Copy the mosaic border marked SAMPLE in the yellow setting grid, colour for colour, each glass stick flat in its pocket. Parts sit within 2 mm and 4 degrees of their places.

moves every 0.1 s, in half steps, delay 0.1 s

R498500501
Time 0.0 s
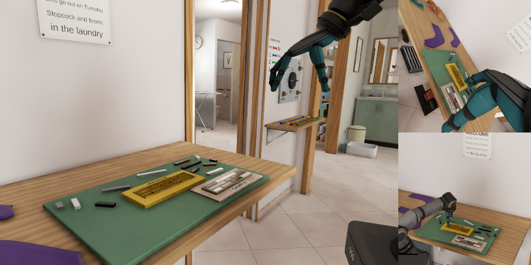C513 R551507381500600500405500532080t513490603i518589604m503590605e612471307

B504501495
B515502483
B529503466
B543503451
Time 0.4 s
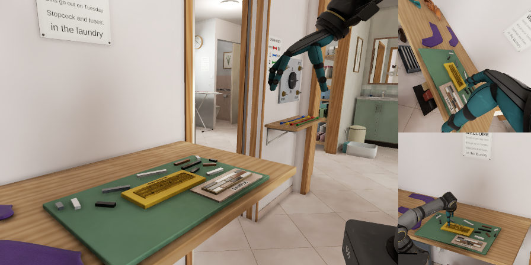C513 R548506385500600500407500537080t513490603i518589604m503590605e605471308

B553504439
B559504431
B561504429
B559504432
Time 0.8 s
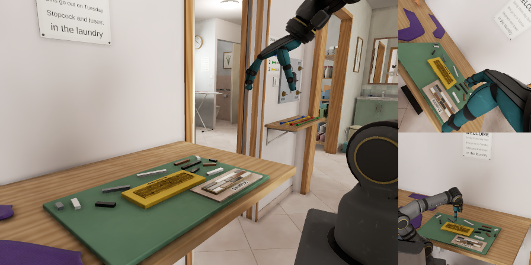C513 R538507402500600500416500554080t513490603i518589604m503590605e580471315

B552504440
B541503452
B528503467
B513502484
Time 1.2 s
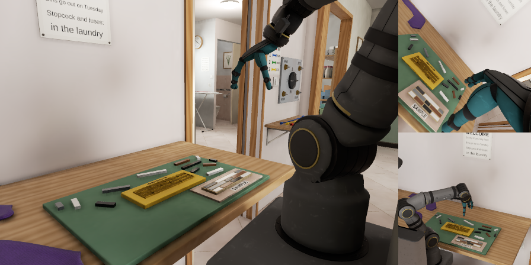C513 R532507416500600500424500565080t513490603i518589604m503590605e562471324

hold
hold
hold
hold
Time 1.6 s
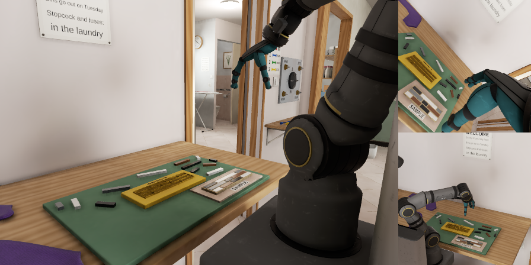C513 R533507416500600500425500566080t513490603i518589604m503590605e561471324

hold
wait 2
Ri499500500m500496500
Ri498500500m500476497
Ri496500500m501455480
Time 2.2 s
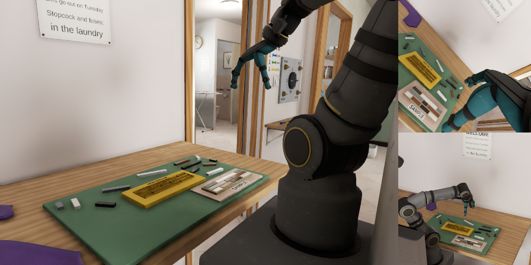C513 R533507416500600500425500566080t513490603i517589604m503587605e561471324

Ri496500500m501455466
Rm501473462
Rm501491480
Rm501498493
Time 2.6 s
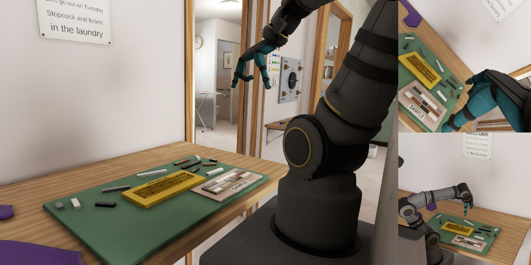C513 R533507416500600500425500566060t513490603i513588604m505537569e561471324

Rm500500496
R497500501t500502501i500498501m500500496
R485506499500496500500t500507501i500493499
R469514495498488499500t500510498i500488494
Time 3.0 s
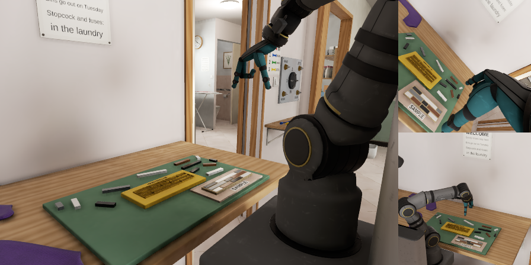C513 R532507416500600500425500566059t513490604i513586605m505537563e561471324

R443526488497478501500t500512494i500488489
R420536481496470500500i500489488
R396548475496462500500i500490492
R381556470494456499500t497498492i501490496
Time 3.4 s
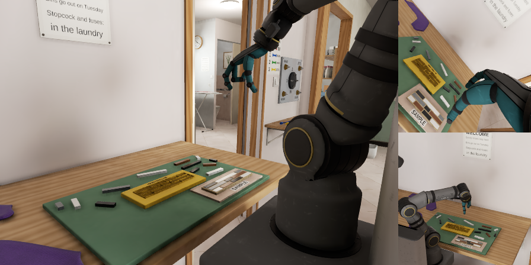C513 R523511414500600499417501556031t516509604i513569593m505537563e562470327

R373560468494452499500i501491499
R368562468494452499500t499499488i501495500
R368564468494452499500t499506492i500495500
R368564468494452499500t500510495i500496500
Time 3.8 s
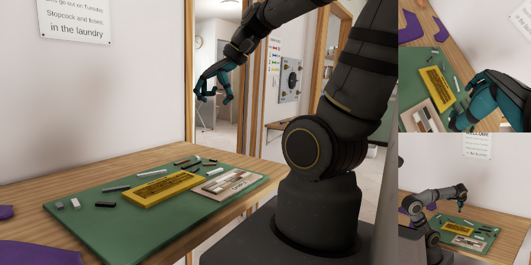C513 R503520408502600496406504533028t513507594i514560591m505537563e561466336

R369564466496450500500t500511497
R367564465496450500500t501510499
R367566465496452500500t500501500i500498500
R367568465494452499500t500503499i501493498m500500498
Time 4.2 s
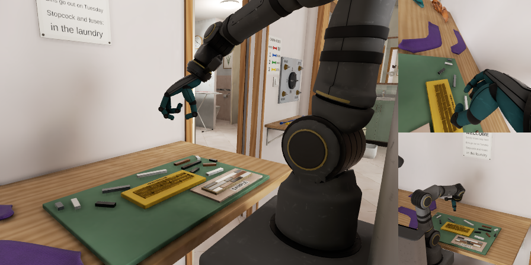C513 R482531403505600494400506505014t514520590i514556591m505537562e551464350

R368568468495452497500t501500500i500499500m500499500
R370570469496452498500t501503500i500502500m500500501
R371570467496452498500m500500501
R371572467496452498500t500502500
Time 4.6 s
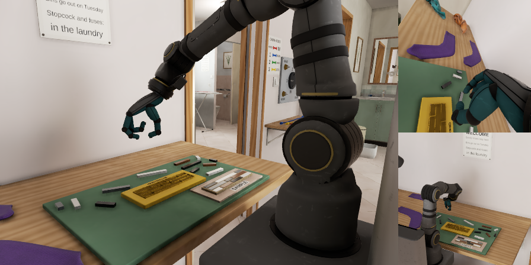C513 R461542397509599493403508478012t514521590i515555591m505536562e535467364

R371572467496454498500
R371574467496454498500
R374578469496454498500
R379582469497456496500
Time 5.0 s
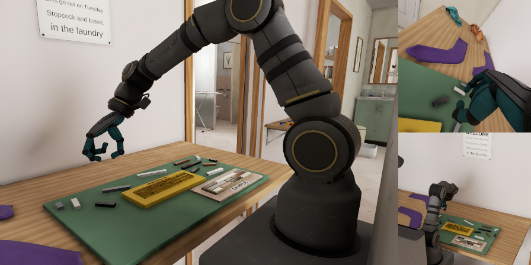C513 R440554391514599494412509453011t514523590i515556591m505536562e516478375

R389582472499458497500
R403582474501464498500
R428572483500474500500
R454560489500482500500
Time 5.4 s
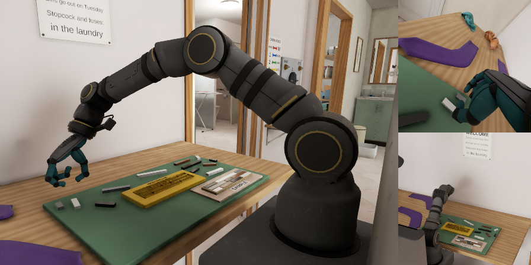C513 R422567386517598496425510434011t514523590i515556591m505536562e499498379

R475538496
hold
R497506501
hold
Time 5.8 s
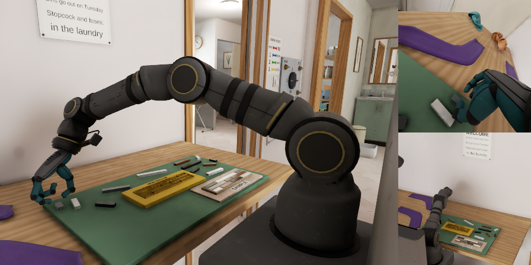C513 R417573385518598497429510430011t514523590i515556591m505536562e496505380

hold
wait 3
R503498504
hold
hold
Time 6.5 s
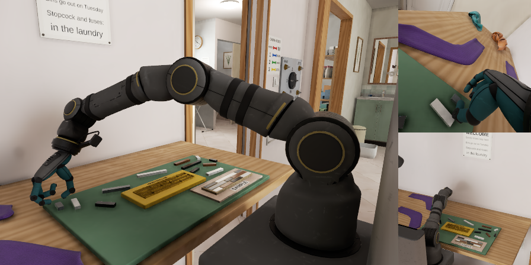C513 R418573386517598497429510430011t514523590i515556591m505536562e496505380

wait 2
R502506501500502500500
R504516502
R504520502
R504520502502502501500
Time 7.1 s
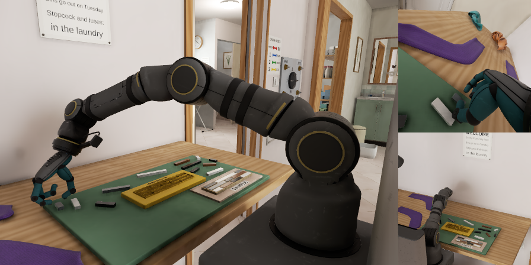C513 R418575386517598497429510431011t514523590i515556591m505536562e496505380

R502512501
hold
hold
hold
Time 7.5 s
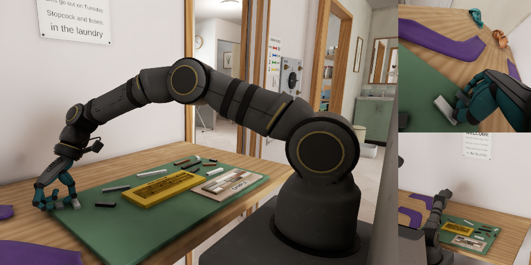C513 R418577386517598498428511431011t514523590i515556591m505536562e496505380

Rt500503500i500498500
Rt500505500i500496500
Ri500496500
Ri500496500
Ri500495500
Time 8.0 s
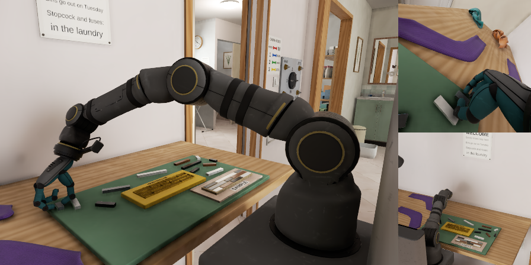C513 R418577386517598498428511431004t514527590i515552591m505536562e496505380

Rt500501500
Rt500502500i500495500
Rt500498500i500499500
Rt501501498i501497498m500500499
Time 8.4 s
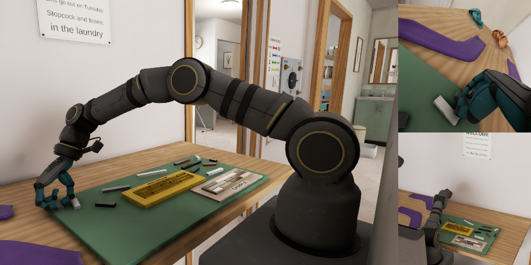C513 R418577386517599498428511431003t514527591i515549592m505536562e496505380

Rt501504497i501495497m500500497
Rt501503498i501497498
Rt500505498i500495498m500500497
R502498501t500506498i501494498m500500497
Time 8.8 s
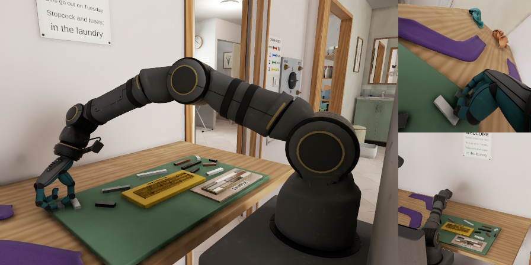C513 R418577386517598498428511431003t515527590i515548591m505536559e496505380

R502492501i501494497
R505484503498504499500t500508497i501493497m500500497
R515470506498512499500
R528458508498524499500
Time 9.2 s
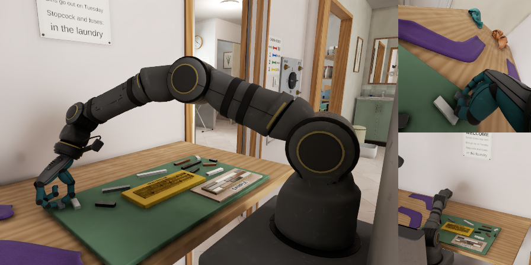C513 R419575386517598497427511433003t514527591i515548592m505537556e497503380

R548452511496542498500t501508497m500500498
R566454516496558498500
R584462521495572497500
R594470524493580496500m500501499
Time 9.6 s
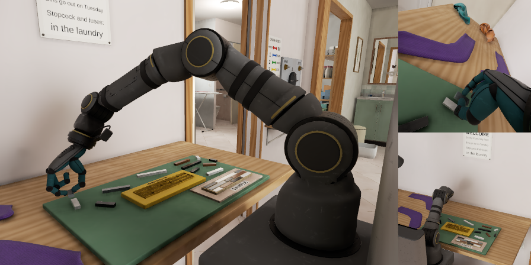C513 R427568388516598490411510456002t514527591i515548592m505537554e507487378

R598480524493584496500
R598486524493584496500
R599492522492584498500
R599498522492584498500
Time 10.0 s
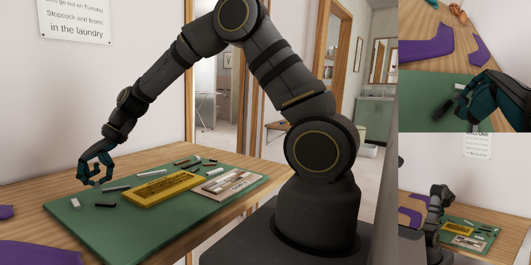C513 R443565391510597480401510501003t514527591i515548592m505538553e521474372

R601504523493584501500
R599508522493584501500
R595514522493580501500
R586520520495572502500
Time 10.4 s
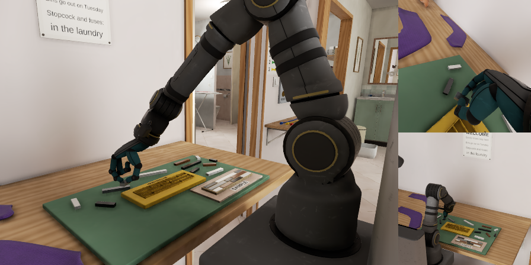C513 R458566395497596474412510546003t514527591i515548592m505538553e533467364

R567526514496556500500
R546530511497540501500
R526524507498522499500
R513514505
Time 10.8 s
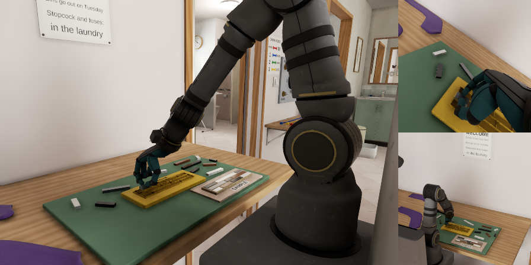C513 R467570396489596473427511568003t514527591i515548592m505538553e537466362

hold
hold
hold
hold
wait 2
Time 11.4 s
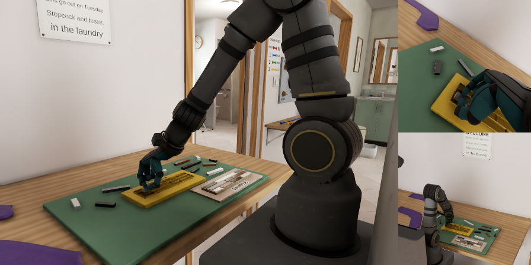C513 R468570396490596473428511568003t514527591i515548592m505538553e537466362

hold
R500500500
hold
hold
R499500502
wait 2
R501504498504504497500
R499506497507506495500
R499508497
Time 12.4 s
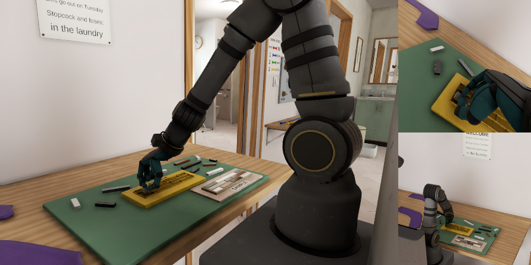C513 R468571396490596475429511570003t514527591i515548592m505538553e536466362

R498508499
R502510501
R502510501
hold
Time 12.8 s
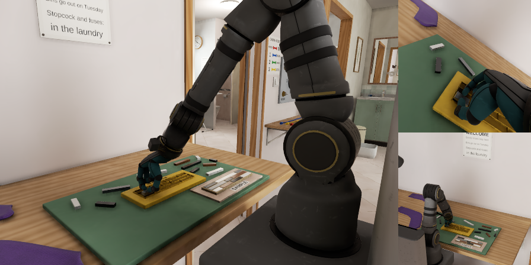C513 R468573396491597477430511571003t514527591i515548592m505538553e536466362

hold
hold
hold
R499500502498500499500t502506498i501494497m500500499
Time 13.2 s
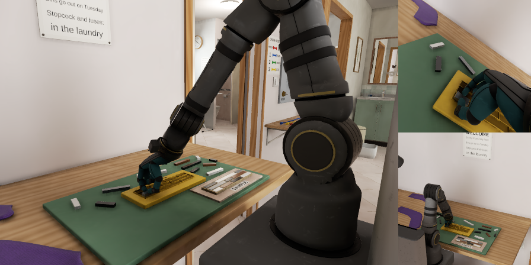C513 R468573396491597477430511571003t514527591i515548592m505538553e536466363

Rt500502499i500498499m500500499
R499500502497500496500t500499500i500501500m500500501
R499498502t500498500i500502500m500500501
R500490504t500497500i500503500
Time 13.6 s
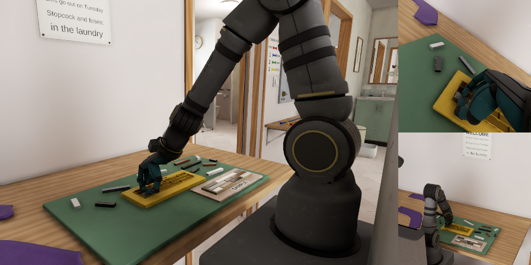C513 R467573396492597476430512570004t514527591i515549592m505538554e535467362

R499478511t500495500i499507500m500499502
R497462532500504500500t500497500m500500505
R494454560501510498500i499504499m500499506
R489456596505516496500m500500505
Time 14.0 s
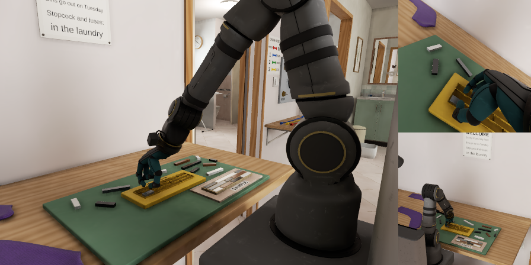C513 R467568400492597476431513572010t514523591i514555592m505537558e535466360

R487466624507522495500m500500504
R485484643507524495500
R484500647507524495500
R485522638507522495500
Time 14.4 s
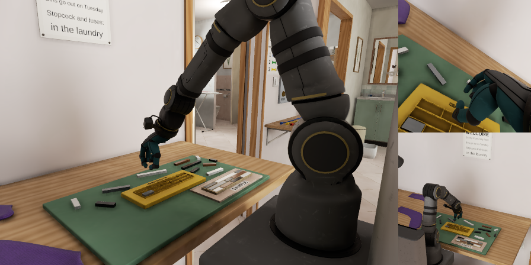C513 R465564421493598480441512580011t514523591i514556591m505537562e528469365

R488538620507520495500
R492548586506516497500
R495548554
R498534526
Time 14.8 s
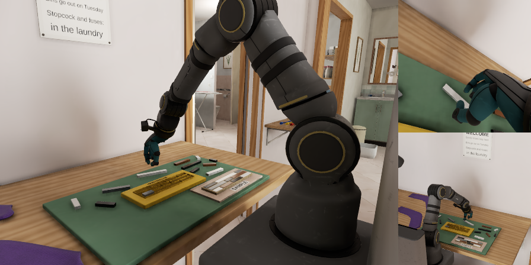C513 R463571437494598483449511586011t514523591i514556591m505537562e518476373

hold
hold
hold
hold
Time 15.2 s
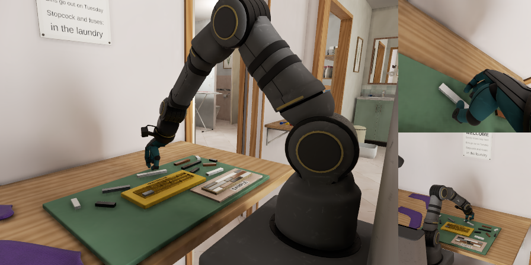C513 R463573439493598484450511586011t514523591i514556591m505537562e518477374

R500510500
R501518498
R503522499
R502520501
hold
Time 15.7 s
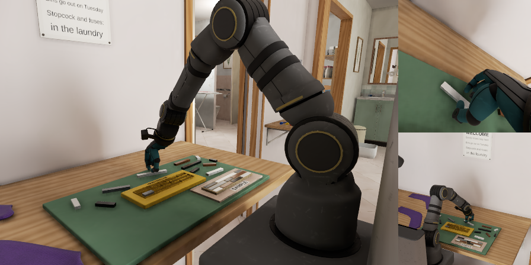C513 R463576438493598484450510586011t514523591i514556591m505537562e517478376

R500508500
hold
hold
hold
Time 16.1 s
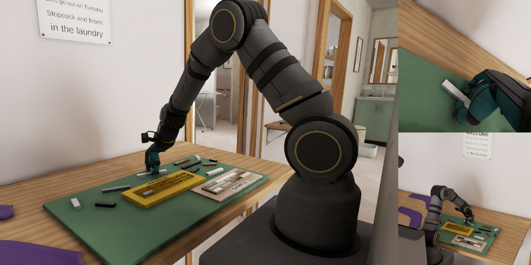C513 R463577438493598484450511586011t514523591i514556591m505537562e517478376

Rt500503499i500497500
Rt501505499i501495500
hold
Rt500503500i500495500
Ri500495500
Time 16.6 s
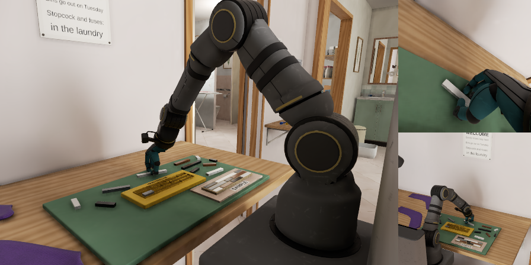C513 R463577438493598484450511586004t515527590i515551592m505537562e517478376

Rt500498500i501495500
Ri500499499
Rt500502499i500498498m500500499
Rt501506497i501496497m500500497
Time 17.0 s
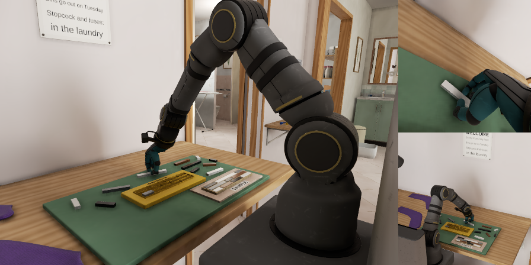C513 R463577438493598484450511586004t515526590i515548591m505537562e517478376

Ri501495497
Rt500507498i501493497m500500497
Rm500500497
hold
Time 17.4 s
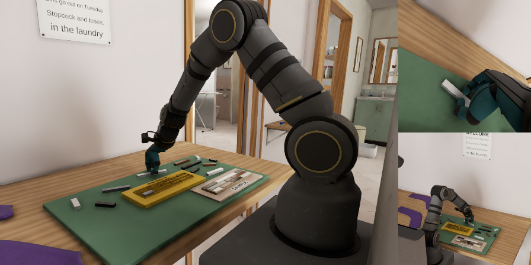C513 R463577438493598484450511586003t515527590i515548592m506537558e517478376

R500494500m500500497
R501484498
R505468491500498500500
R513454480499494502500m500500498
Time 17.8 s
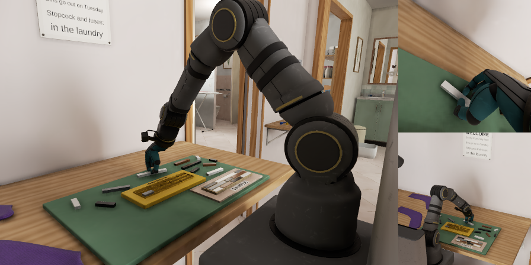C513 R463575438493598484450510586003t514527591i515548592m506537555e518477375

R523444456499486502500
R538444432499480502500
R549454406499472502500
R556472392497466501500
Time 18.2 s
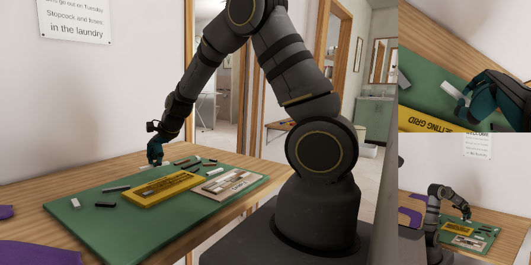C513 R468567428494598483442510581003t514527591i515548592m506537553e527470369

R557494390497466501500
R552512399497468501500
R540526424497476501500
R528532451497484501500
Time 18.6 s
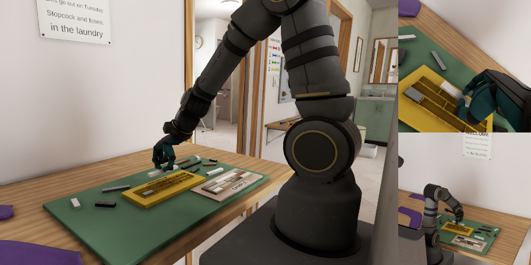C513 R476567412496598482428510569003t514527591i515548592m506537553e539466362

R515528476498492499500
hold
hold
hold
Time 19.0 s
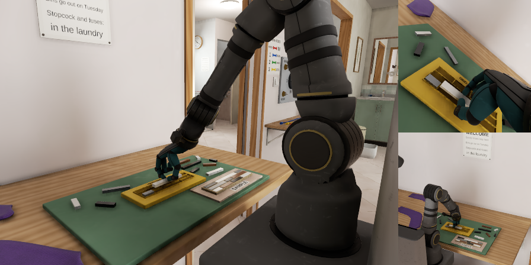C513 R478570408497598481426510566003t514527591i515548592m506537553e539466363

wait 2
R502504501500504500500
R503510499500506500500
R503514499
R502512501
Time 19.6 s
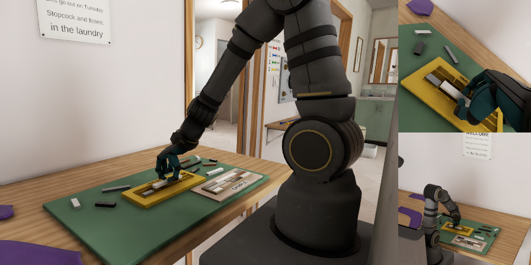C513 R478571408496598481427510568003t514527591i515548592m506537553e539466363

R499510502
R499508502
R499506502
hold
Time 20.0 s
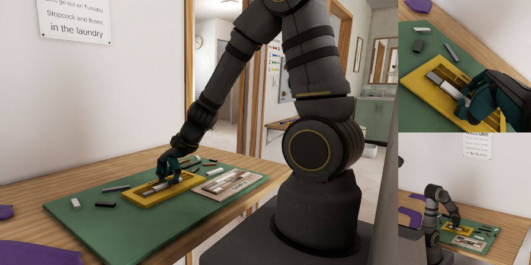C513 R478573408496598481428510568003t514527591i515548592m506537553e538466365

hold
hold
R500500500498500499500t501505498i501495497m500501499
Rt500502499i500498499m500501500
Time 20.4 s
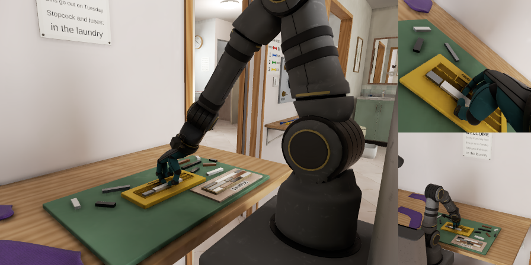C513 R478573408496598481428510568003t514527591i515548592m506537553e538466365

R499500502496500498500t500499500i500501500m500499500
R501498503t500498500i500502500m500499501
R502490505t500497500i500503500
R504478509500498500500t500494501i499507500m500500503
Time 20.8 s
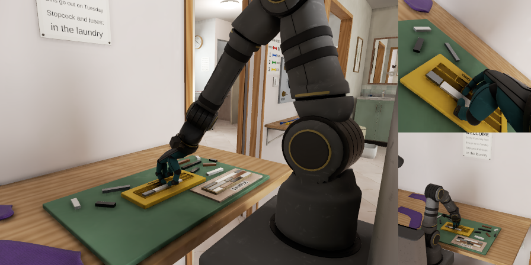C513 R478573408497598480428512568004t514526591i515549592m506537554e537466365

R513462527500494500500t500497500m500500505
R524452549502488501500t500499500m500500505
R542454580504482502500m500500505
R554464605505476503500m500500504
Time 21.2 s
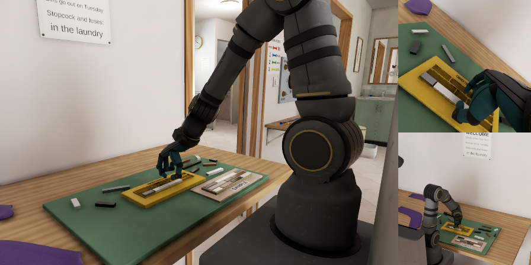C513 R481567413497598480425511565011t514522591i514555592m506536559e540466363

R563482623507472504500e484516553
R565500626507472504500
R560522619507474504500
R552538604504478505500
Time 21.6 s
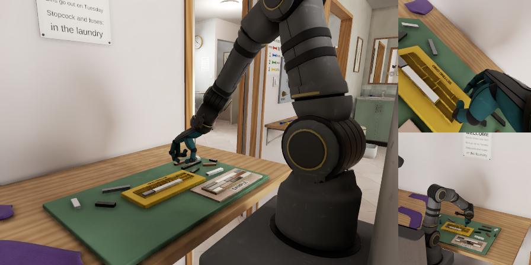C513 R490565432499599483416508554011t514523591i514556592m506536562e537469373

R538546574504484505500
R523546546504490502500
R511532522
hold
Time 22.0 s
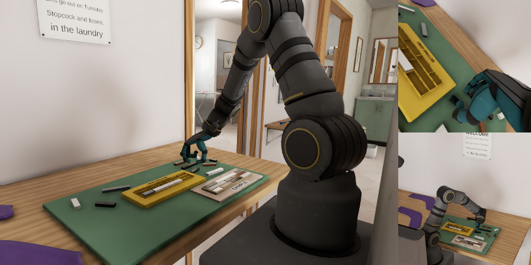C513 R497572444498599485411506546011t514523591i514556592m506536562e535474384

R501506503
hold
hold
hold
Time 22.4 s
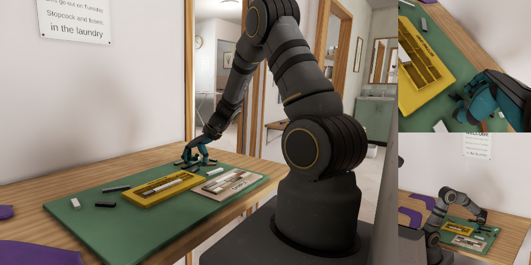C513 R497573444498599485411505546011t514523591i514556592m506536562e535475384

R501510498500498500500
R501518498
R501524498
R500520500
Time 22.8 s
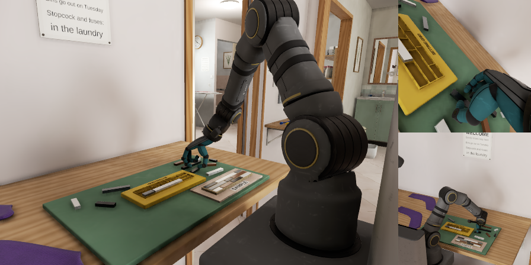C513 R497575444499599485411506545011t514523591i514556592m506536562e535475385

R500512500
hold
hold
hold
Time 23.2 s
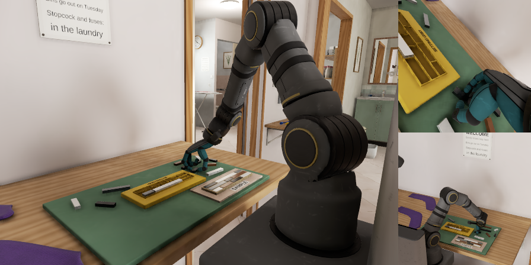C513 R497577444499599485411505545011t514523591i514556592m506536562e534476386

R500500500t500503500i500497500
Rt500505500i500495500
hold
Ri501495500
Rt500502500i501495500
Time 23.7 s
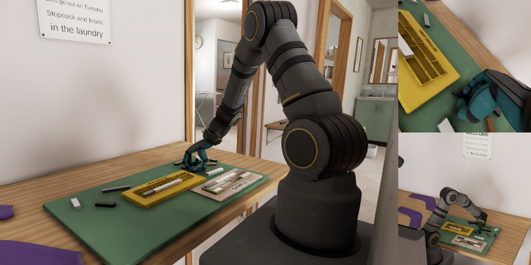C513 R497577444499599485411505545004t514527591i515551592m506536562e534476386

Ri501495500
Rt500499499i500498499
Rt500502498i500497497m500500499
Rt501505497i501495496m500500497
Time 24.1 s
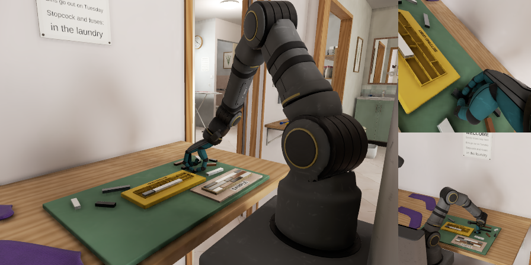C513 R497577444499599485411505545003t514526591i515548592m506536562e534476386

Rt501506497
Rt501507497i501493497m500500497
Rm500500497
hold
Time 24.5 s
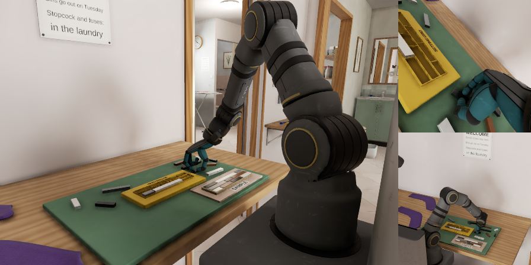C513 R497577444499599485411505545003t515527590i515548592m506537558e534476386

R500494500m500500497
R498484499
R497466492499502502500
R495450479497508501500m500500498
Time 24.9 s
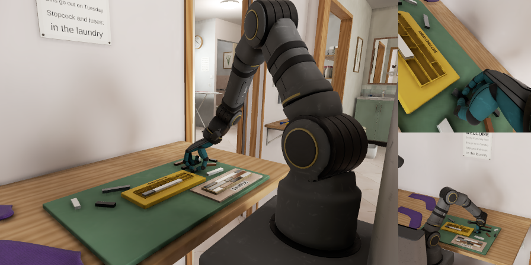C513 R497575444498599485411505545003t515527590i515548592m506537555e535475385

R486440452496518500500
R478444425493528496500
R470466406491534495500m500501499
R470496401490536497500
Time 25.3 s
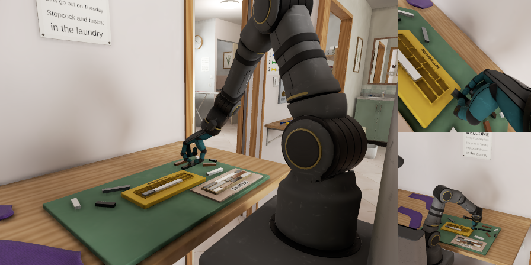C513 R494566433497598482418508556003t515527590i515548592m506537553e538469373

R478522421492528498500
R486534448494518499500
R493528474
R498516490498504499500
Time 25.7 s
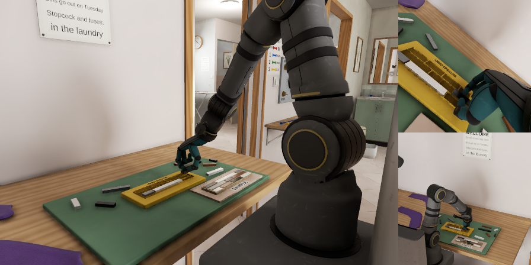C513 R491570423496598479426511566003t515527590i515548592m506538553e539467368

hold
hold
hold
R499504502
R499506502503500499500
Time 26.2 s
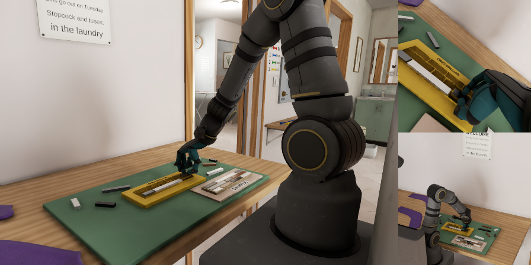C513 R491571422496598479426511566003t515527590i515548592m506538553e539467368

R499508502
R499510502
R500510500
R500510500
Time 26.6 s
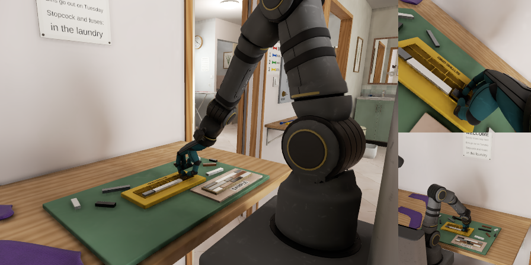C513 R491573422496598480426510567003t515527590i515548592m506538553e538467369

hold
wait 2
R501500503
hold
hold
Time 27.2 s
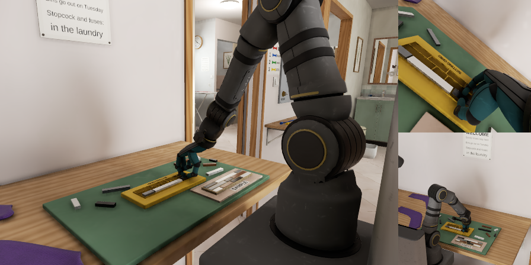C513 R491573422496598480426510567003t515527590i515548592m506538553e538467369

R499500502498500499500t501504498i501496498
Rt499500500i500499500
R499500502496500498500t500499500i500501500
R499498502t500498500i500502500
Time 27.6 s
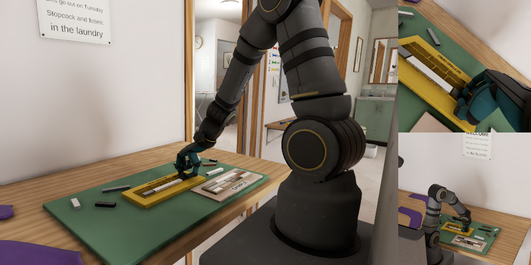C513 R491573423496598480426511567004t514526591i515548592m506538553e538468370

R501490503t500497500i500503500
R499482506499500497500t500497500i499504500
R497466523t500497500i499506500m500499504
R494456546501498498500t500499500m500500505
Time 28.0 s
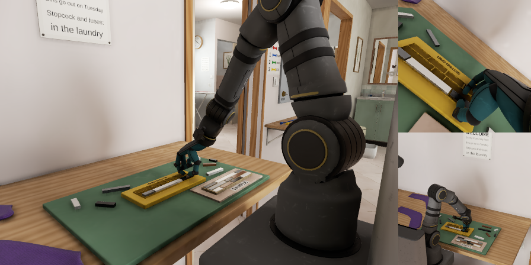C513 R491571423498598479426513566009t515523590i515553592m506537554e538467369

R490454576m500500505
R487462599503498499500m500500505
R485476616503498499500m500500504
R484488622504498500500m500500503
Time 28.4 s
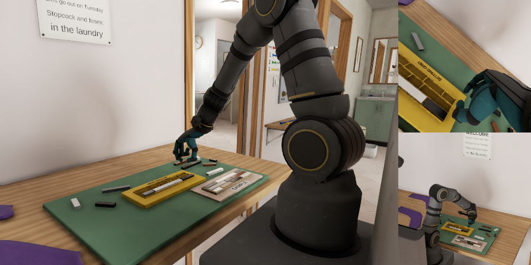C513 R489565437498598480426512566011t515523590i514556592m506537560e535470374

R483500624
R484512622504498500500
R485528612
R487540595504498500500
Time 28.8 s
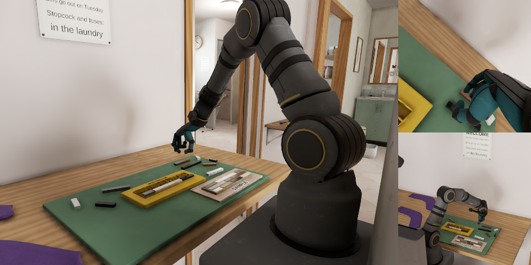C513 R486566457499598481425512565011t515523590i514556592m506537562e528478386

R490546567
R494542542
R497530519
hold
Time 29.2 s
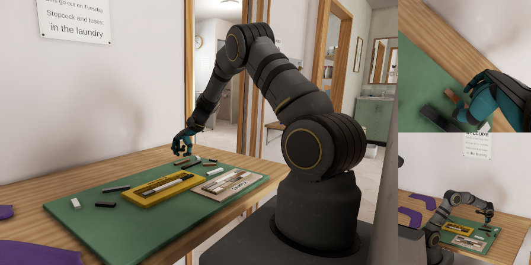C513 R485572466499598482424511564011t515523590i514556592m506537562e526486394

R499506502
hold
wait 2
R501508498
R501516498
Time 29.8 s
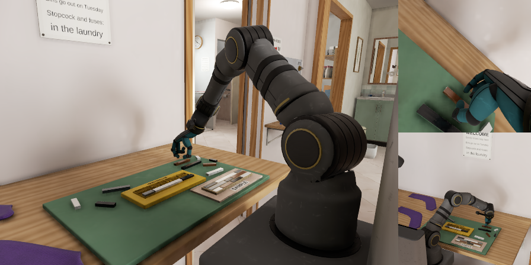C513 R485573466499598482424511565011t515523590i514556592m506537562e526486395

R503520499502502501500
R501520498
hold
R500508500500500500500
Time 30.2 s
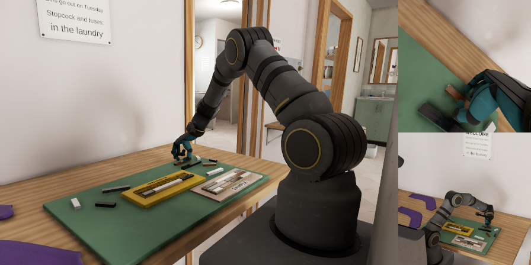C513 R485576466498599483425510565011t515523590i514556592m506537562e526487395

hold
hold
hold
Rt500503500i500497500
Rt500505500i501495500
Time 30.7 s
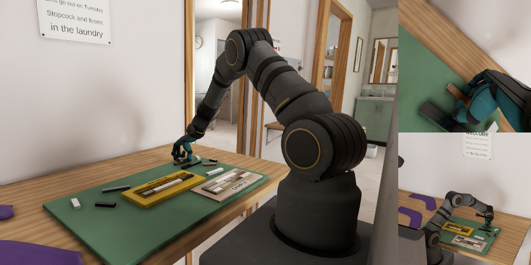C513 R485577466498599483425510565011t515523590i514556592m506537562e526487396

Ri501495500
Ri501495500
Ri500495500
Rt500498500i500498500
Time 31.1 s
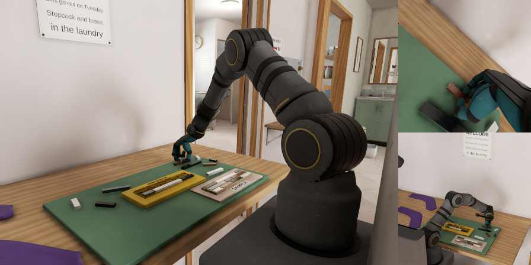C513 R485577466498599483425510565003t515527591i515550592m506537562e526487396

Rt500500499i500498498
Rt501503498i501496497m500500498
Rt501506497i501495497m500500497
hold
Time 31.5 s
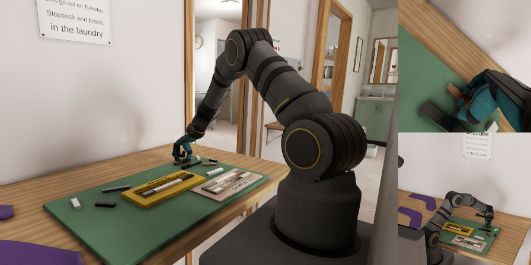C513 R485577466499599483425510565003t515527590i515548591m506537561e526487396

R500498500t500507497i501493497m500500497
R501492498e494498495
R500486496m500500497
R496472487t501507497
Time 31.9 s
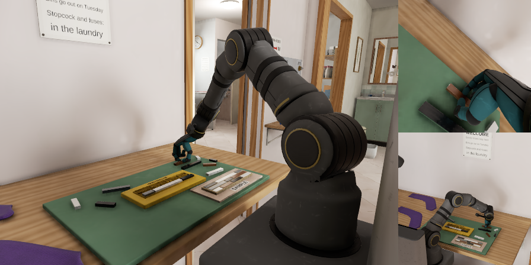C513 R485577466498599483425510565003t514527590i515548592m506537557e526487395

R492462471
R486454448m500500498
R481456425
R473460400497500501500
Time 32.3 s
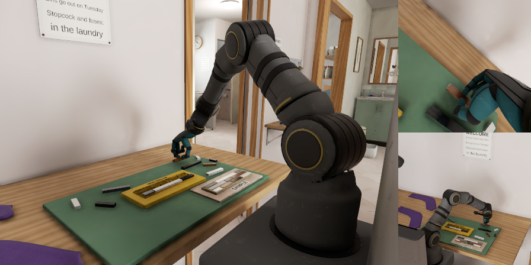C513 R484571461498599483425510565003t515527590i515548592m506537555e526481388

R469468387m500501498
R469476378497502501500
R468484375497502501500
R466490374
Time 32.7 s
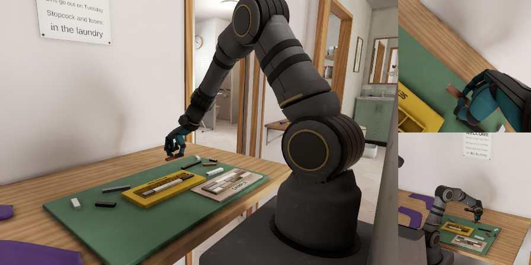C513 R479566442498598483425510566004t515527590i515548592m506538553e530472376

R466496374
R466502374497500501500
R468508375
R469514382497500501500
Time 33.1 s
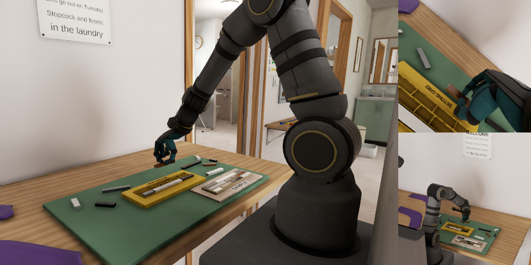C513 R473565422497598482426510566004t515527590i515548592m506538553e534468366

R472520398497502501500
R480526422
R486528448
R494520472
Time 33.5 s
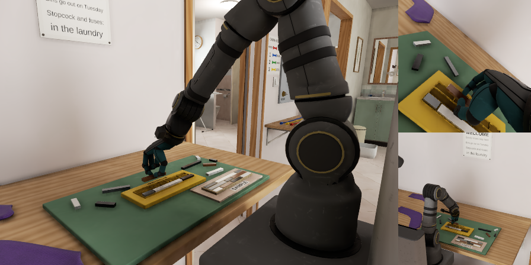C513 R469569406496598481426510567004t515527590i515548592m506538553e535467362

hold
hold
hold
R499500502
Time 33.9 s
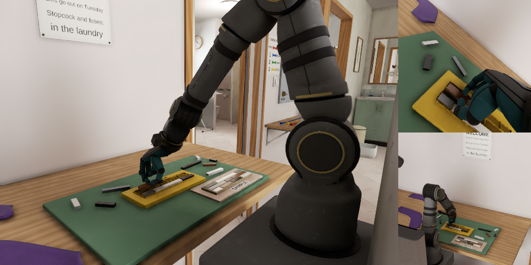C513 R468571403496598481426510567004t515527590i515548592m506538553e534467362

hold
R500502500500496500500
R498506499500492500500
R498510499500492500500
R500512500
R500512500
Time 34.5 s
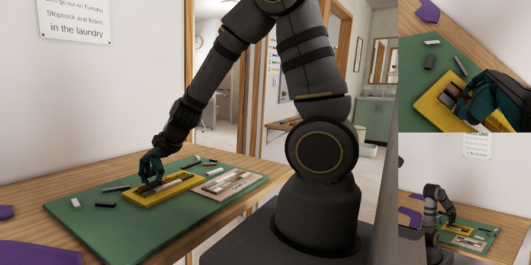C513 R468572403497598481424510564004t515527590i515548592m506538553e534467364

R502510501
R500508500
hold
hold
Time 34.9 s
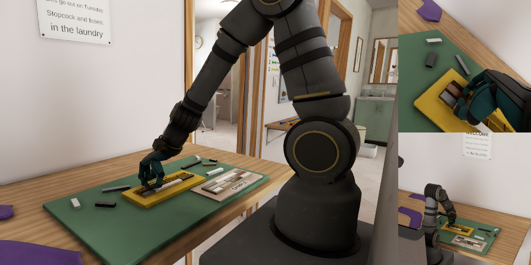C513 R468573403497598481424510564004t515527590i515548592m506538553e533467365

hold
hold
R499500502498500499500t500503499i501496498
Rt500500501i500499500
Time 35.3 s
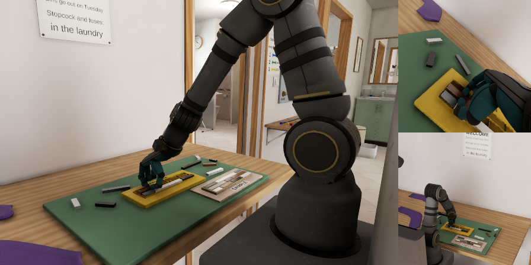C513 R468573403497598481424510564004t515527590i515548592m506538553e533467365

R499500502497500496500t500499500i500501500
Rt500498500i500502500
R503492504t500497500i500503500
R506482510498504499500t500496500i500503500
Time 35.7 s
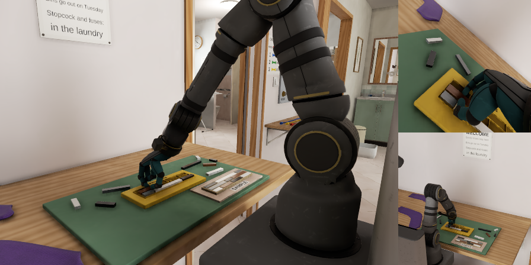C513 R468573403499598480424512564005t515526590i515550592m506538553e532468364

R519470528500516500500t499495500i499506499m500499504
R532462548500530500500t500499500m500498506
R549462575502546501500m500498506
R562466593500558500500i500501500m499500505
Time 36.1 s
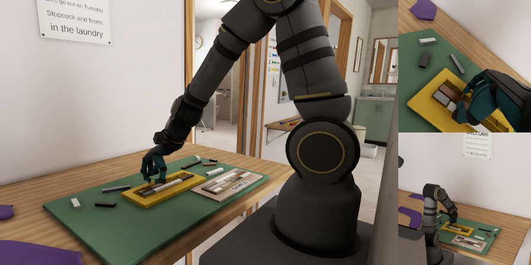C513 R471569407497598480430512571011t514522590i514555591m506536557e535466361

R571474607501566498500m499501504
R574480610501570498500
R574486613503572499500m500500502
R576492614503572499500
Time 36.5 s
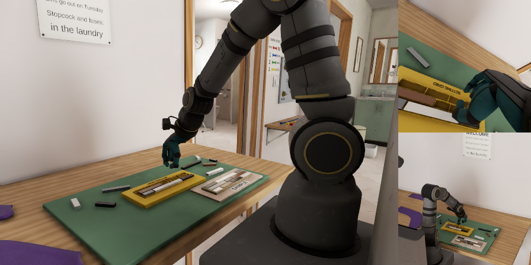C513 R482564424490598482460513591011t515523590i515556591m505537562e535466361

R576496614504572497500e441518510
R578500615502572496500e427526514
R576504614502570496500
R576508614504570497500
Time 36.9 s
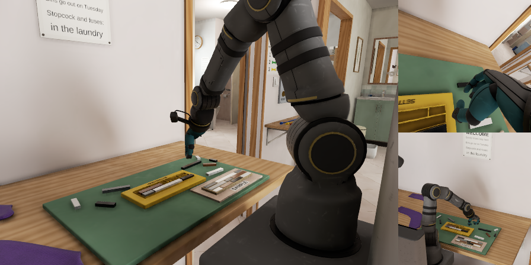C513 R494564442485598488499512599010t515523590i515556591m505536562e526470363

R574516613504570497500
R574522610503570499500
R567530602501566498500
R560536589501558498500
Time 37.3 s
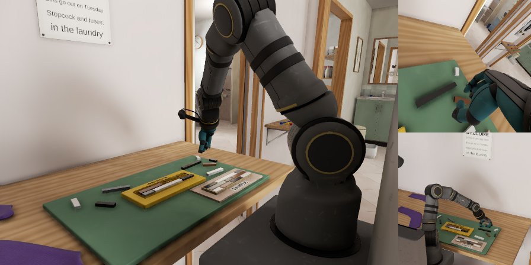C513 R506566460482598495537511592010t515523590i515556591m505536562e513479372

R545540566501542498500
R530540542501528498500
R516528522
hold
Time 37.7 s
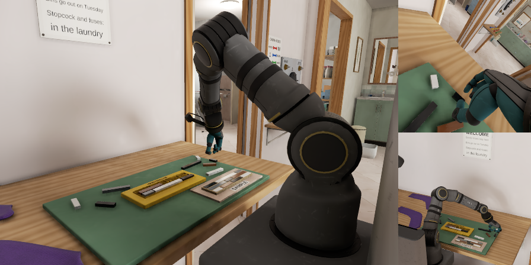C513 R513572471483598499558511581010t515523590i515556591m505536562e508488379

hold
hold
hold
R500512500
R500520500502500501500
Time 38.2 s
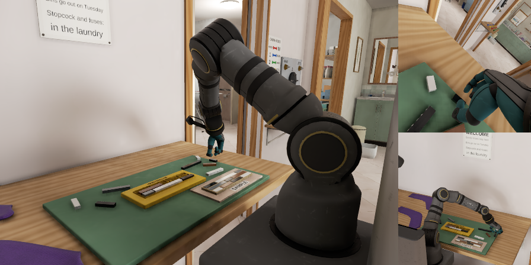C513 R514573472483599500559510580010t515523590i515556591m505536562e507488380

R500526500
R500522500
hold
hold
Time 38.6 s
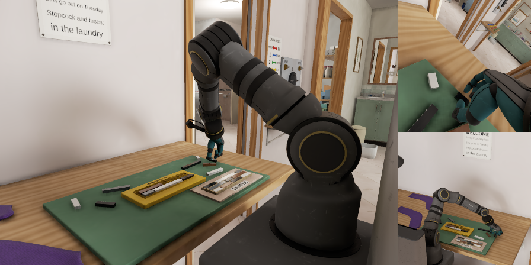C513 R514577471483598500559510580010t515523590i515556591m505536562e507490381

hold
hold
Rt500502500i500498500
Rt500505500i500495500
hold
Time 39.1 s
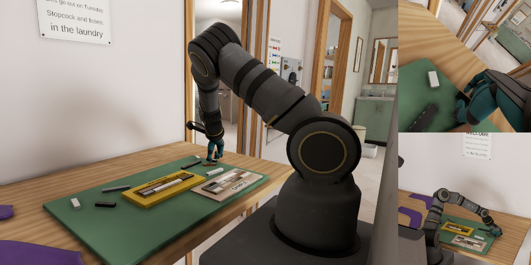C513 R514577471483598500559510580008t515525590i515554591m505536562e507490381

Ri501495500
Ri501495500
Ri501495500
Rt500498499i500499499
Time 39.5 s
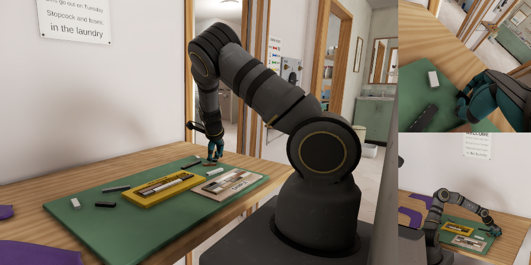C513 R514577472482598501559510580003t515527590i516549592m505536562e507490381

Rt500502498i500497497m500500498
Rt501505497i501496496m500500497
Ri501496498
Rt501506498i501494498m500500497
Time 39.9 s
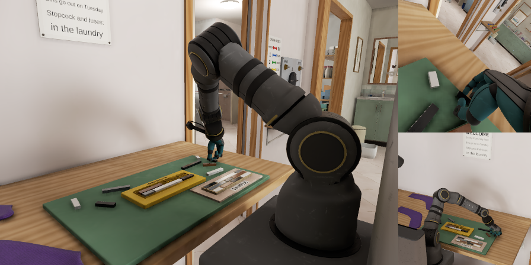C513 R514577471482598500559510580003t515527589i516549591m505536560e507490381

hold
Rm500500497
R500494500t500507498i501493497
R497486496500498500500m500500497
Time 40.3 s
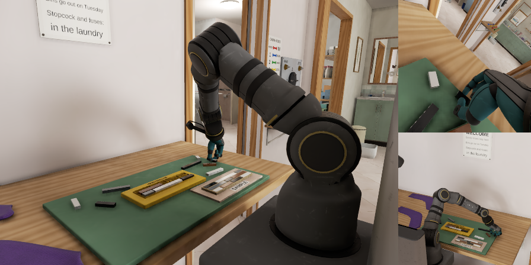C513 R514577471482598500559510580003t515527590i515549592m505537557e507490381

R491472486500490500500
R483462473499480502500
R469454450501466503500t501507497m500501498
R455454430502450505500
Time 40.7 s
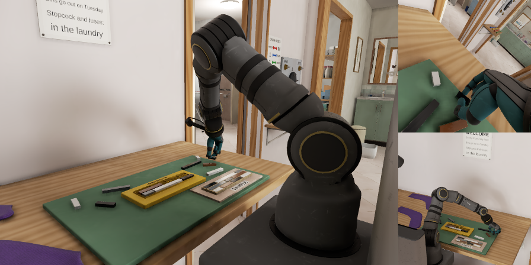C513 R511572468482598499551510585003t515527590i515549592m505537554e510484377

R443462410502436505500
R434470396501426507500
R429478389499420506500
R427484385498418508500
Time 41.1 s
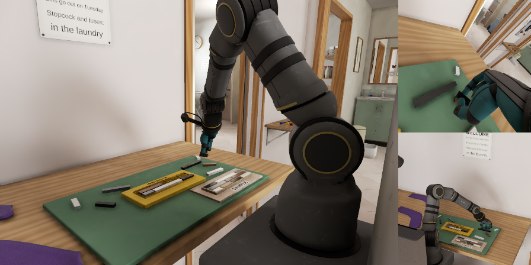C513 R501567452480598493516510598003t515527590i515549592m505538553e523472368

R425490384498416508500
R425492384498416508500
R425496384498416508500
R426502387496418507500
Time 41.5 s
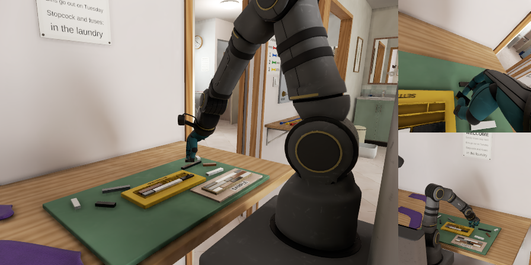C513 R489566433482597483469511595003t515527590i515548592m505538553e538466365

R429512393496422507500
R434518405495430506500
R450524427495446504500
R465528450495462504500
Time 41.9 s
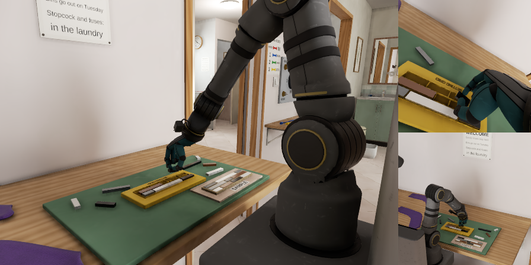C513 R479568416488596476434511575003t515527590i515548592m505538553e539466366

R480522474
R490512488
hold
hold
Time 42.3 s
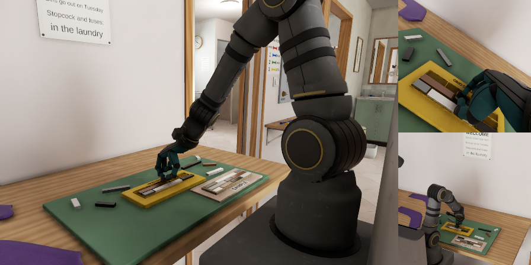C513 R477571413489596474428511568003t515527590i515548592m505538553e538467368

hold
R502502501505490494500
R502506501510484489500
R501508498510484489500
R500510500
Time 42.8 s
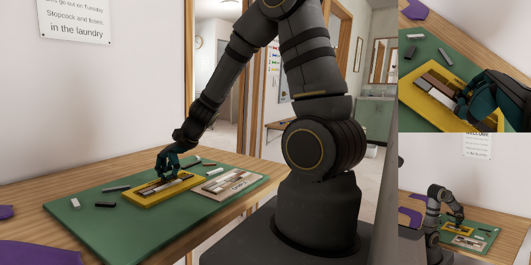C513 R477571413494597476425511565003t515527590i515548592m505538553e537467368

R500510500
R502510501
hold
hold
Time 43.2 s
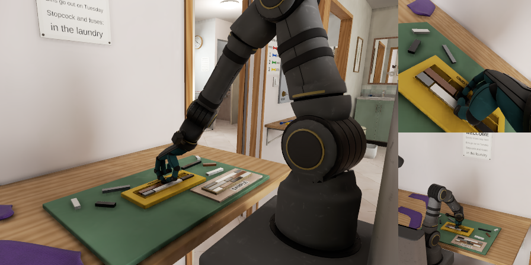C513 R477573413496597478423512563003t515527590i515548592m505538553e537468369

hold
hold
Rt500503499i501496498
R499500502498498499500t500500501i500499500
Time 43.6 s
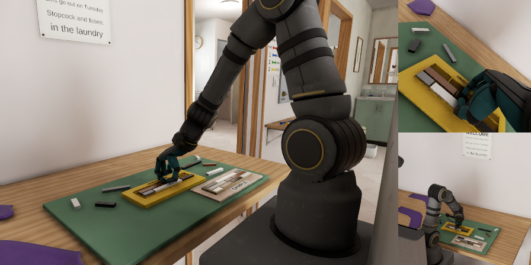C513 R477573413496597478423512563003t515527590i515549592m505538553e537468369

Rt500499500i500501500
R499500502497500496500t500498500i500502500
R497492501t500497500i500503500
R493482501t500496500i500503500
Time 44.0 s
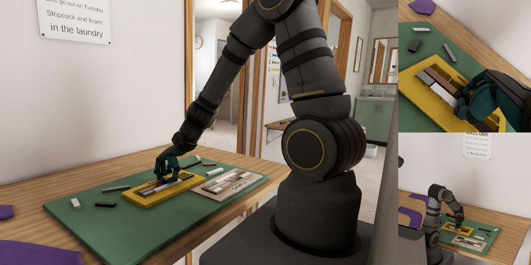C513 R477573413498597476423513563005t515526590i515550592m505538553e536468369

R478464500502508501500t500496500i499506499m500499503
R459452497503518499500t500498500m500500505
R427452494504530497500m500500505
R401460491504538497500i500501500m500500505
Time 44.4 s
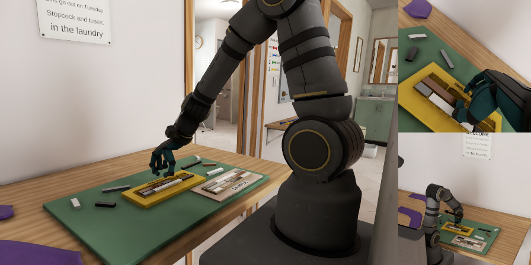C513 R472567412497597478428513569011t515523590i514556591m505537557e536467365

R382480488505546498500m500500504
R377498490507548499500m500500503
R385520488507544499500m500500502e387544444
R401536491507538499500e389554445
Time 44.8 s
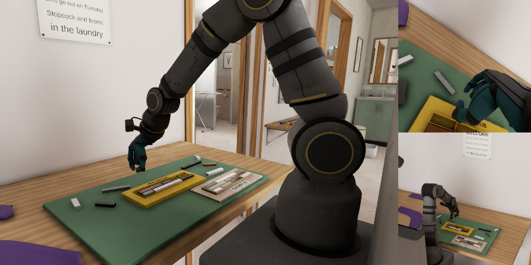C513 R453565410493598481448513584011t515523590i515556591m505537562e522471359

R431544494507528499500e412550457
R459544497e440538476
R482532500502508501500e467522490
hold
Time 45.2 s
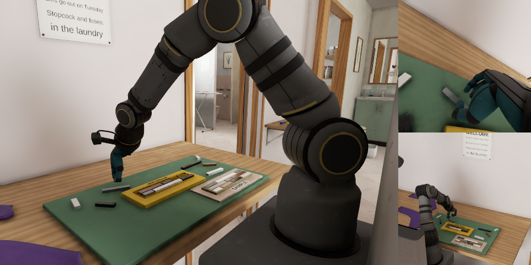C513 R443572410492598485459511590011t515523590i515556591m505537562e510478354

hold
hold
R502500501
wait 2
R502508501
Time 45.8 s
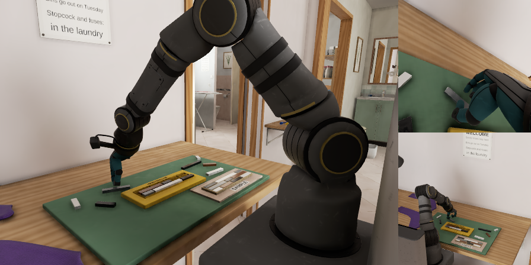C513 R443573409491598485459511591011t515523590i515556591m505537562e509478354

R502518501
R504522502
R502520501
R502514501
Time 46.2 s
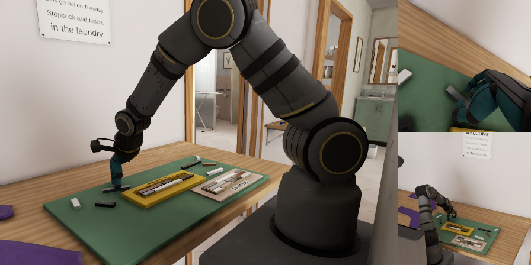C513 R444576410491598485459511591011t515523590i515556591m505537562e508479354

hold
hold
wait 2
Rt500505500i500495500
hold
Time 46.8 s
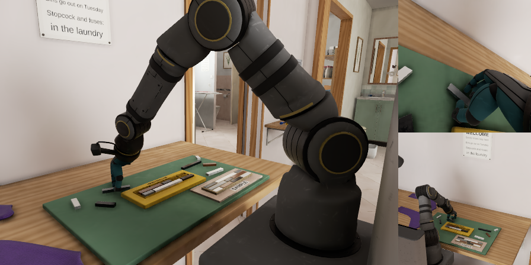C513 R444577409491598485459511591011t515523590i515556591m505537562e507479354

Ri501495500
Ri501495500
Ri501495500
Rt499498500i500495500
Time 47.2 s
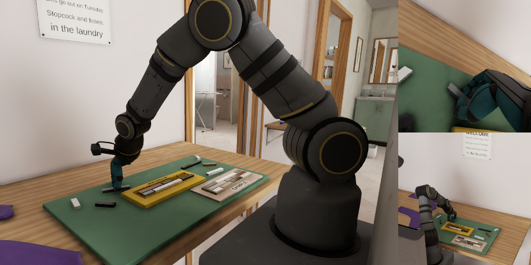C513 R444577409491598485459511591003t515527590i515550592m505537562e508479354

Rt500499499i500499499
Rt500503498i500497498m500500498
Rt501507497i501496497m500500497
hold
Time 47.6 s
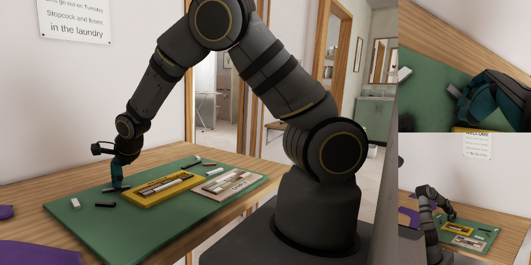C513 R444577409491598485459511591003t515526590i515548591m505537561e507479354

Rt501508497i501493497m500500497
hold
R501496503m500500497
R501490503
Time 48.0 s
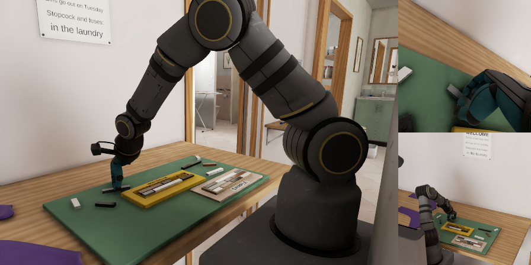C513 R444577409491598485459511591003t515527590i515548592m505537558e508479354

R507478504
R517464507502496501500m500500498
R538454513500490500500
R563448521500482500500
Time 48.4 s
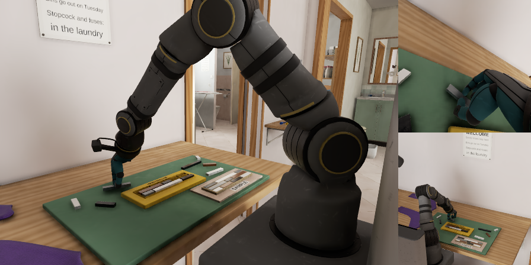C513 R445573410491598485458510590003t515527590i515548592m505537555e511476355

R590452531497476501500m500501498
R609462536499470502500
R622474538499466502500
R627486541499464502500
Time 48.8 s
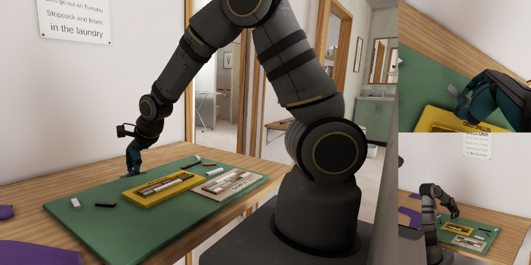C513 R459566415493598483446510584003t515527590i515548592m505538553e528469362

R624498539497464501500
R615512539497466501500
R595522534499472502500
R568530526499480502500
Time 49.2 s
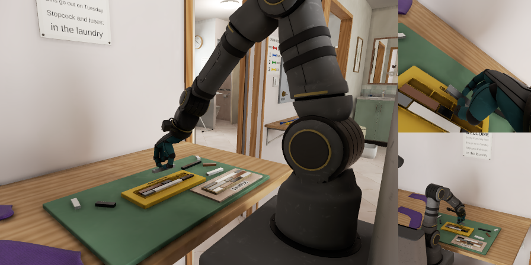C513 R479566420496598481431511572003t515527590i515548592m505538553e539467368

R542528515
Re496504512
hold
hold
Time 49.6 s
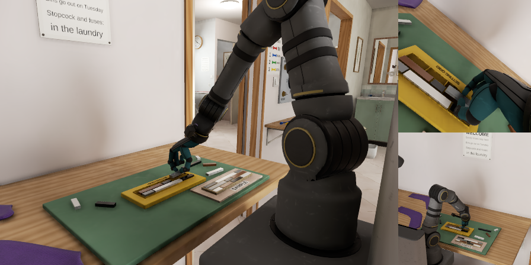C513 R486570423496598480426510567003t515527590i515548592m505538553e540467370

hold
hold
R499506502501502498500
R500510500501504498500
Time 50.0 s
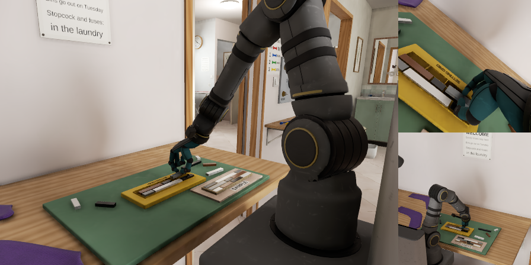C513 R486571423496598480427511567003t515527590i515548592m505538553e540467370

R500514500
R500512500500502500500
R499512502
R499510502
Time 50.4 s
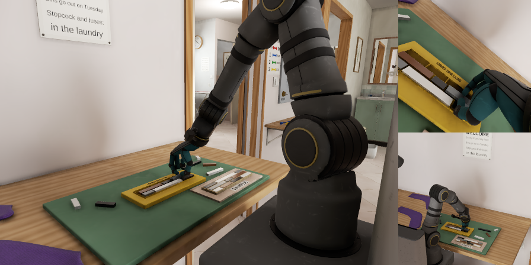C513 R486573423497598481428511568003t515527590i515548592m505538553e539468372

hold
hold
hold
Rt501507498i502493496
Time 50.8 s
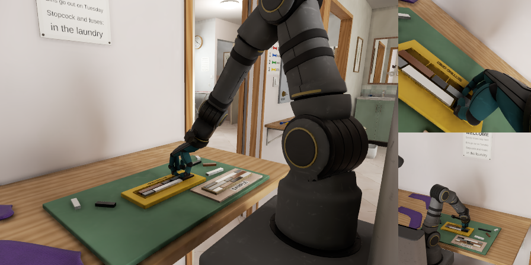C513 R486573423496598481428511568003t515527590i515548592m505538553e539468372

hold
hold
R500502500
R499500502
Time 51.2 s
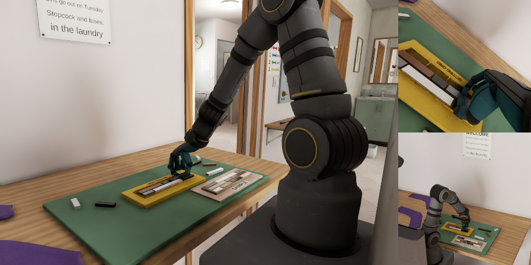C513 R486573423496598481428511568003t515527590i517548592m505538553e539468372

hold
hold
hold
hold
hold
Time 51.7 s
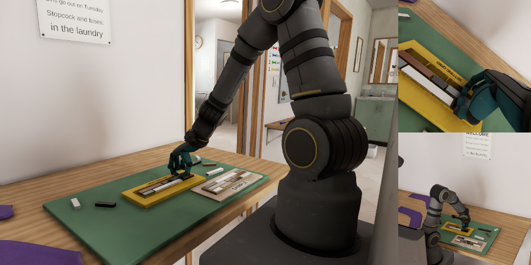C513 R486573423496598481428511568003t515527591i517548592m505538553e539468372

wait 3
Rt500504498i500496497
R500502500498500499500t500501500i500499500
Rt500499500i500501500
R500500500496500498500t500498500i500502500
R496492498498498499500t500497500i500503500
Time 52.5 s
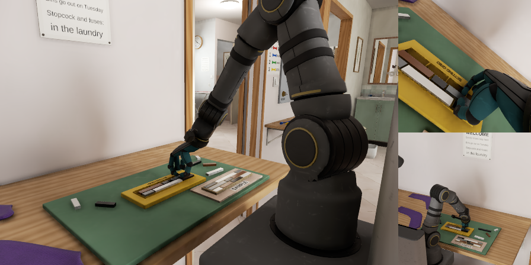C513 R486573423497598480428511568003t515527590i517548592m505538553e539468372

R489480494498494499500t500496501i500503500
R468466483500480500500t499495500i499507500m500499503
R443458471501464498500t499498500m500499506
R412458452503442499500i498504500m500498506
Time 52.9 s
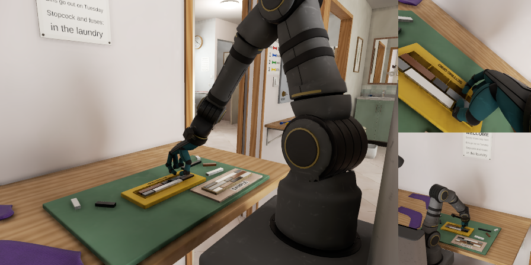C513 R483570421498598479424512564010t515523591i516554592m505537555e538467370

R389464440502428501500m500500505
R374474430502418501500m500500504
R369482427501414503500
R368490425501412503500
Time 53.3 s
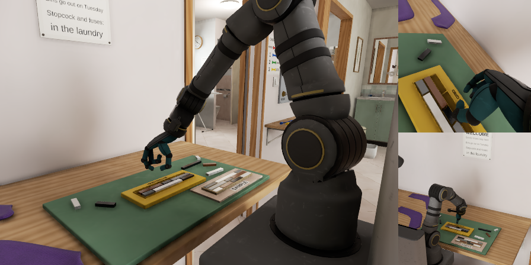C513 R466564412507598482405512529011t514523591i515556592m505536561e532470373

R366498424501410503500
R366508424501410503500
R368516425501412503500
R380526431501420503500
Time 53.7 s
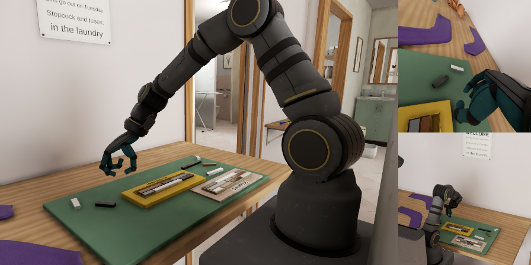C513 R444564399514598488403512479011t514523591i515556592m505536562e519479380

R394536439501430503500
R422542455501448503500
R450542470499468502500
R476528485499484502500
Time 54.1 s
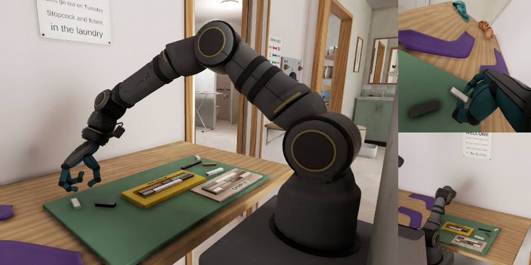C513 R428570390517598494417511445011t514523591i515556592m505536562e506492383

R491514495
hold
hold
hold
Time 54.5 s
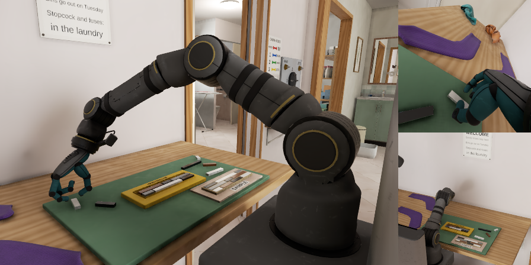C513 R426573389517598495420511441011t514523591i515556592m505536562e505495384

R502508501501500503500
R503518499
R503522499
R503520499
R502514501
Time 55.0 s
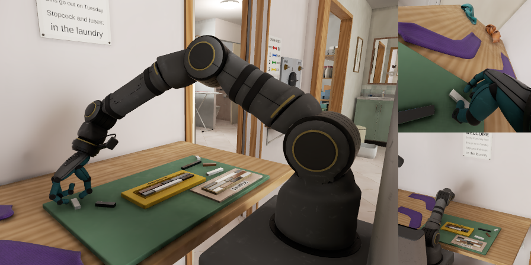C513 R426576389516599495420510441011t514523591i515556592m505536562e504495384

hold
hold
hold
hold
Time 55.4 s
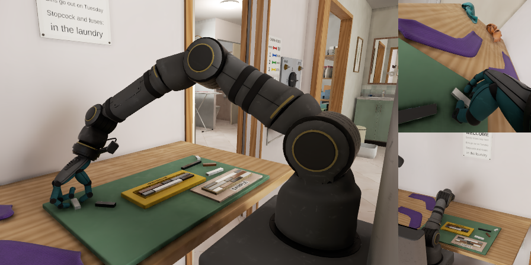C513 R426577389516599495420510441011t514523591i515556592m505536562e504496384

hold
hold
R502498501
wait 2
R502498501t500503500i500497500
Rt500505500i500494500
hold
Ri501494500
Ri501494500
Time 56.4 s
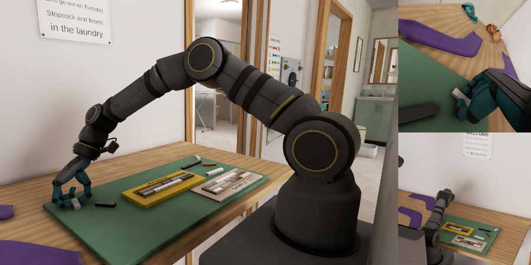C513 R426577389516599495420510441004t514527591i515551592m505536562e504495384

Rt500499500i501494500
Rt500499499i500498498
Rt501503497i501497496m500500498
Rt501507497i501496496m500500497
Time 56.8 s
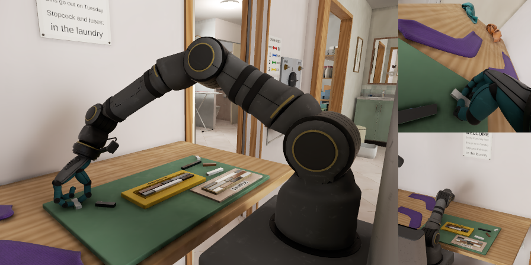C513 R426577389516599495420510441004t514526591i515547592m505536562e504495384

hold
Rt501507497i501494497m500500497
R502492501
R504484502500504500500t501507497i501493497m500500497
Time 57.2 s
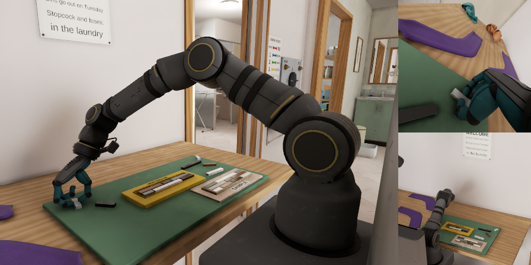C513 R426577389516599495420510441003t515526590i516548591m505537558e504495384

R511470506500512500500
R520458510498522499500
R536452517496538498500m500500498
R550454521495552497500
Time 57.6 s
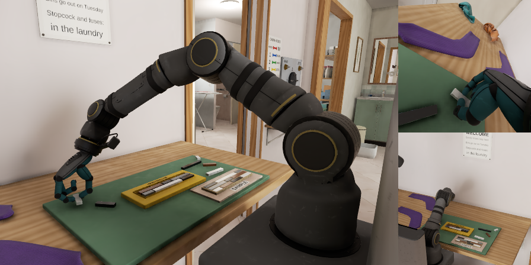C513 R428572389516599494416510447003t515526590i516548592m505537556e508490383

R561462525495564497500
R568470529495572497500m500501498
R572478531495576497500
R574484531494578499500
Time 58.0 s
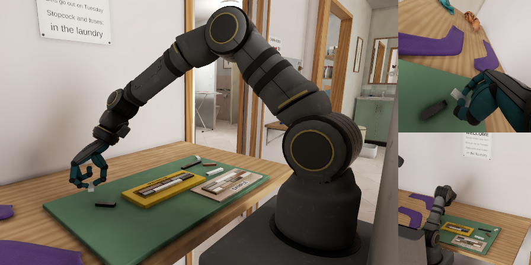C513 R437566393513598485403510480003t515526590i516548592m505537554e519478378

R574490531494578499500
R576496532494578499500
R576502531494578499500
R575506530493578501500
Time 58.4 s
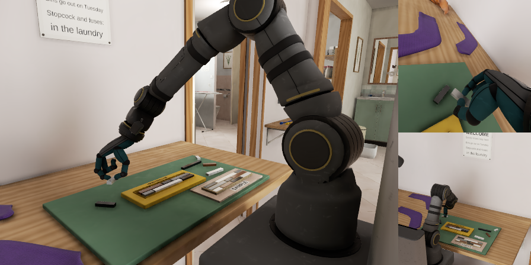C513 R449565398505597478403510523003t515526590i516548592m505538553e528471371

R571514528495574502500
R563520526495566502500
R551526520497550501500
R536528514497536501500
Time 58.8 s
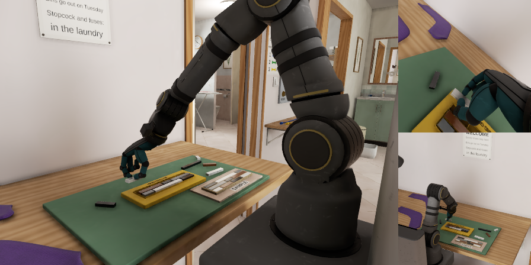C513 R460567402494596474420511559003t515526590i516548592m505538553e534468367

R520522508500520500500
hold
hold
hold
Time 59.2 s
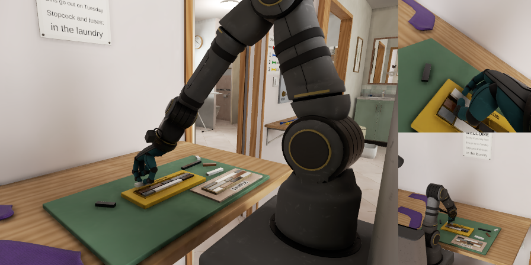C513 R463570403491596475428511568003t515526590i516548592m505538553e534468367

hold
hold
hold
R499500502
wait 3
R497504501500492500500
R498508499500484500500
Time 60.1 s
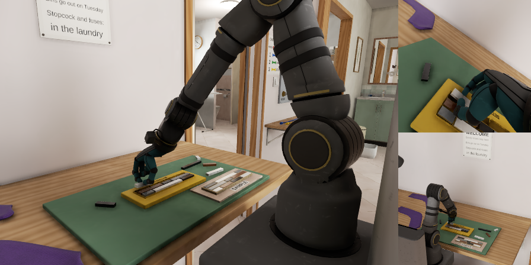C513 R463570403491596475428511568003t515526590i516548592m505538553e534468367

R498512499
R500512500500490500500
R500510500
R499510502
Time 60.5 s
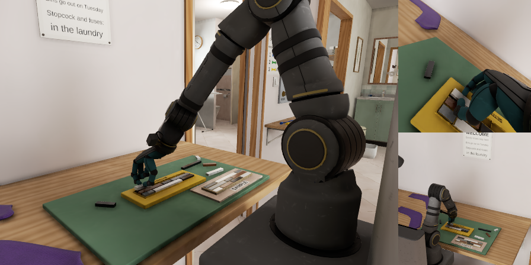C513 R463572403493596475423511563003t515526590i516548592m505538553e533469370

hold
hold
hold
hold
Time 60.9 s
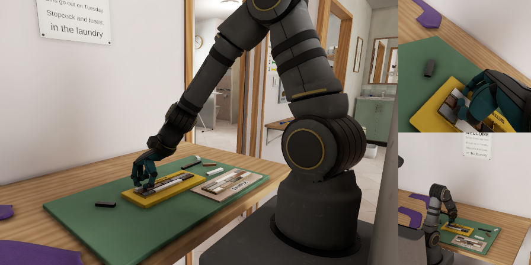C513 R463573403493596475423511562003t515526590i516548592m505538553e533469371

R500500500498500499500t500506497i501494497
Rt500503499i500497499
R500500500496500498500t500499500i500501500
hold
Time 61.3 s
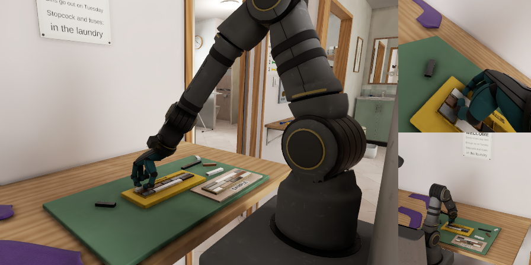C513 R463573403493596474423512562003t515526590i515548592m505538553e533469371

R499492502499502497500t500498500i500502500
R496480498497504496500t500497500i500503500
R488466492497516494500t500495501i500506500m500500501
R479456484494530490500t500497500i499506499m500499505
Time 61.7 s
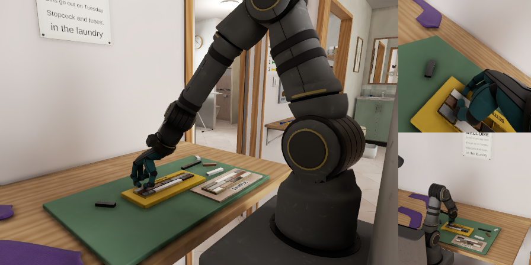C513 R463572403494596473424514563007t515524590i515550592m505538553e532468368

R467456476491546486500t500499500m500500505
R458462472492558485500i499502500m500500505
R454474467496568487500t500501500m500500505
R450484465501574489500
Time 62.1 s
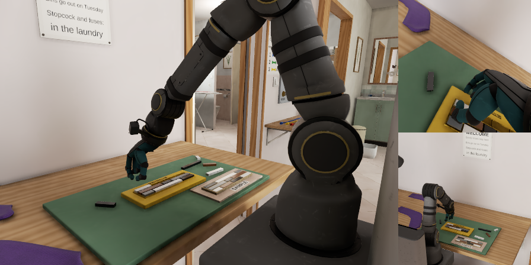C513 R458565398495595469443522579011t515522590i514556591m505537559e528468358

R450498463508578493500m500500503
R450508461514580494500e434532414
R452522462520576497500e425548405
R456532464522570496500
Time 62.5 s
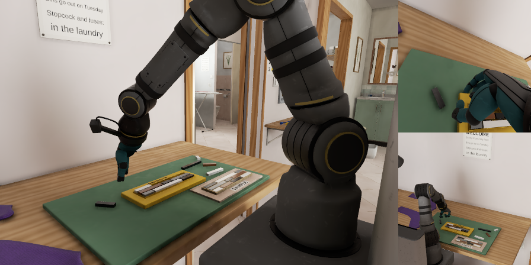C513 R450565393488596477482521596011t515523590i514556592m505537562e518472346

R466540471520552497500
R478542482513534497500
R490532493
R496518498
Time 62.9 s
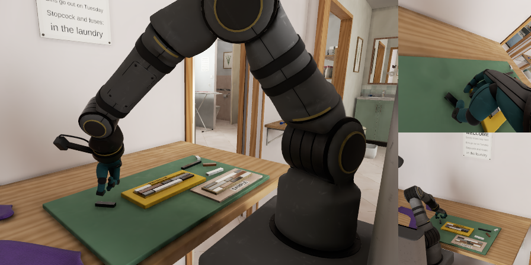C513 R444571389485598490511511599011t515523590i514556592m505537562e509480336

R500506500500502500500
hold
hold
hold
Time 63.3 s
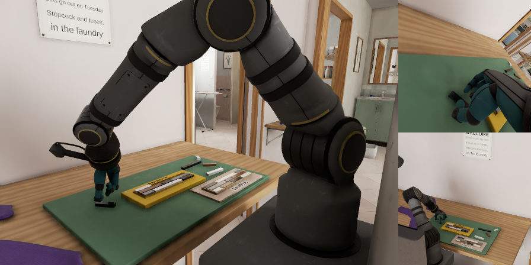C513 R444573388485598491512511599011t515523590i514556592m505537562e509481336

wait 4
R503510504502500501500
R503518504
R503524504
R501522503
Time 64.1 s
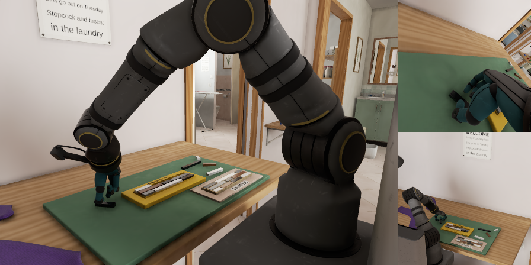C513 R444575389485599492512510599011t515523590i514556592m505537562e508482335

hold
hold
hold
hold
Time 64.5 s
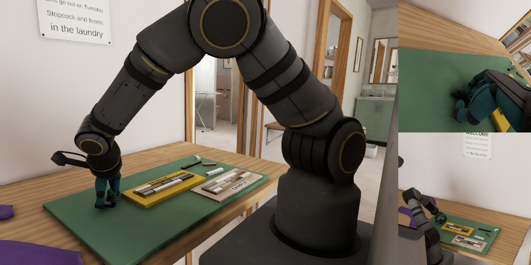C513 R444577389485598492512510599011t515523590i514556592m505537562e507483335

Rt500502500i501497500
Rt500505500i501495500
Ri501495500
Ri500495500
Ri500495500
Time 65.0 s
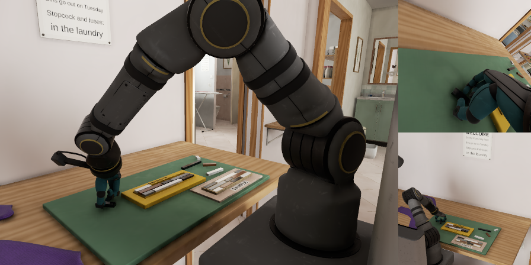C513 R444577389485598492512510599004t515527590i515550592m505537562e507483335

Rt500499500i501495500
Rt500499499i501498498
Rt500503498i501497497m500500498
Rt500506497i500496496m500500497
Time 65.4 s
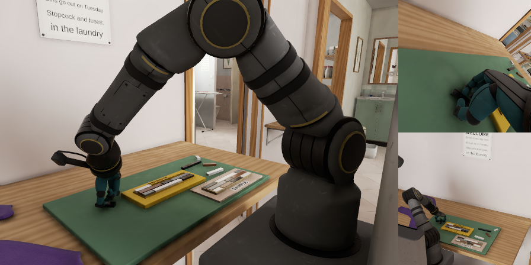C513 R444577389485598492512510599004t515526590i516548591m506537562e507483335

Ri500496498
Rt501507498i501494498m500500497
R502494501
R503486504500498500500t501507497i501493497m500500497
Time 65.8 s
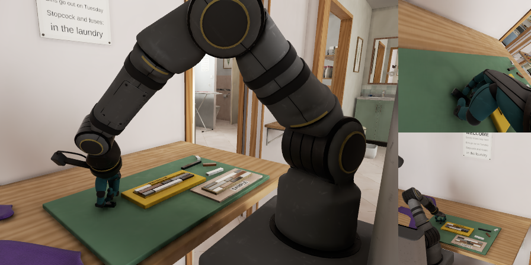C513 R444577389485598492512510599003t515527590i516548592m506537558e507483335

R509470509497492501500t501508497i501492496
R518456518493482501500
R534448534486464502500m500500498
R551448549481448502500
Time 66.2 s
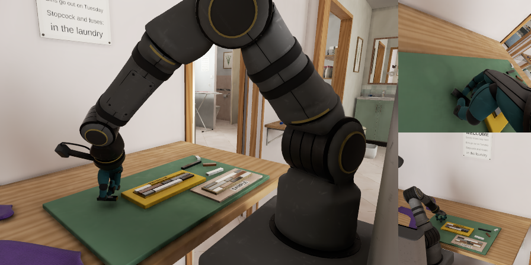C513 R446571391485598488504513599003t515527591i515548592m506537556e512478339

R566458564480434503500
R574468570487426504500m500500498
R578480572496422507500
R577492569506424510500
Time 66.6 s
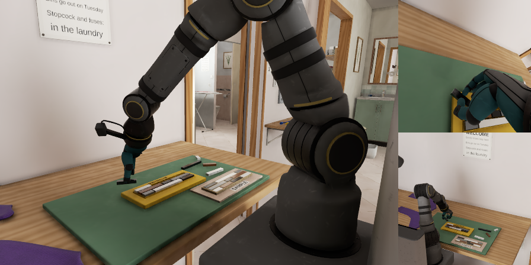C513 R458566400491596474466522591003t515527591i515548592m506537554e526469354

R571502564511432510500
R564512558512440511500
R554520548511452510500
R541526539509464509500
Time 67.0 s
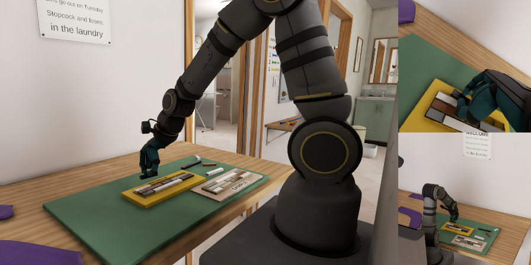C513 R468567409494597477435514575003t515527591i515548592m506537553e534467364

R525526526506476505500
R513518514
hold
hold
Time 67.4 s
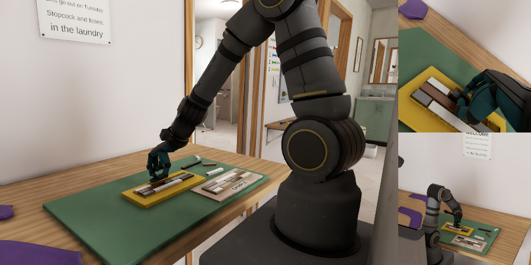C513 R471570413494597479427510568003t515527591i515548592m506537553e536468368

R501500503
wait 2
R500502500
R500506500500498500500
R500510500
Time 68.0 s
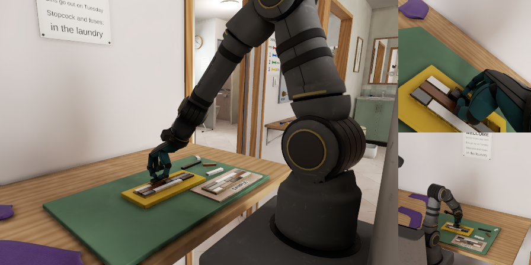C513 R472571413494597479427510568003t515527591i515548592m506537553e536468369

R499510502
R499510502
R500510500
hold
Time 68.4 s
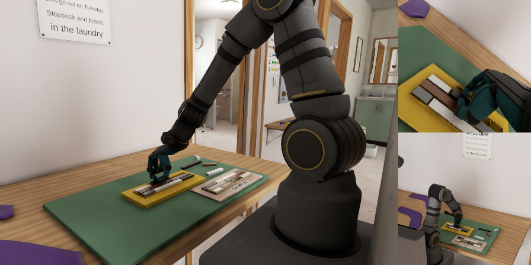C513 R471572413494598479426510567003t515527591i515548592m506537553e535468370

hold
hold
hold
hold
R499500502498500499500t501507497i501495498
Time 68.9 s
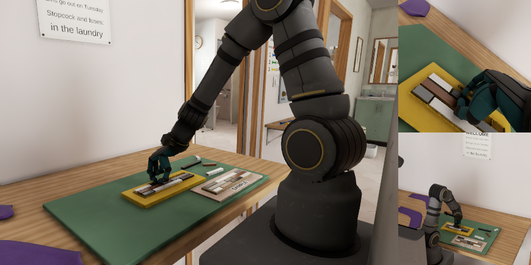C513 R471573412494598479427510567003t515527591i515548592m506537553e535468371

Rt500503499i500498499
R501500503496500498500t500499500i500501500
R501498503t500498500
R503490504t500497500i500502500
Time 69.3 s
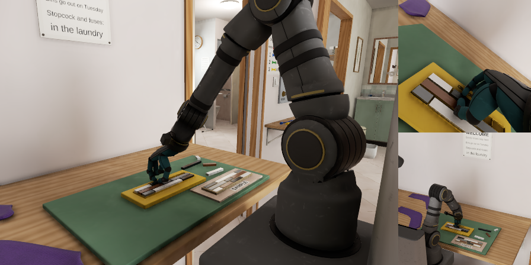C513 R471573413495597477427512567004t515526591i515548592m506537553e535469371

R505480507499502497500t500496500i499506500m500500502
R519468524501510498500t500496500i499507500m500500505
R536460543501518498500t500498500
R554458569503526499500m500500505
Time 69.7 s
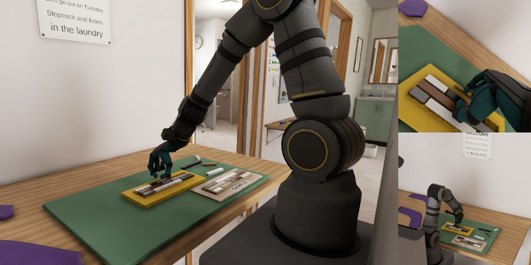C513 R474569415495597477430512570011t515522591i514555592m506537557e536467368

R570464586503534499500t500501500m500500505
R579474600504538497500
R585484605504542497500
R587492606502542496500
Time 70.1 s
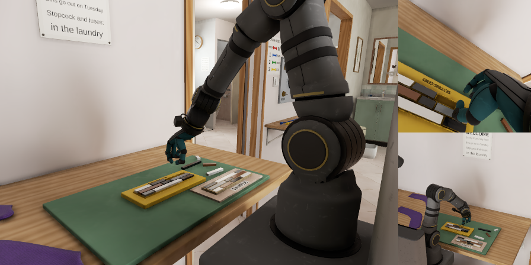C513 R486564430491598480445512583011t515523591i514556592m506537562e539467367

R587500606504542497500
R587508606505542496500
R586518603505540496500
R578528597503538495500
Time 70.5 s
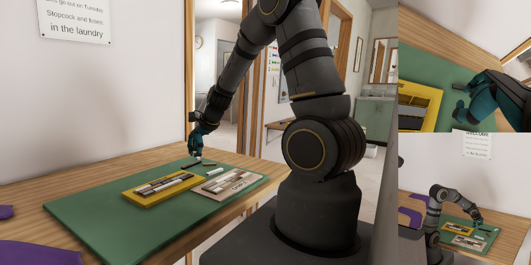C513 R500565447489598484466511593011t515523591i514556592m506537562e537469373

R569538585502534496500
R549542562502524496500
R532540539503516499500
R515528519
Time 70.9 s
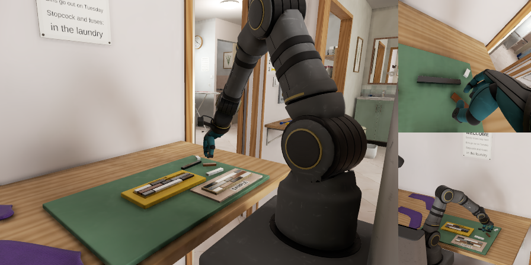C513 R509571459488598486481511598011t515523591i514556592m506537562e535473381

hold
hold
hold
hold
hold
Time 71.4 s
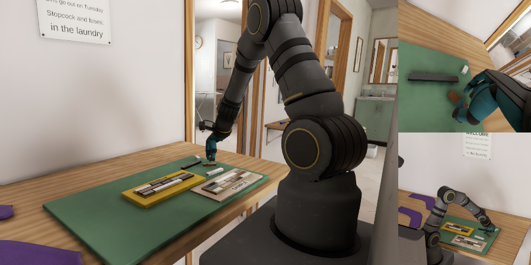C513 R510573460488598487482510598011t515523591i514556592m506537562e535474383

hold
R498500499
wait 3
R500510500
R499520497
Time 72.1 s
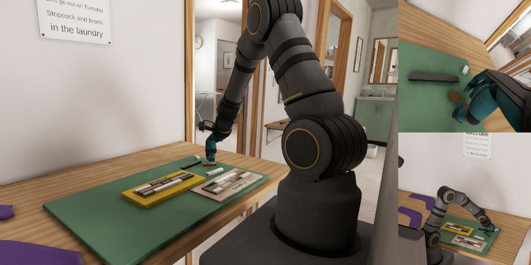C513 R509573460488598488482510598011t515523591i514556592m506537562e535474383

R499524497
R500522500
hold
R499506502500502500500
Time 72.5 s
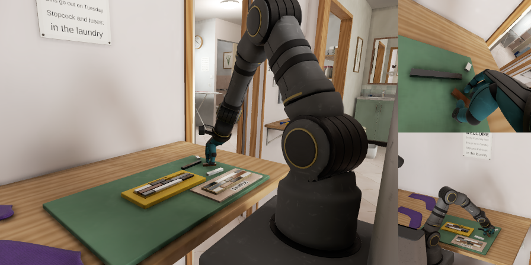C513 R509577460488598487482510598011t515523591i514556592m506537562e536475385

R500502500
hold
hold
Rt500505500i501494500
hold
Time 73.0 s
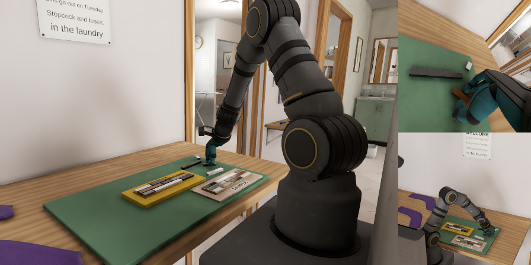C513 R509577459488598488483510598010t515523591i514556592m506537562e535475385

Ri501494500
Ri501494500
Rt500498499i500499499
Rt500499499i500497498
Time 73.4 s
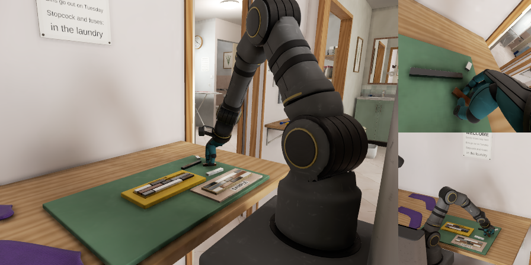C513 R509577459488598488483510598003t515527591i515549593m506537562e535475385

Rt501503497i501496496m500500497
Rt500505497i501494496
hold
Rt500506498i501493498m500500497
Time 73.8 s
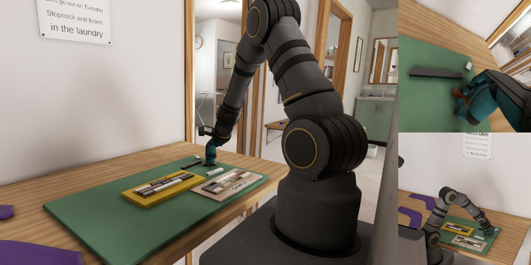C513 R509577459488598488483510598003t515526590i515548591m506537560e535475385

R500496500
R498490499t500507497i501493497m500500497
R494478495500496500500t501507497m500500497
R486462484500490500500
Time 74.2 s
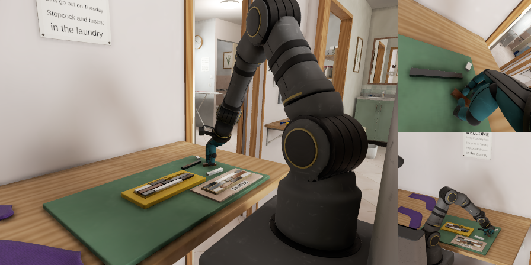C513 R509576459488598488483510598003t514526590i515548592m506537556e535474384

R473450466500482500500
R454448445500472500500m500500498
R437454422499460502500
R424464404499452502500
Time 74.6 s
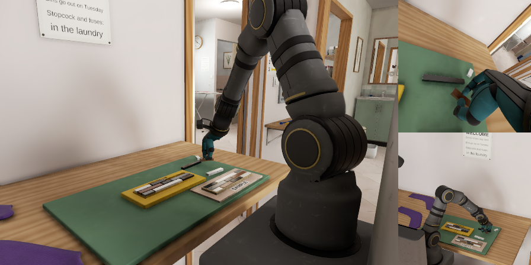C513 R504569453489599487473510596003t515526590i515547592m506537554e537470376

R416476393496446503500
R411488389496444503500
R414502392496444503500
R419514400499448502500
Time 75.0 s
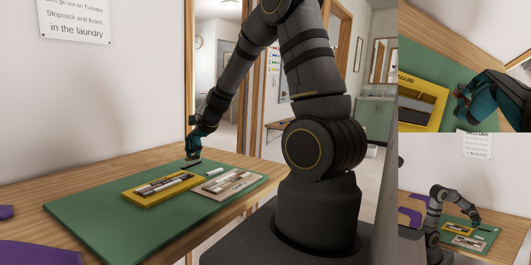C513 R491565436493598483446510583003t515526590i515547592m506537553e539467370

R435524417499456502500
R452530441499468502500
R473528466497482501500
R486518484
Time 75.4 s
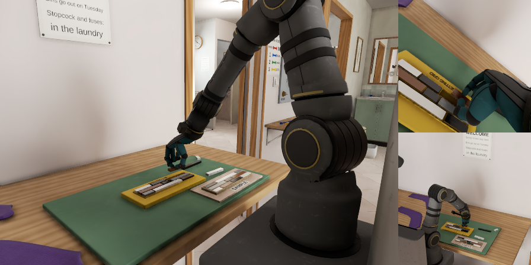C513 R481569423496598482428510568003t515526590i515547592m506537553e538468371

hold
R498502499
hold
hold
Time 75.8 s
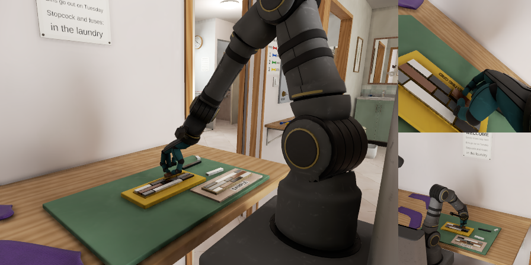C513 R480571422497598481426511567003t515526590i515547592m506537553e538468371

hold
R499504502500494500500
R499508502500490500500
R499510502
R499512502
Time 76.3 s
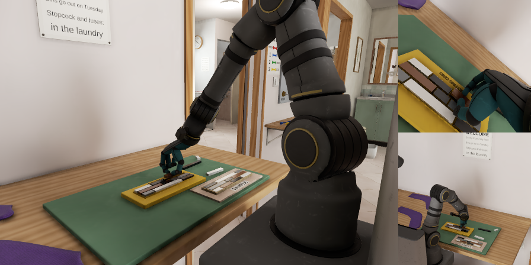C513 R480572422497598481424511564003t515526590i515547592m506537553e538469373

R500510500
R502510501
hold
hold
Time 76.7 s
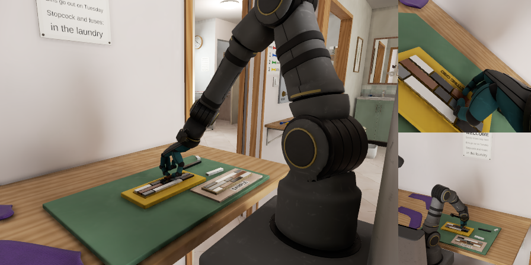C513 R480573422497598481424511564003t515526590i515548592m506537553e538469374

hold
hold
Rt500503499i501496498
R499502502498500499500t500500501i500499500
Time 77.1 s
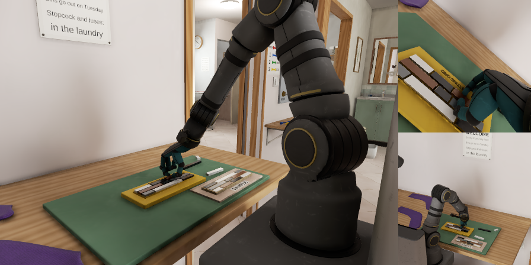C513 R480573422498598481424511564003t515526590i515548592m506537553e538469374

Rt500499500i500501500
R499500502497500496500t500498500i500502500
R501492503499502497500t500497500i500503500
R503480508498508499500t500496501i500503500
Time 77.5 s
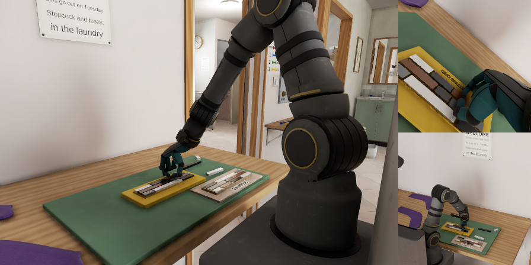C513 R480573422499598479424513564006t515525590i515549592m506537553e537469374

R509468522500524500500t499496500i499507499m500499503
R515462541500542500500t499499500m500500505
R522462558501560498500i499504500m500500505
R527468570503572499500t500501500m499500505
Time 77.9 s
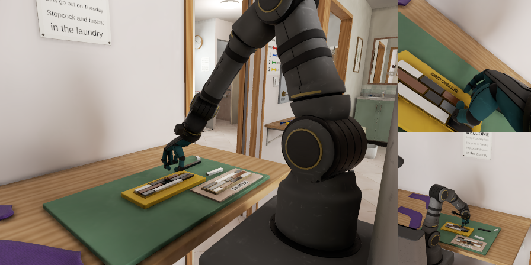C513 R482568427495598480437513577011t514522590i514556591m506537557e537468370

R528474576503580499500m499500504
R528480580502584501500m500500503
R527486582503586499500m500500502e430516482
R529490583503586499500e414526483
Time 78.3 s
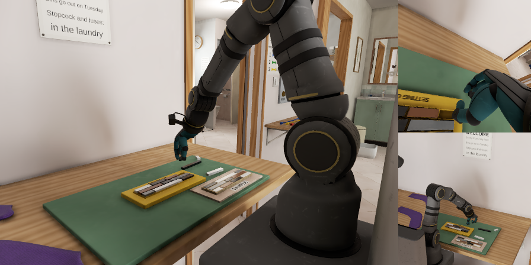C513 R486565439487598484477513597011t514523590i514556592m505536562e531469367

R530492581504586497500e405536484
R530494581504586497500
R528498580504586497500
R528502580502586496500
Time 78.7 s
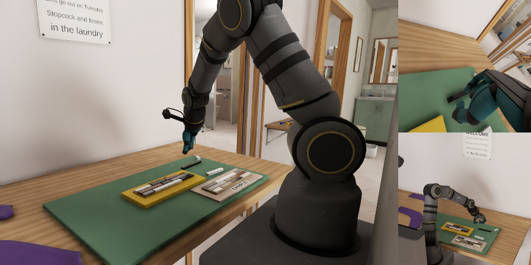C513 R491564452482598492525512596011t514523590i514556592m505536562e516475366

R527506579501586498500
R528510580501586498500
R528514580501586498500
R527518579501584498500
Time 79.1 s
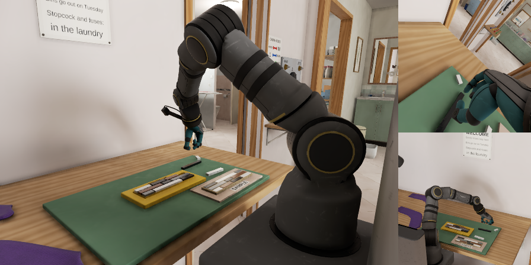C513 R495565466482598501567512573011t514523590i514556592m505536562e503488372

R525526574501578498500
R522534566501570498500
R519540550501554498500
R514540534501538498500
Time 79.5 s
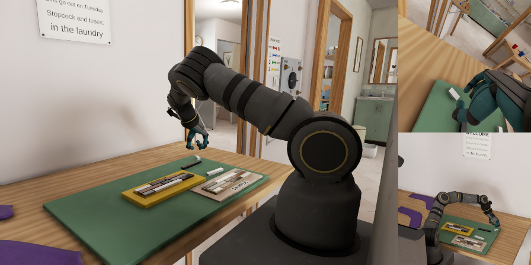C513 R499569477485599508591510540011t514523590i514556592m505536562e500504385

R509528518500520500500
hold
hold
R500502500
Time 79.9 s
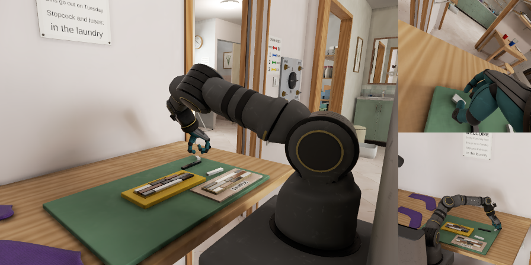C513 R500573479486599510594510532011t514523590i514556592m505536562e500508389

hold
R500500500
R500504500
R500514500500502500500
R500520500
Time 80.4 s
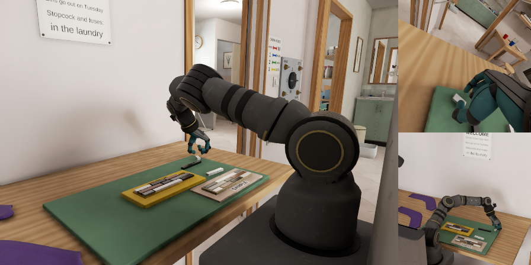C513 R500574479486599510594510532011t514523590i514556592m505536562e500509389

R500522500
R500516500
R500510500
hold
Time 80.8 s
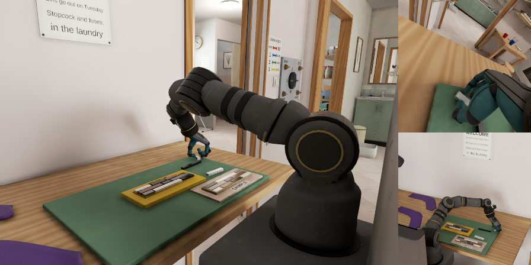C513 R500577479486599510594510531011t514523590i514556592m505536562e500510390

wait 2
Rt500502501i500497500
Rt501504501i501495500
Ri501495500
Rt500503500i501494500
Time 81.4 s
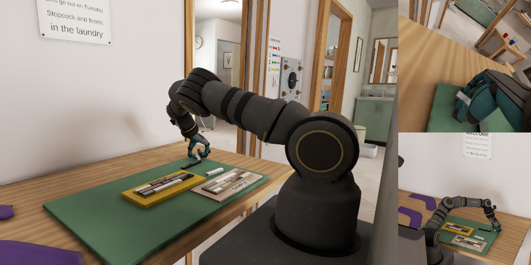C513 R500577479486599510594510531007t515525591i515553592m505536562e500510390

Rt500502500i501495500
Rt499502500i500495500
Rt500499499i500499499
Rt500502498i500497497m500500499
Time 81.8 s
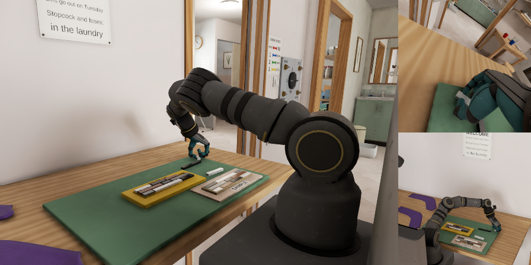C513 R500577479486599510594510531003t515527591i515549593m505536562e500510390

Rt500505497i501494496m500500497
Rt501506497
Rt501507497i501493497m500500497
Rm500500497
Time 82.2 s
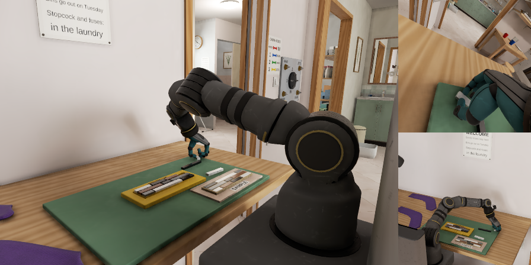C513 R500577479486599510594510531003t515527590i515548591m505536559e500510390

hold
R500492500m500500497
R499484497500496500500
R497470487502486501500
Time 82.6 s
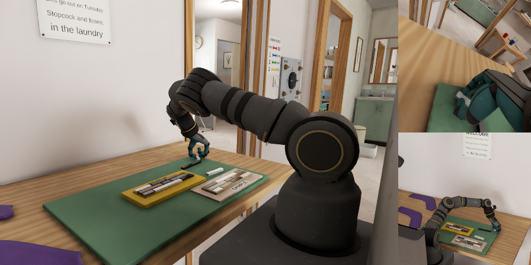C513 R500577479486599510594510531003t515527590i515548592m505536556e500510389

R496462478502472501500m500500498
R492456462504456502500
R489460452504442502500
R486466441504428502500m500501499
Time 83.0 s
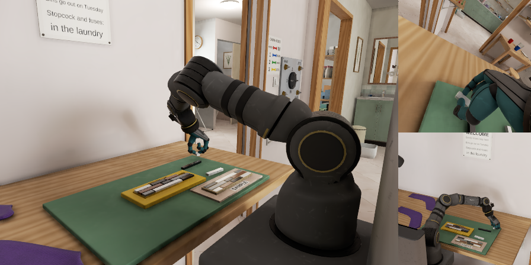C513 R499571475484598509588511547003t515527590i515548592m505536554e499500381

R483474433504420502500
R483480428503416504500
R481484427503416504500
R483488428500416504500
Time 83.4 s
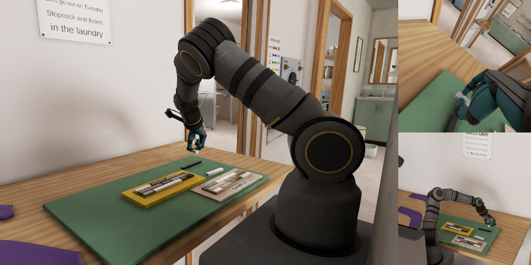C513 R496566465479598503559510580003t515527590i515548592m505537553e507483370

R482492430500416504500
R482496430499414506500
R482496430499414506500
R480498429499414506500
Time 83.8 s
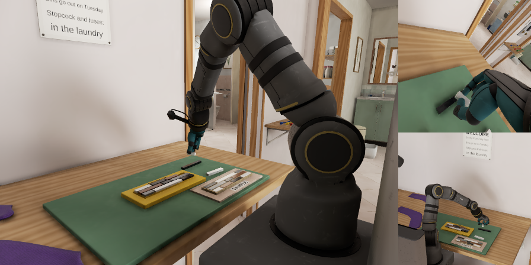C513 R493566452478597492515511598003t515527590i515548592m505537553e524472369

R480498431499414506500
R479500433499414506500
R480504434499416506500
R479508437497420505500
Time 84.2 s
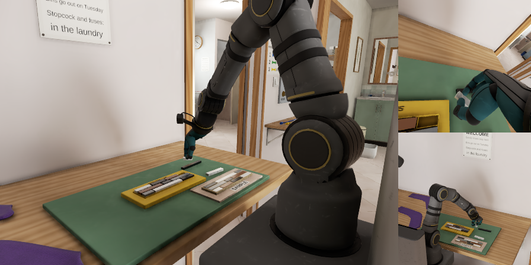C513 R490566440482597482468512594003t515527590i515548592m505537553e539468373

R480514442496426507500
R483520455495442506500
R487524469495458504500
R493520483498476504500
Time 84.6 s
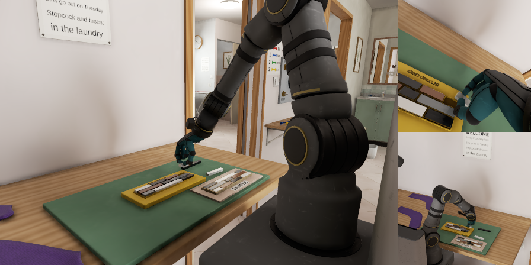C513 R487569431488596475434511574003t515527590i515548592m505537553e543469377

hold
R499504497499496502500
hold
hold
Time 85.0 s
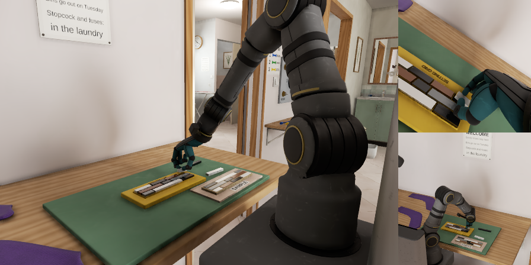C513 R487571429489596474429511569003t515527590i515548592m505537553e543470378

hold
R497504501501488498500
R496506500504480497500
R497510501504480497500
R498512499
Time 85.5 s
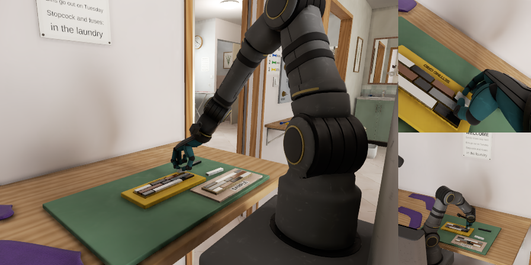C513 R486571429492596474424511564003t515527590i515548592m505537553e543470380

R500512500501496498500
R500510500
hold
hold
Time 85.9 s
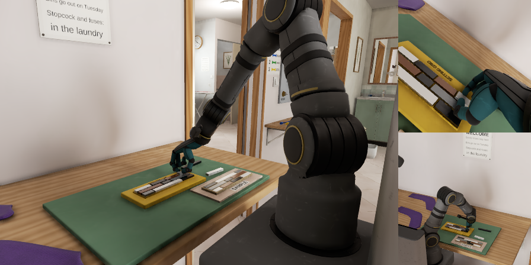C513 R486573429494597475422511562003t515527590i515548592m505537553e543471381

hold
R499500502498500499500t500503499i501496498
Rt500500501i500499500
R499502502499500497500t500499500i500501500
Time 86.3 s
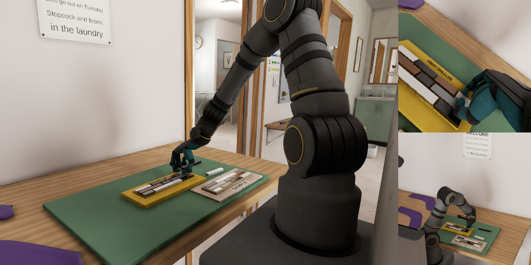C513 R486573429494596474422511562003t515527590i515548592m505537553e543471381

R500500500499500497500t500498500i500502500
R500494500t500497500i500503500
R503482499t500496501i500503500
R511462501504500500500t499496500i499506500m500499503
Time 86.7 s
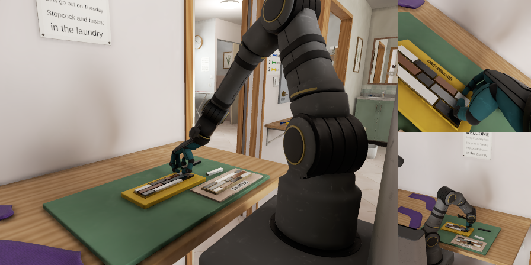C513 R486573429495596474422513562007t515524590i515550592m505537553e542471380

R522444500510502503500t499499500m500500505
R536432501516506504500m500500506
R546432499521508504500m500500505
R547442500521508504500m500500504
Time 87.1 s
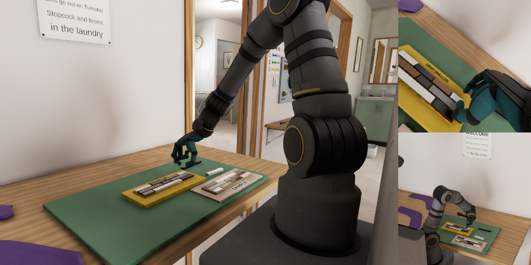C513 R490564429493598480423508564011t514523591i514555592m505537558e545466370

R540458501518506505500m500500503
R525476499
hold
R504498502
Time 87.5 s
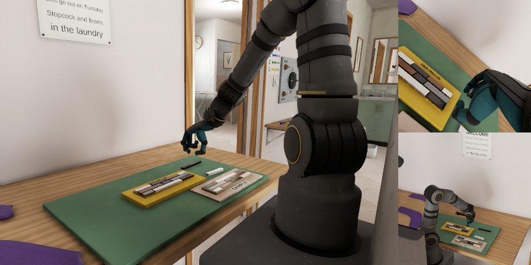C513 R496558429490599489425500567011t514523591i514556592m505537562e547464362

hold
hold
hold
R496476512t499495500i499505500
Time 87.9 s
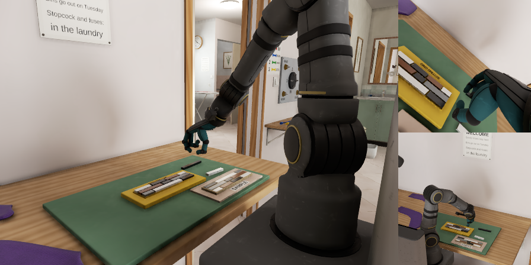C513 R496558429490599489425500567011t514523591i514556592m505537562e547464362

R493450521t499490500i499511499
R491422536t498485502i498515502
R490408540t499486508i499517509
R490412540t500485512i500518513
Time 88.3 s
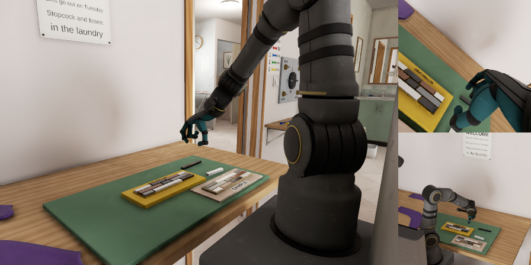C513 R495547434490599489425500567033t513509594i512572596m505537562e547464360

R491424534t500482510i500516509
R495450522t502485504i501510502
Rt500491500
hold
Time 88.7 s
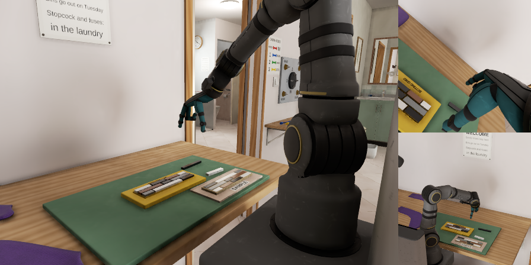C513 R494538438490599489425500567059t514491603i513588604m505537562e547464360

Ri500501500
R499500502
hold
hold
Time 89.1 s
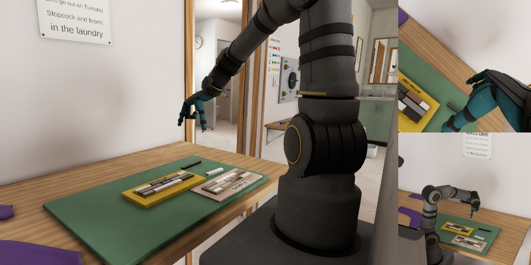C513 R494537438490599489425500567061t513490603i513589604m505537562e547464360

hold
hold
hold
hold
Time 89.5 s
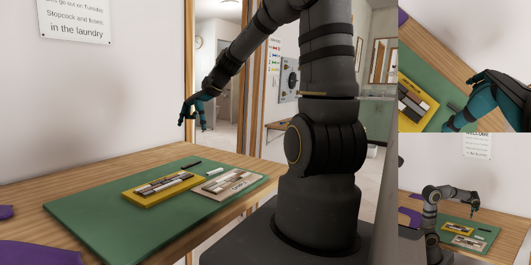C513 R494537438490599489425500567061t513490603i513589604m505537562e547464360

hold
hold
hold
hold
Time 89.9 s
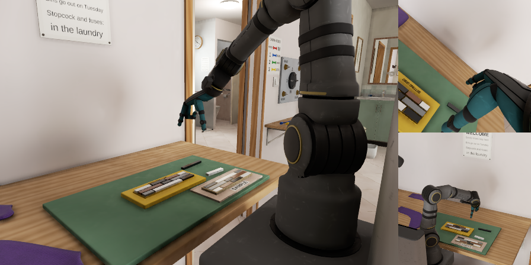C513 R494537438490599489425500567061t513490603i513589604m505537562e547464360

done
